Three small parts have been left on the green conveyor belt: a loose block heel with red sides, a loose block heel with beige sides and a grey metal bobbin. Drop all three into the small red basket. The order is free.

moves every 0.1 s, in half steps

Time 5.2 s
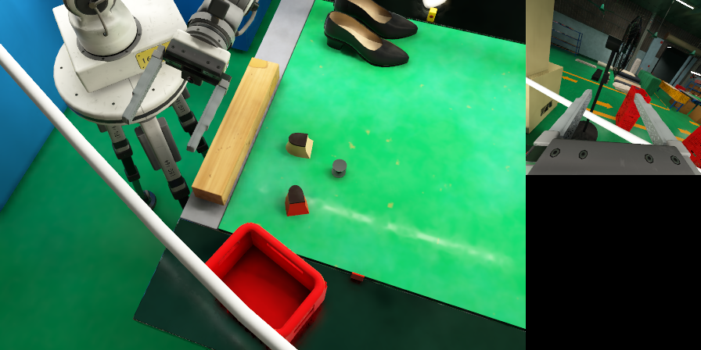C563 R459640331463507407410471533080e488662472

hold
R506512506502500500500
R513534515504498498500
R525562529510496496500
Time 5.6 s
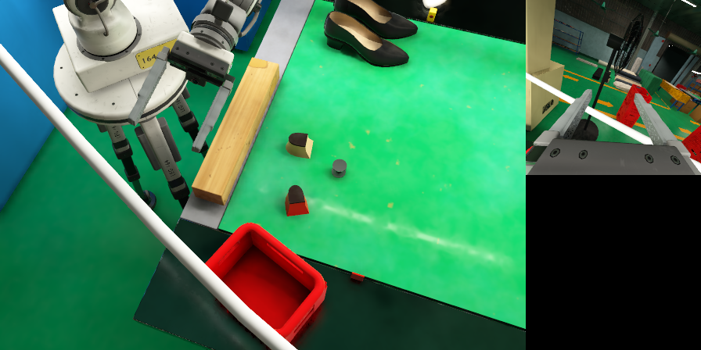C563 R460642333464508407410471533080e487663473

R532588540516496493500
R540604548520494491500
R542612548524494491500
R542614550527492489500e476494551
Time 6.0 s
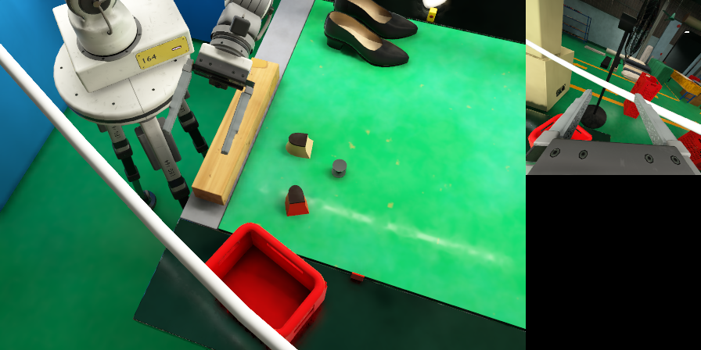C563 R468664342469523408407472525080e485668483

R542614548531492489500e476480545
R544616550533492487500e476472539
R544616550533492487500e477464531
R544616550533490485500e477456525
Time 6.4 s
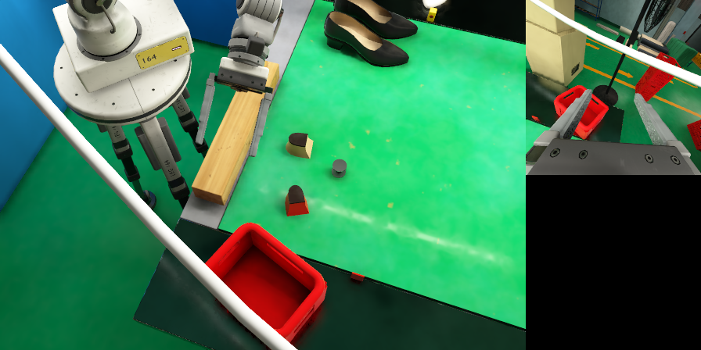C563 R477686352476544413404476514080e480664491

R544614550535490486500e481452515
R544616550537490486500
R544616550537490488500
R542616548535490488500
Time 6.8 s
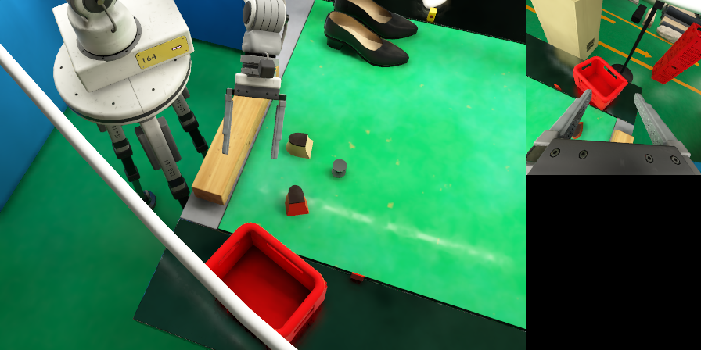C563 R485709361487565425402483503080e477655492

R542614548533490487500
R542614546533490487500
R544614546531490487500
R542614544529492487500
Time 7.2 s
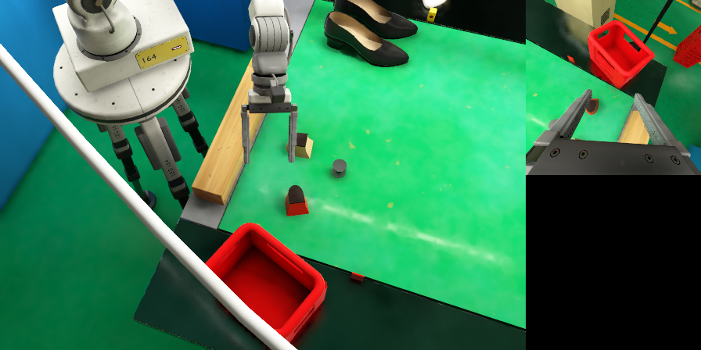C563 R493731370497579439401491494080e478647487

R540614542527492489500
R538610536524492491500
R535604528520494493500
R529590519514496493500
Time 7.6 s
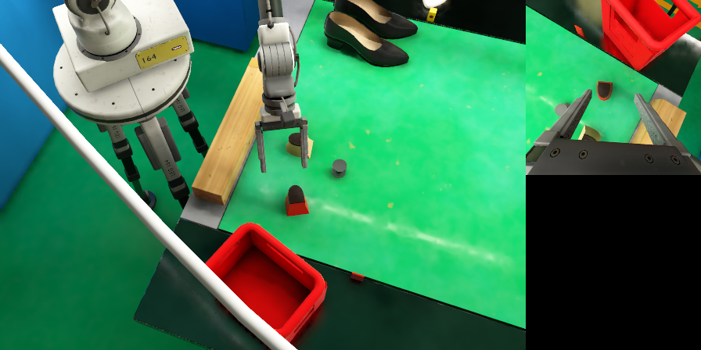C563 R500752377504588452401498489080e482646476

R518572509508498496500e520524465
R510546500e515524479
R504524498e508516490
R502506498e502502494
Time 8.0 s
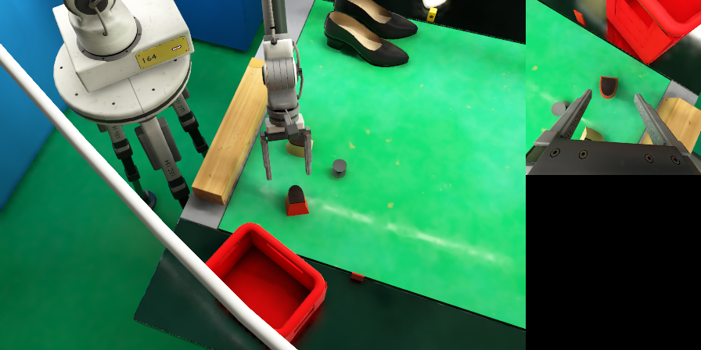C563 R502761377505589454401500488080e485650471

Re500500496
hold
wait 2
R506518494
R513536487
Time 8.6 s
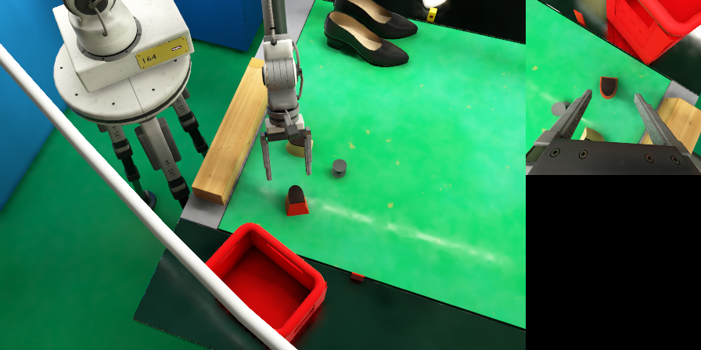C563 R503761377505589454401500488080e485650470

R517556479500498500500e521546473
R517562475
R513564473
R511558474
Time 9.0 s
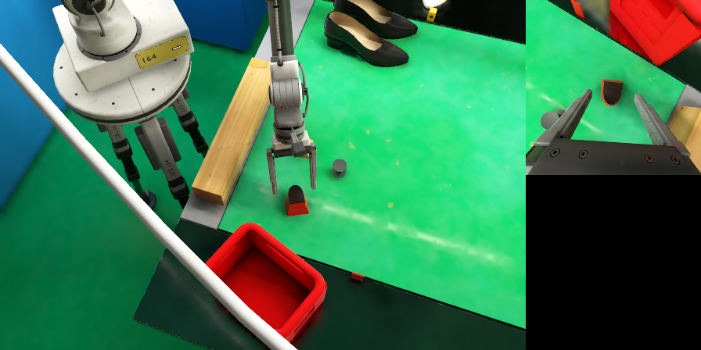C563 R506771373506589454401500487080e489660464

R505544480
R505530484
hold
hold
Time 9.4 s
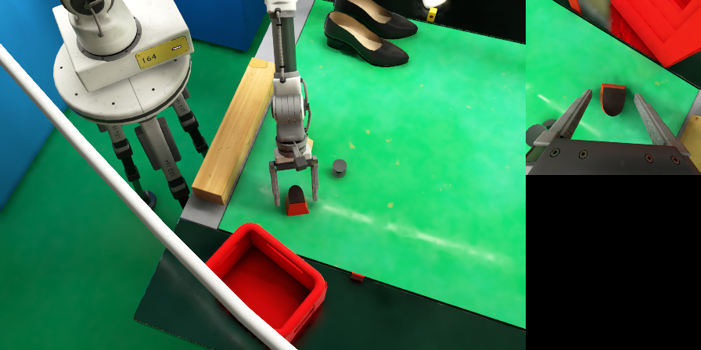C563 R507780369506589454401500487080e491665460

R500500500
hold
hold
R500500500500500500460
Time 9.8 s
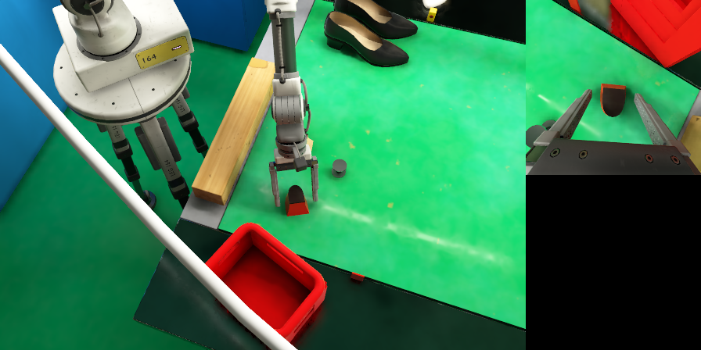C563 R507780369506589454401500487080e491665459

R500500500500500500460
R500500500500500500460
R500500502500500500460
R500500502500500500460
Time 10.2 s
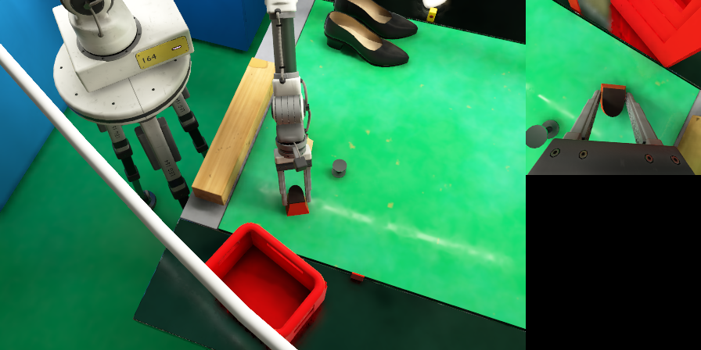C563 R507780369506589454401500487046e491665459

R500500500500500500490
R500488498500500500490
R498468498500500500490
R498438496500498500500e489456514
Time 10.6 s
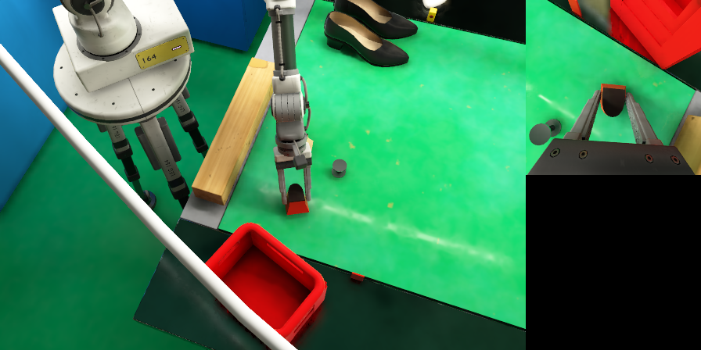C563 R507777369506589454401500487046e490663460

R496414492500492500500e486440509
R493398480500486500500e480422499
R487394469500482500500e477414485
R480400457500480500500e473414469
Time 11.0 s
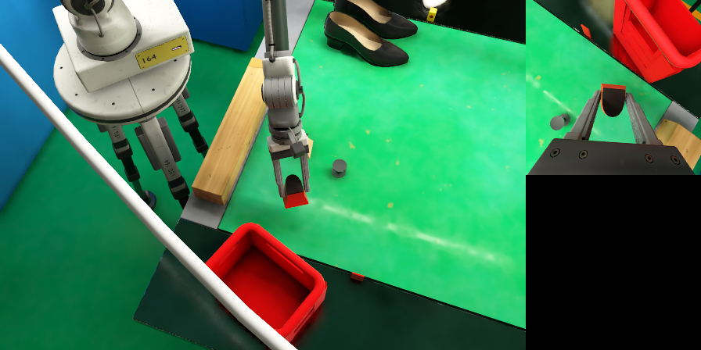C563 R505757365510589455403500478046e487649460

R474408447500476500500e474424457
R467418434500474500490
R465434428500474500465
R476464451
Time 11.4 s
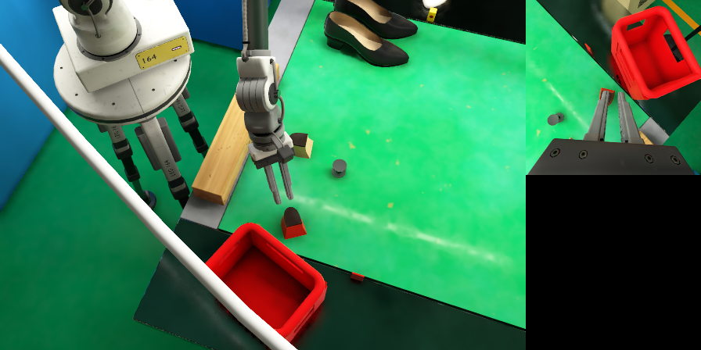C563 R499742352518589457408500462009e482635450

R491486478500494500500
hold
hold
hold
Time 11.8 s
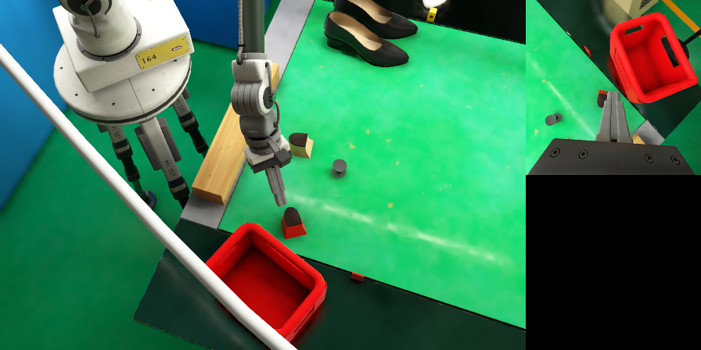C563 R498741351518589457408500461000e481634447

R503514512500502500540
R507532524500506500540
R510560539500514500540
R510580543498520500540
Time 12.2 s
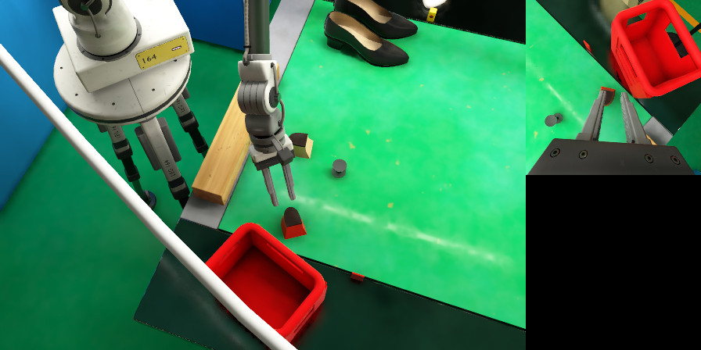C563 R499747355516589457406500465027e483637449

R510588539498522500540e527562527
R511582531498518500538e525564521
R511568519e520554509
R510552510500504500500e514542503
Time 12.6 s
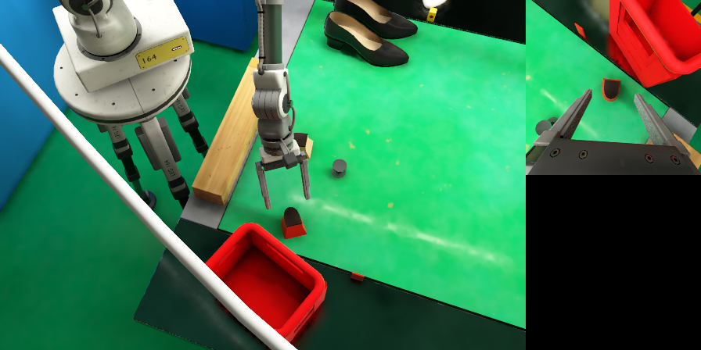C563 R502764361511588454403500476080e488649453

R506528500
R502512500
hold
hold
hold
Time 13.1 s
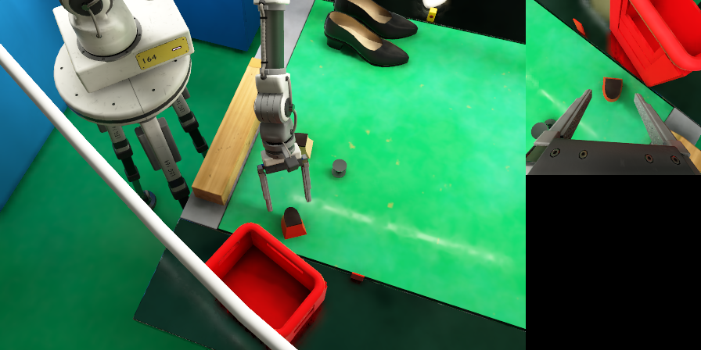C563 R502766361511588454403500477080e489652453

R502518490
R507538482
R507554474
R507556472
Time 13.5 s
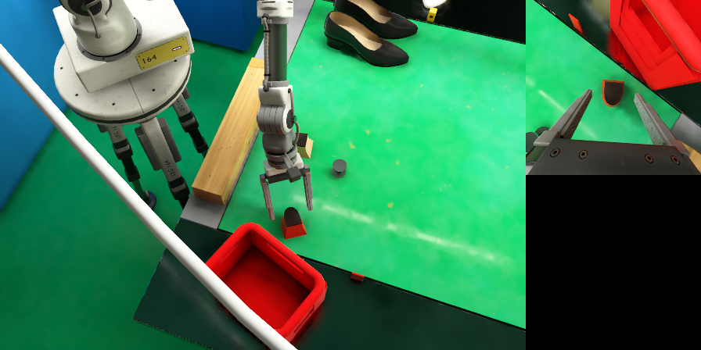C563 R503774358511588454403500477080e490657450

R505548476
R505534482
R502516490
hold
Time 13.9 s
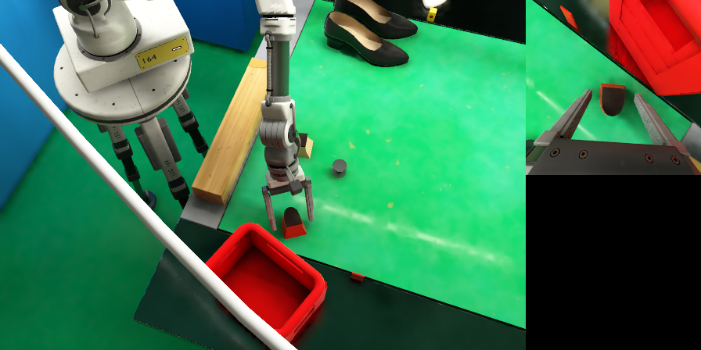C563 R504780355511588454403500477080e492664446

hold
hold
R500500500500500500460
R500500500500500500460
R500500500500500500460
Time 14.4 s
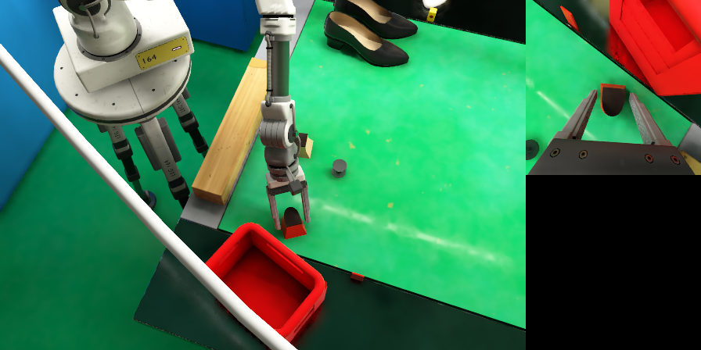C563 R504780355511588454403500477053e492665446

R500500500500500500460
R500500500500500500460
R500500500500500500490
R500486500500500500490e500494508
R500460500500500500490
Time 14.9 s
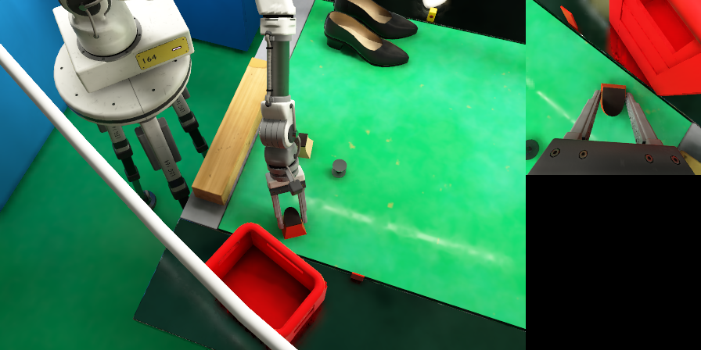C563 R504779355511588454403500477046e492664446

R500428498500496500500
R498404494500492500500
R496390490500486500500e476414507
R493384486500480500500e472416505
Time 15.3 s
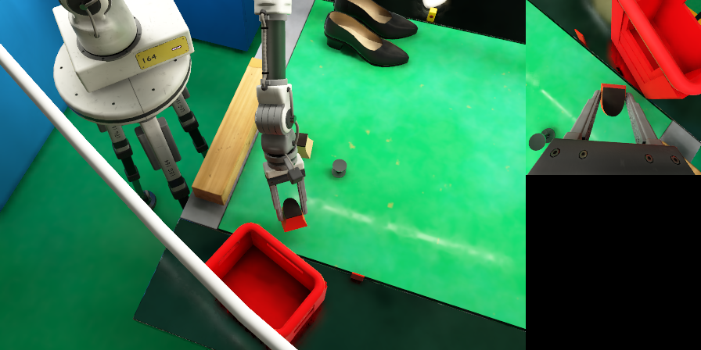C563 R504763354513588455404500472046e488651447

R487386475502476500500
R480392461502476500500
R471410443502476502500
R461432426500474502500
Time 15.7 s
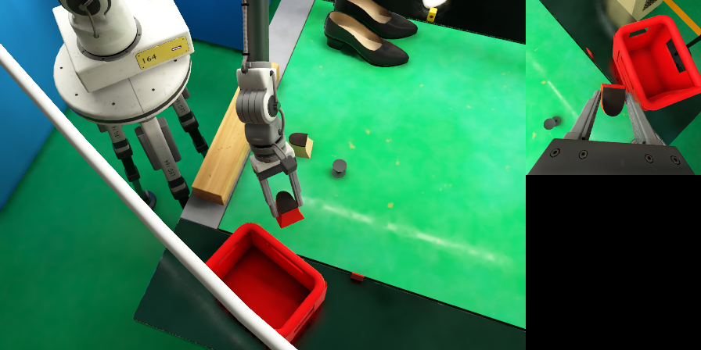C563 R500742347520589458410500457046e482636443

R452460410500474500500e480482415
R448484402502476500500e485504399
R446502401502478500500e485518395
R450510408500480500500e483524399
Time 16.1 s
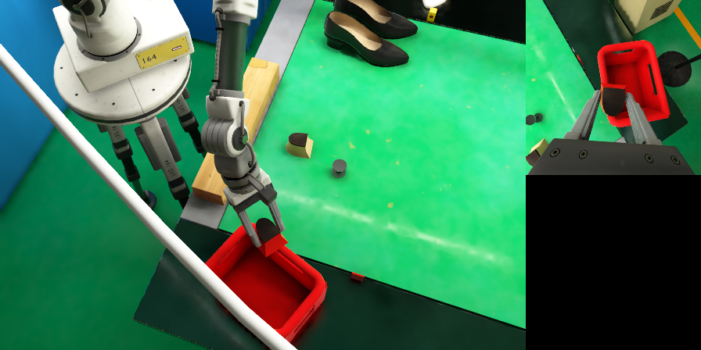C563 R490737329526589463418500442046e478635425

R458514422500486500500
R467510436500492500500
R478506457500496500500
R487502477
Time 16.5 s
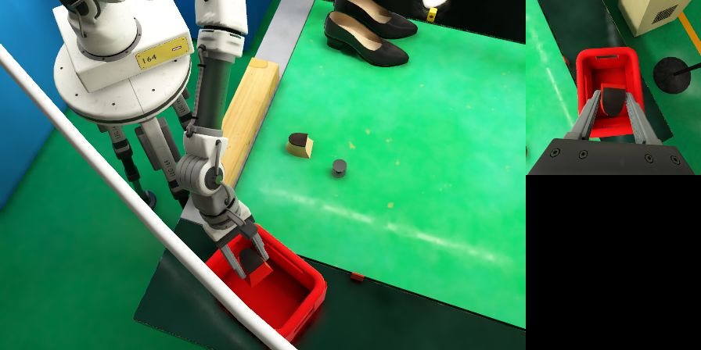C563 R483739316528589465423500437046e475639411

hold
hold
R500500500
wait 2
R502516506
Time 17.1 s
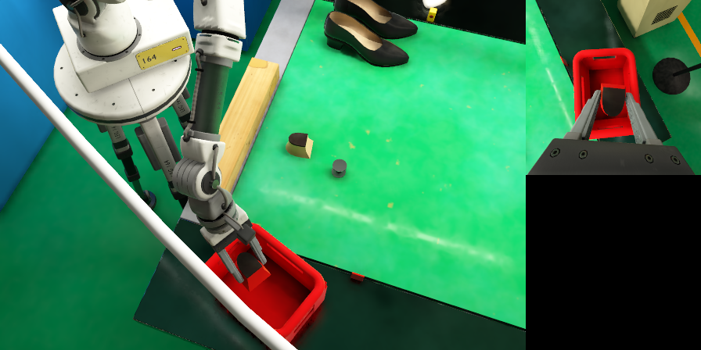C563 R483739315529589465423500436046e475639410

R505536512
R506560510
R502574504e513544485
R500580500e513554479
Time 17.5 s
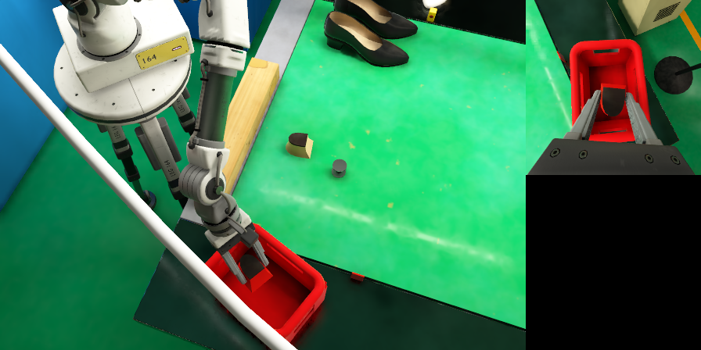C563 R484749316529589465423500437046e477644408

R500580502e513554483
R500568502
R498556500
R500544500
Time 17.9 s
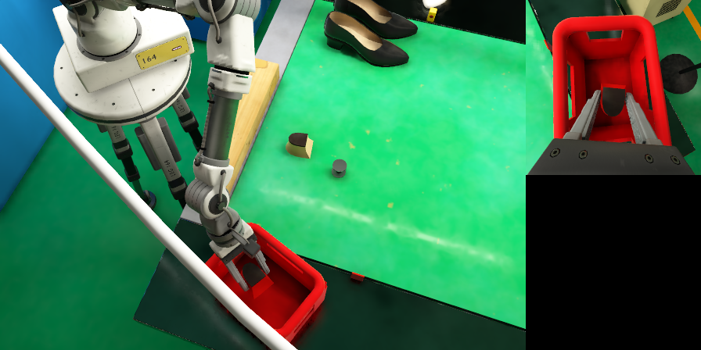C563 R483763316529589465423500436046e479654405

R500536500500500500512
R500522500
hold
hold
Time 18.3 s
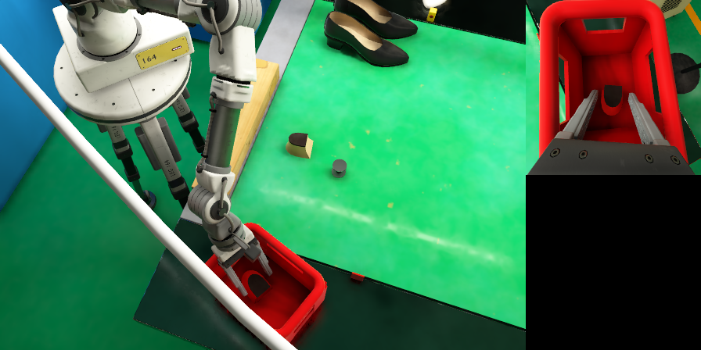C563 R483768316529589465423500436058e479657404

hold
hold
hold
R498476502
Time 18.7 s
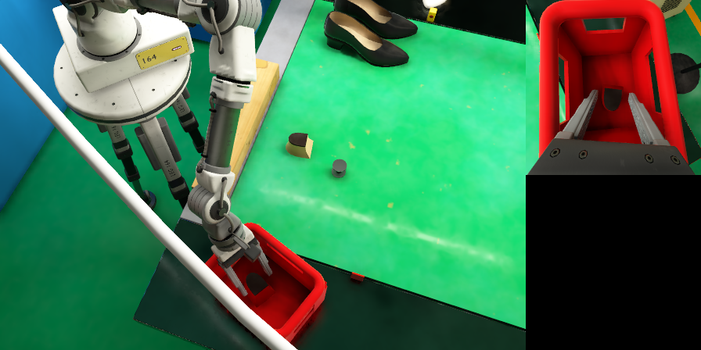C563 R483768316529589465423500436058e479657404

R496450508
R493418516
R493404526e494428542
R498400542500494500500
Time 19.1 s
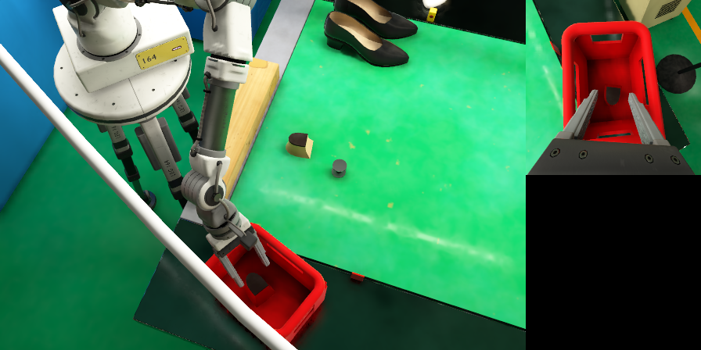C563 R482754319529589465423500436058e478646409

R501410560500488500523
R508432582500484500500
R513456599500482500500
R521482611500478500500e497454574
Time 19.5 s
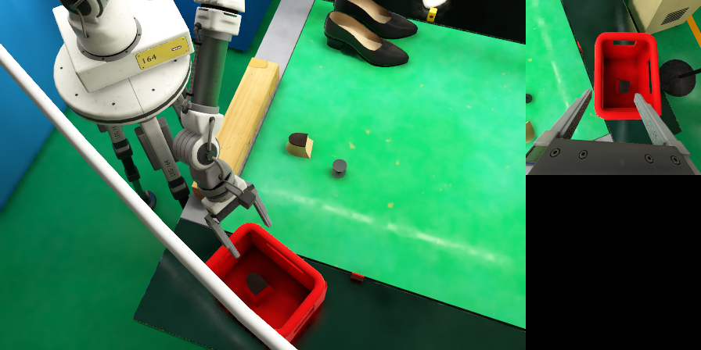C563 R484740334532589467429500429080e476632421

R525498613502476500500e499468572
R527512613502474502500e503480566
R527518611502474502500e501486562
R527526611500472500500e505494558
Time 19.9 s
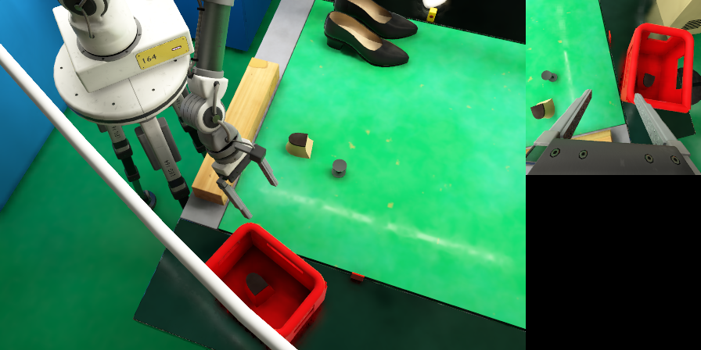C563 R488741356536589473442500419080e476627435

R527532611500472500500e507502558
R527536609500472500500e511510557
R527538607502472500500e513516559
R529542607502472500500
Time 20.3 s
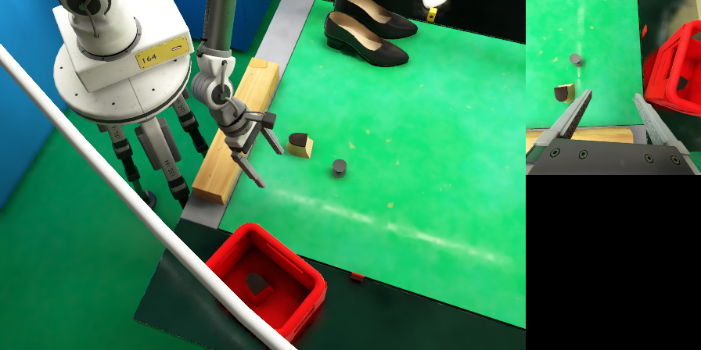C563 R494748377541589481458500409080e478628447

R529544605502474500500
R529548603500478500500
R529550599500480500500
R528550593500482500500
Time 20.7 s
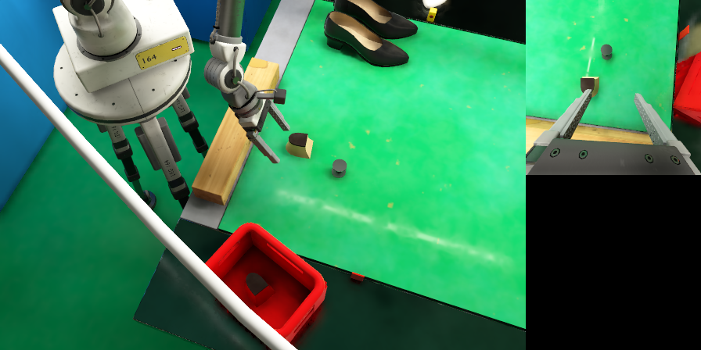C563 R500757397543589488473500404080e480634459

R526546579500486500500e509538558
R521540561500492500500e506536546
R518536543e507530532
R511522521e505520516
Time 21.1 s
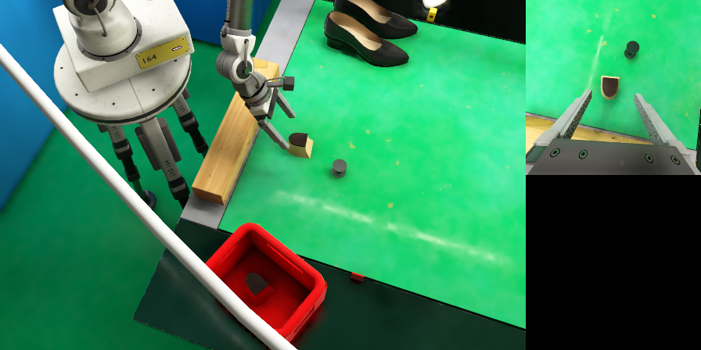C563 R504765410544589490480499402080e482640468

R508510508e504510506
Re500504500
hold
hold
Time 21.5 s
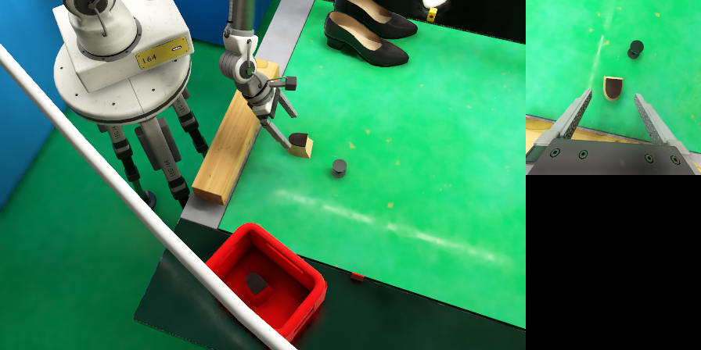C563 R505766411544589491480500402080e482642469

hold
hold
R508518498
R518538495
R526556493
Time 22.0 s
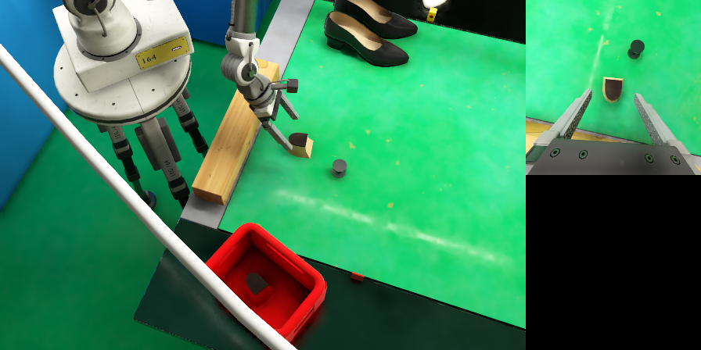C563 R506769411544589490479500402080e483645469

R528558493500498500500
R522548495
R516536497
R508518500
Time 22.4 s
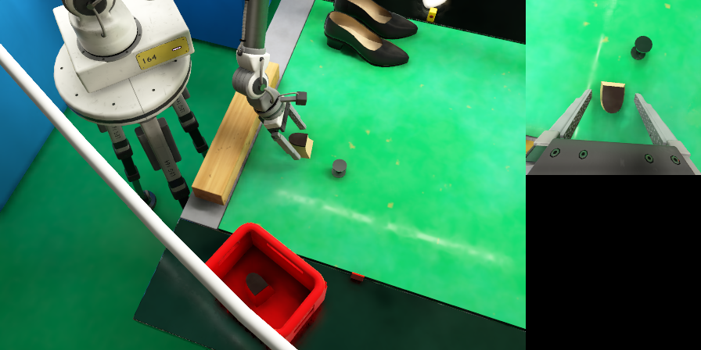C563 R511779410544589491480500402080e487654467

hold
R502500500
hold
hold
hold
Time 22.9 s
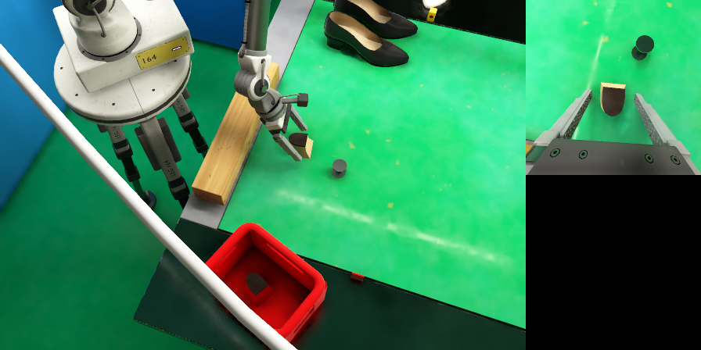C563 R511780410544589491480500402080e487655467

R500500500502500500460
R500500500502500500460
R500500500500500500460
R500500500500500500460
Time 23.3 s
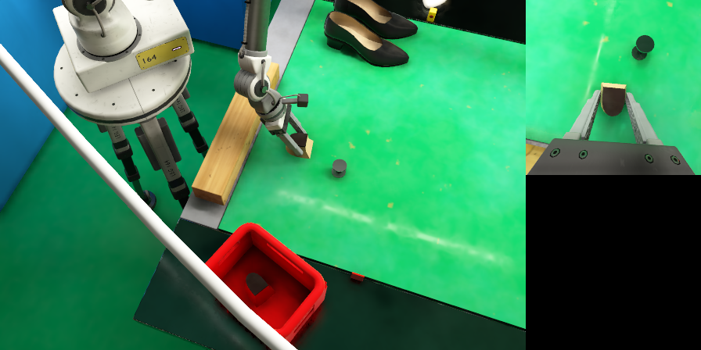C563 R511780410544589491480500402046e487655466

R500500500500500500460
R500500498500500500490
R500496498500500500490
R498476494500500500490
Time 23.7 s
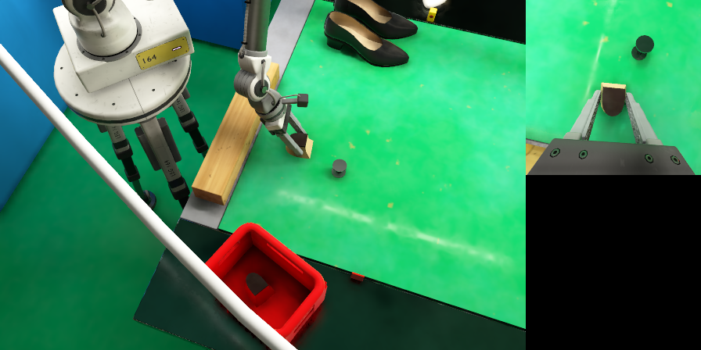C563 R511780410544589491480500402046e487655466

R497452486
R496428466500504500500e483434481
R491414442500508500500
R490412419500510500500
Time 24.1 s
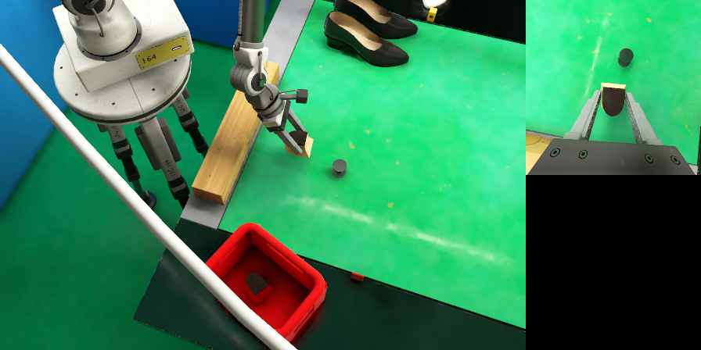C563 R511768404544589490478500402046e484643463

R486420407500512500500
R485432401500514500500
R483438395500516500500e481460437
R483444391500516500500e485472439
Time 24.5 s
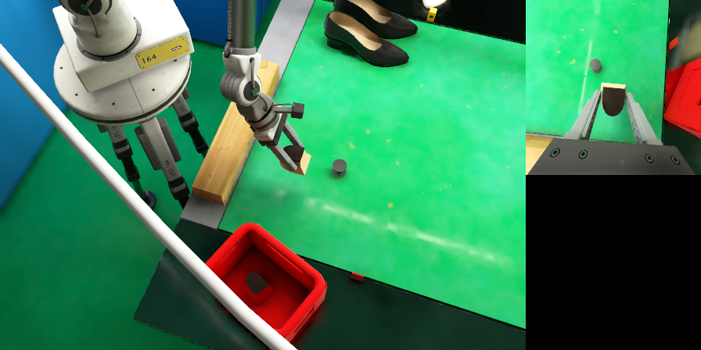C563 R507752382543589486468500405046e480632449

R485450389498516500500
R483452385498518500500
R483458385498518500500
R483462383500518500500e493502438
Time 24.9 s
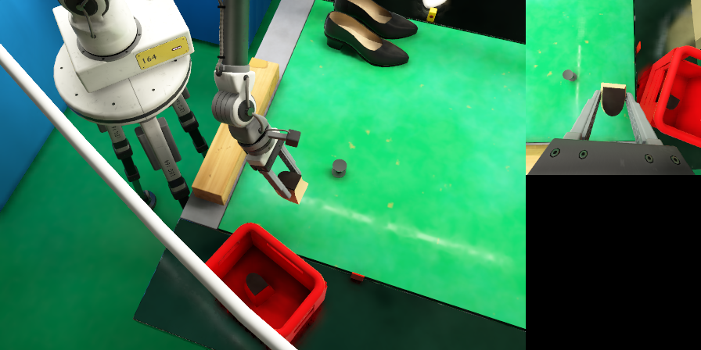C563 R504744363541589481459500409046e477629437

R481468383500518500500e497514438
R481472381500518500500e499522434
R481478381498516498500e499526432
R482484379498516498500
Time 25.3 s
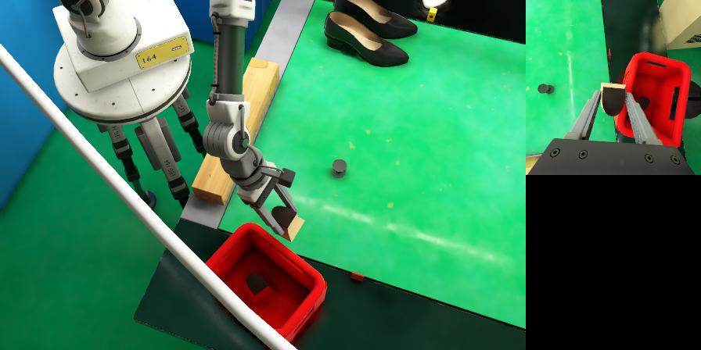C563 R500738337538589476447500415046e477632424

R482490379498514498500
R483496385500512500500
R483502393500510500500
R486508413
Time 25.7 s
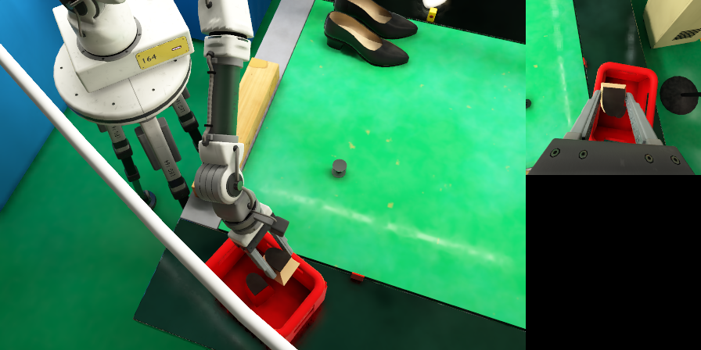C563 R497738315536589473441500420046e475640409

R489510433498504500500
R496508462
R499504482
hold
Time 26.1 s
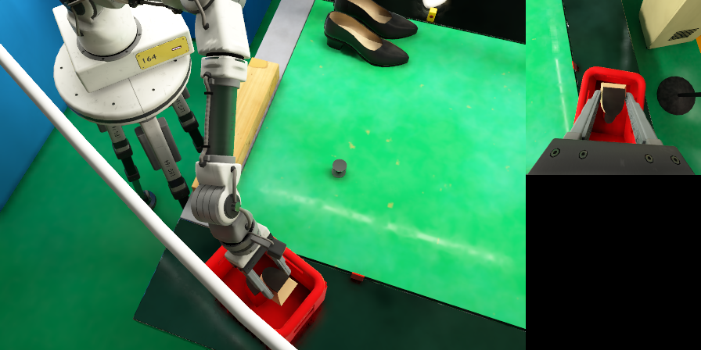C563 R496739308536589473440500420046e474645402

hold
R500500500
hold
R500500500
R500512500
R500534500e506524494
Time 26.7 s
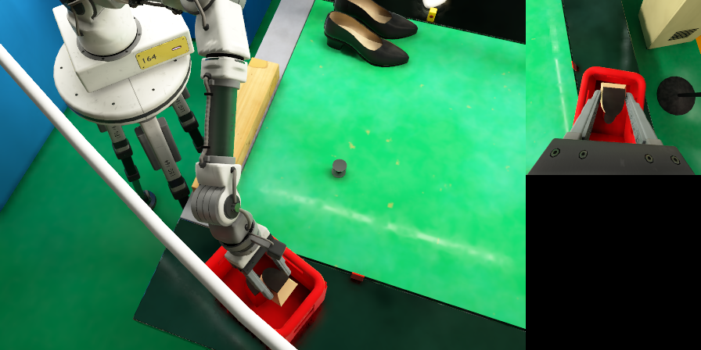C563 R496740308536589472440500420046e474645402

R500560500e509538488
R500578500e507546482
R500580500e505546480
R500576500e505546484
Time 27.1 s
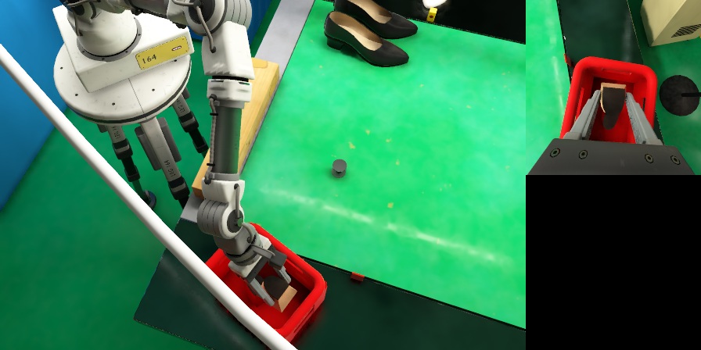C563 R496755308536589473440500420046e475653399

R500564500
R500550500
R500532500500500500512
R500514500
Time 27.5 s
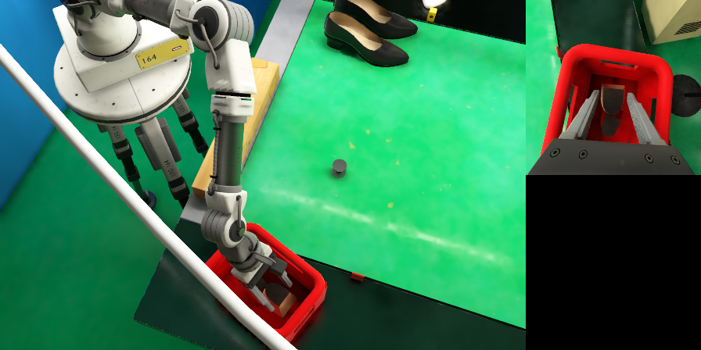C563 R496764308536589473440500420057e475660397

hold
hold
hold
R500500500
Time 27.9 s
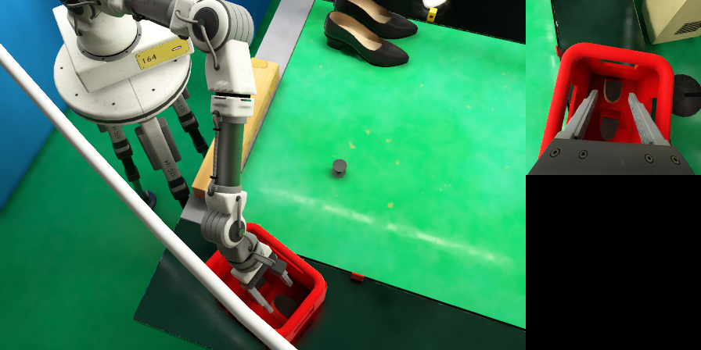C563 R496764308536589473440500420058e475660397

hold
hold
R498476504
R494450506
R491418512
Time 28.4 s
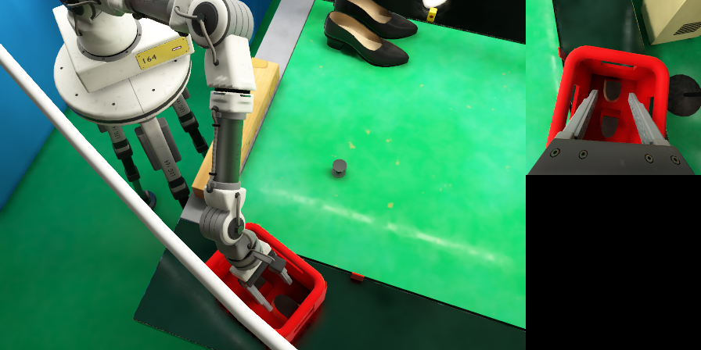C563 R495760308536589472440499420058e475657398

R493406522
R500400540500498500500
R507410558500496500523e503426562
R518434581500494498500e509436574
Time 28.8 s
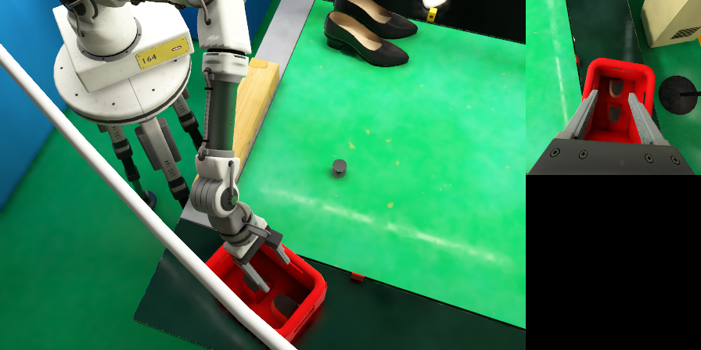C563 R495741315537589472441499420058e475642407

R528464595500492498500
R535490604500492500500
R539508604500492500500
R543520604500492500500
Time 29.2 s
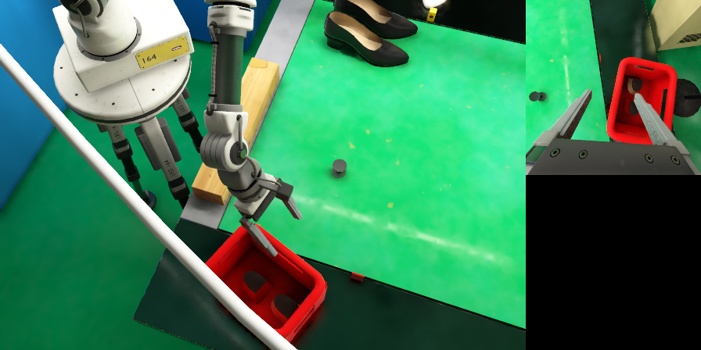C563 R501737334539588474445500417080e477633422

R543530602500490500500
R543534602500488500500e513500563
R543538600500488498500e515506559
R544542596500490498500e515512557
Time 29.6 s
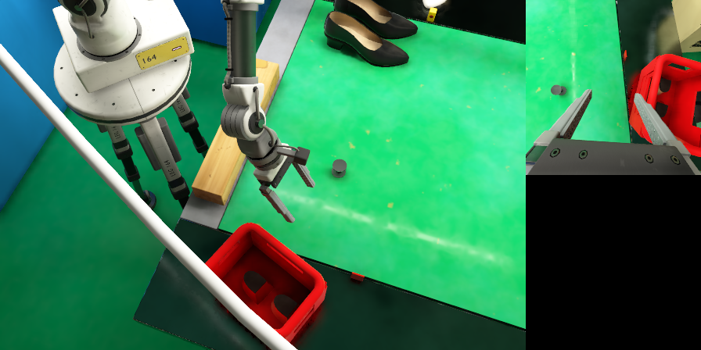C563 R510743354541588477451500413080e479632434

R544546596500490498500e516514555
R544550594500490500500e515522557
R544550594500490500500e517526557
R544552590500492500500e517532557
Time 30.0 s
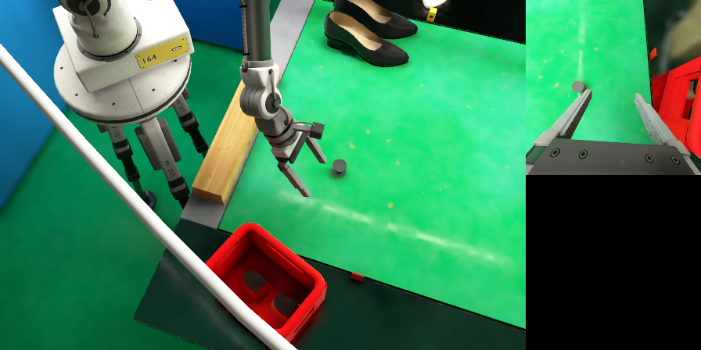C563 R517752371543588479456500410080e482636445

R544554588500492498500e517536557
R542554580500494498500e516540553
R539552570500496500500e512538547
R532544552500498500500
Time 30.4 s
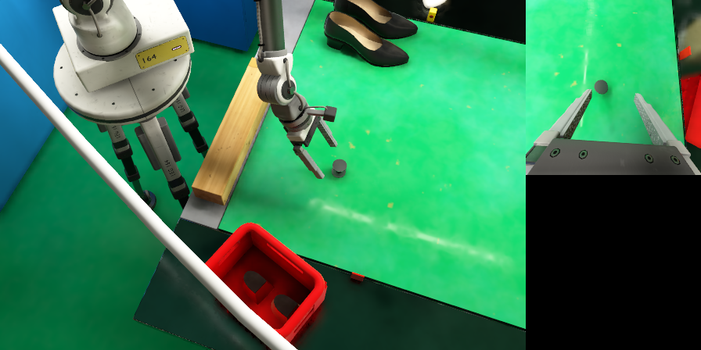C563 R526762387544588481460500408080e485643456

R524536535500498500500
R515522517
R508510506
hold
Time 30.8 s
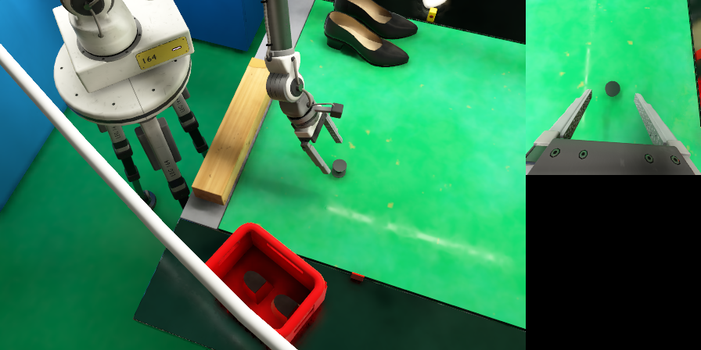C563 R530768393544588481461500408080e486647459

hold
R500500500
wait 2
R508518496
R518536493
R527554489
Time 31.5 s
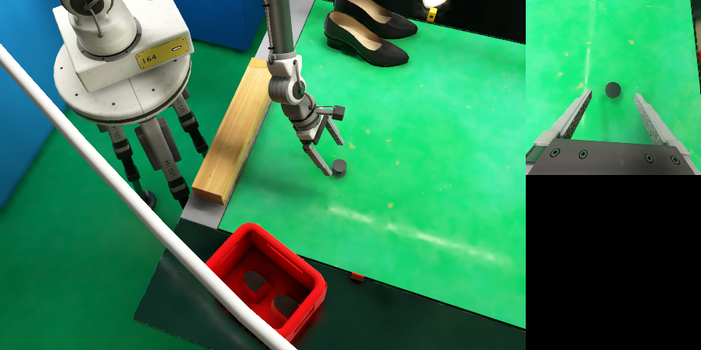C563 R532772393544588481461500408080e488650458

R527554489
R522546491
R518534493
R510518496
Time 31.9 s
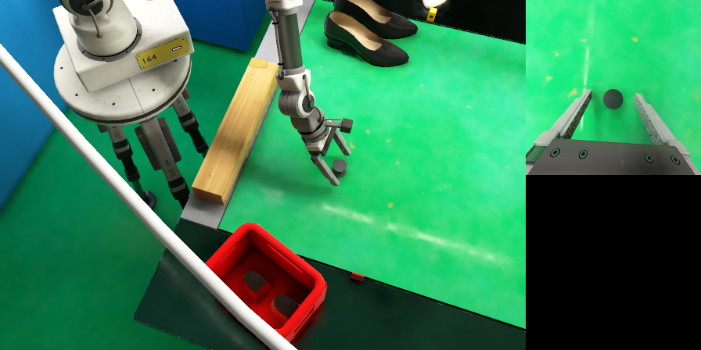C563 R536780391544588481461500408080e490659455

hold
R500500500
hold
hold
R500500500500500500460
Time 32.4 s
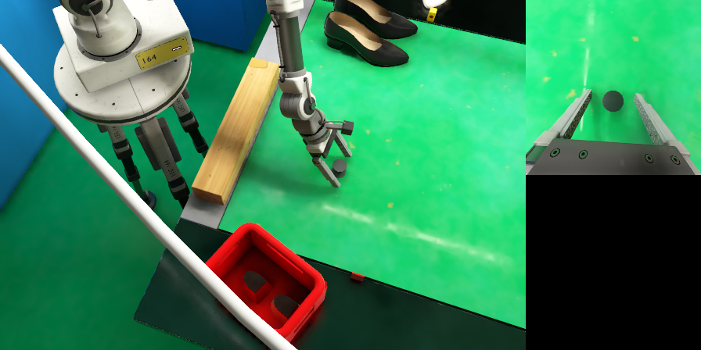C563 R537782391544588481461500408080e490660454

R500500500500500500460
R500500500500500500460
R500500500500500500460
R500500500500500500460
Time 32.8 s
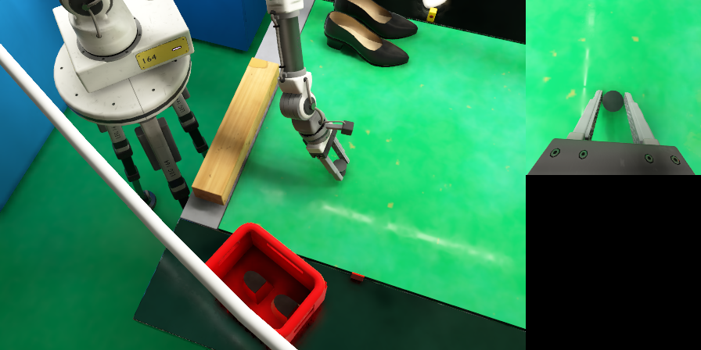C563 R537782391544588481461500408035e490660454

R500500500500500500466
hold
hold
R498486500
R496464496
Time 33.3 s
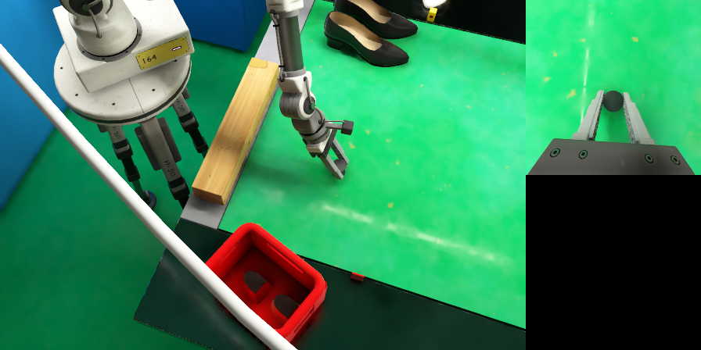C563 R536780391544588481461500408034e490659454

R491436488
R481416471500502500500e481428487
R468406454500506500500e475422479
R455410440500508500500e473426471
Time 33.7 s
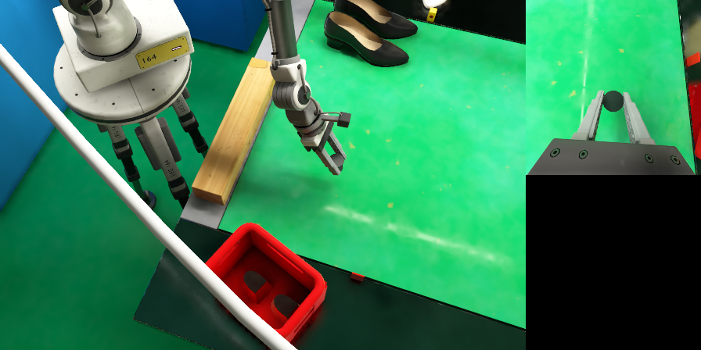C563 R532764385544587480459500409034e487647452

R445420429500510500500
R442430421500510500500
R438440417500510500500
R436448413500510500500
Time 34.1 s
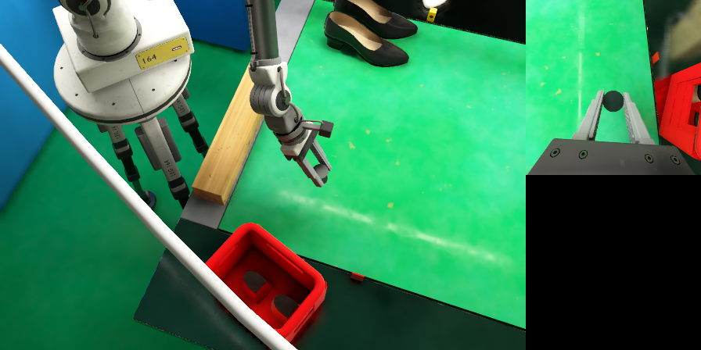C563 R520751369543587477453500412034e482635444

R432456409500510500500e484478449
R432464409500512498500
R430470405498512498500
R428474405498512500500
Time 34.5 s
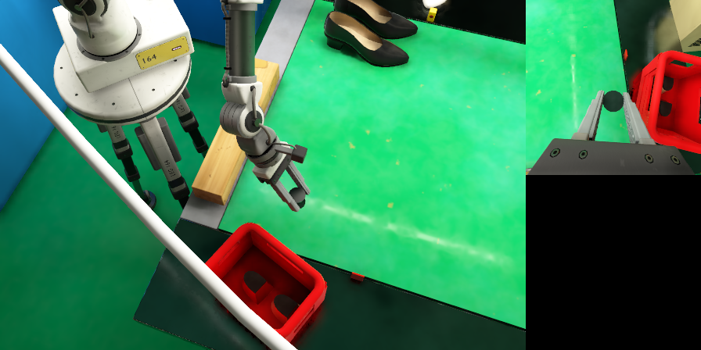C563 R507744351542587474447500415034e479632433

R428480405500510500500
R428484405500510500500e487510433
R428490405500508500500e487518429
R432494409498508500500e487520431
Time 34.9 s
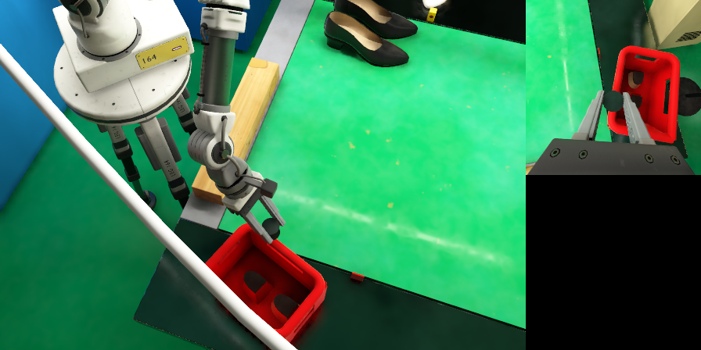C563 R493741333540587471442500419034e476633420

R442498421e485518437
R451500436498504500500e486518447
R468500456
R481500475
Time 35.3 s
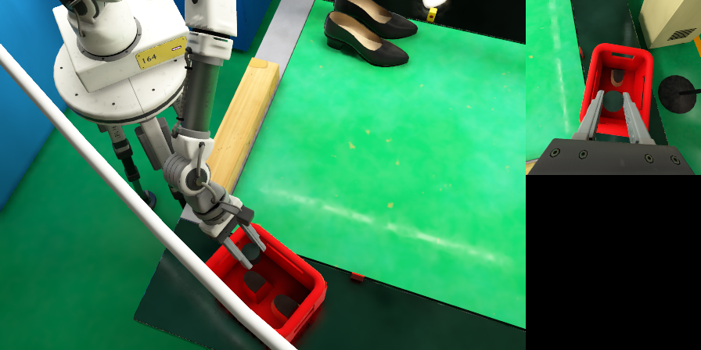C563 R484741321540587470440500420034e473636409

R494500492
hold
hold
R500524500
R500548500
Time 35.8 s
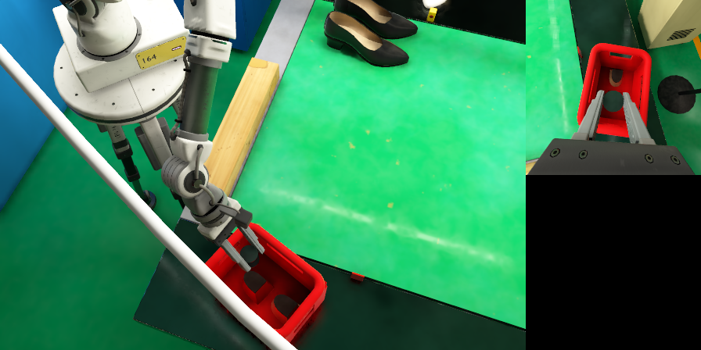C563 R484742321540587469440499420034e473637408

R500574500
R500578500
R500580500e513558477
R500570500e511554480
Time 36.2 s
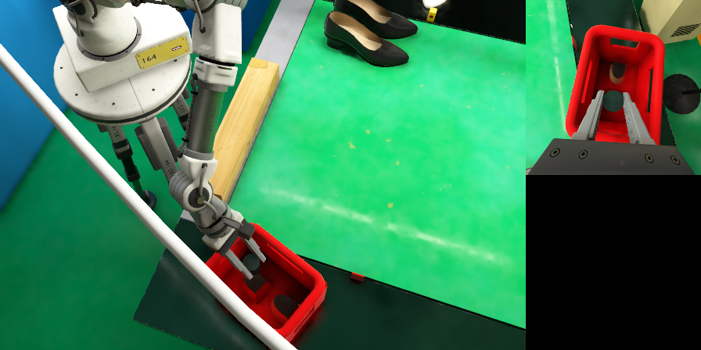C563 R484757321540587470440499420034e475646403

R500558500e509546484
R500540500500500498515e505532488
R500524500
hold
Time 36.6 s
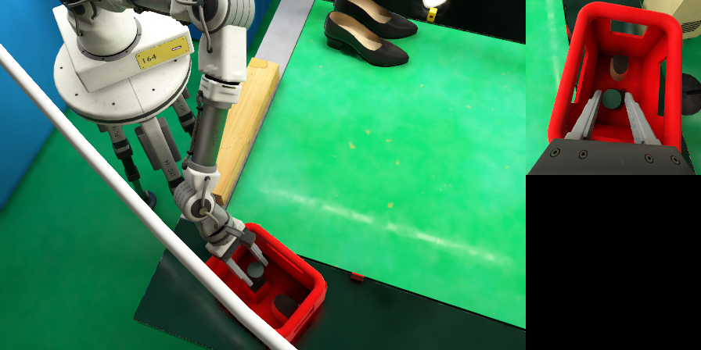C563 R484766321540586470440500420049e476653401

R500500500
hold
hold
hold
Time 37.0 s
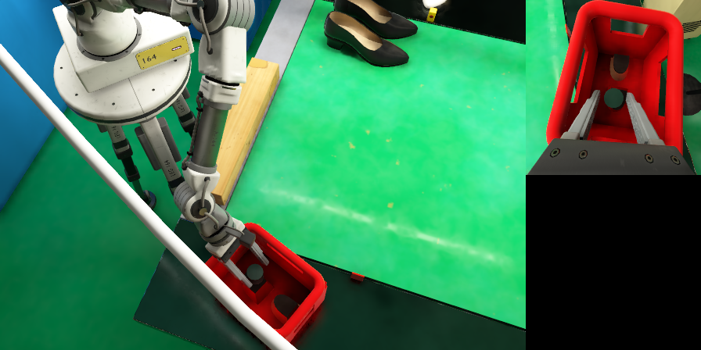C563 R484766321540586470440500420049e476653401

R500480500
R500458502
R498428504
R494414508500500502531
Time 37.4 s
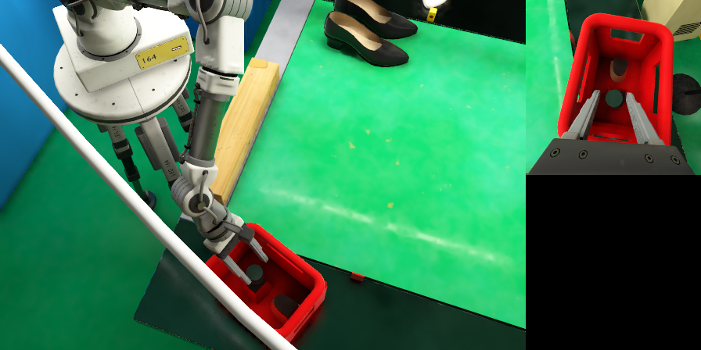C563 R484759321540586470440500420049e475648403

R489404514e486428535
R485402523e484426543
R478412537e482428547
R470426549
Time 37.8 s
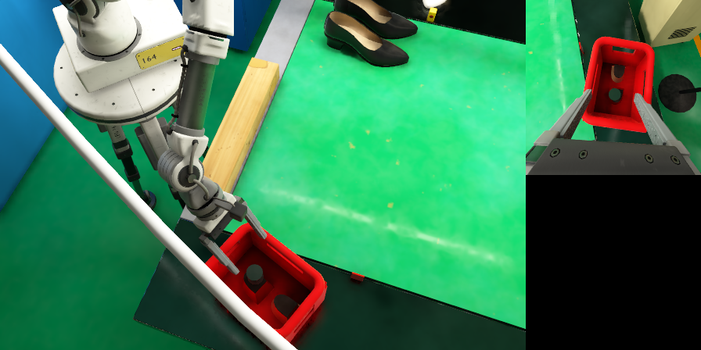C563 R481740325540586469440499420080e472633411

R468444551502500500500
R470458547
R478472533
R487480523
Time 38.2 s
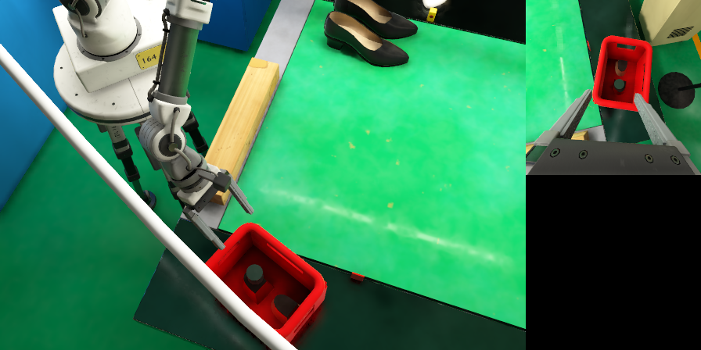C563 R475731334540587470440500420080e468623418

R494488510
R498494504
hold
hold
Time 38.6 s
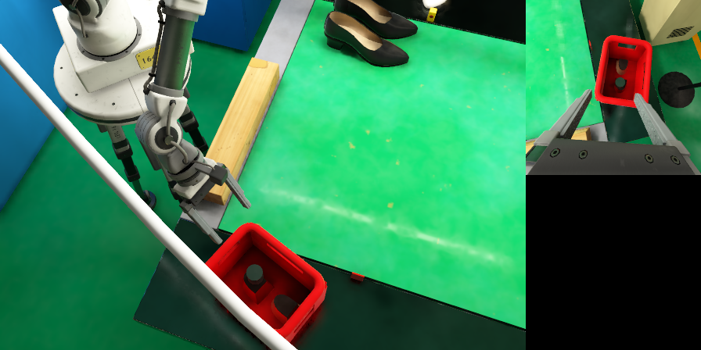C563 R474729336540587470440500420080e467621420

hold
hold
hold
hold
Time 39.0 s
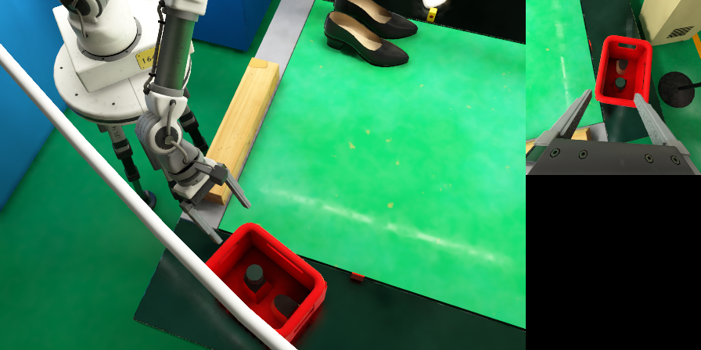C563 R474729336540587470440500420080e467621420

hold
hold
hold
hold
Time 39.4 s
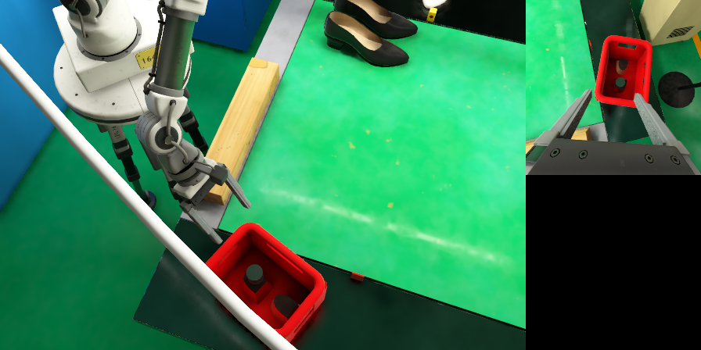C563 R474729336540587470440500420080e467621420

done
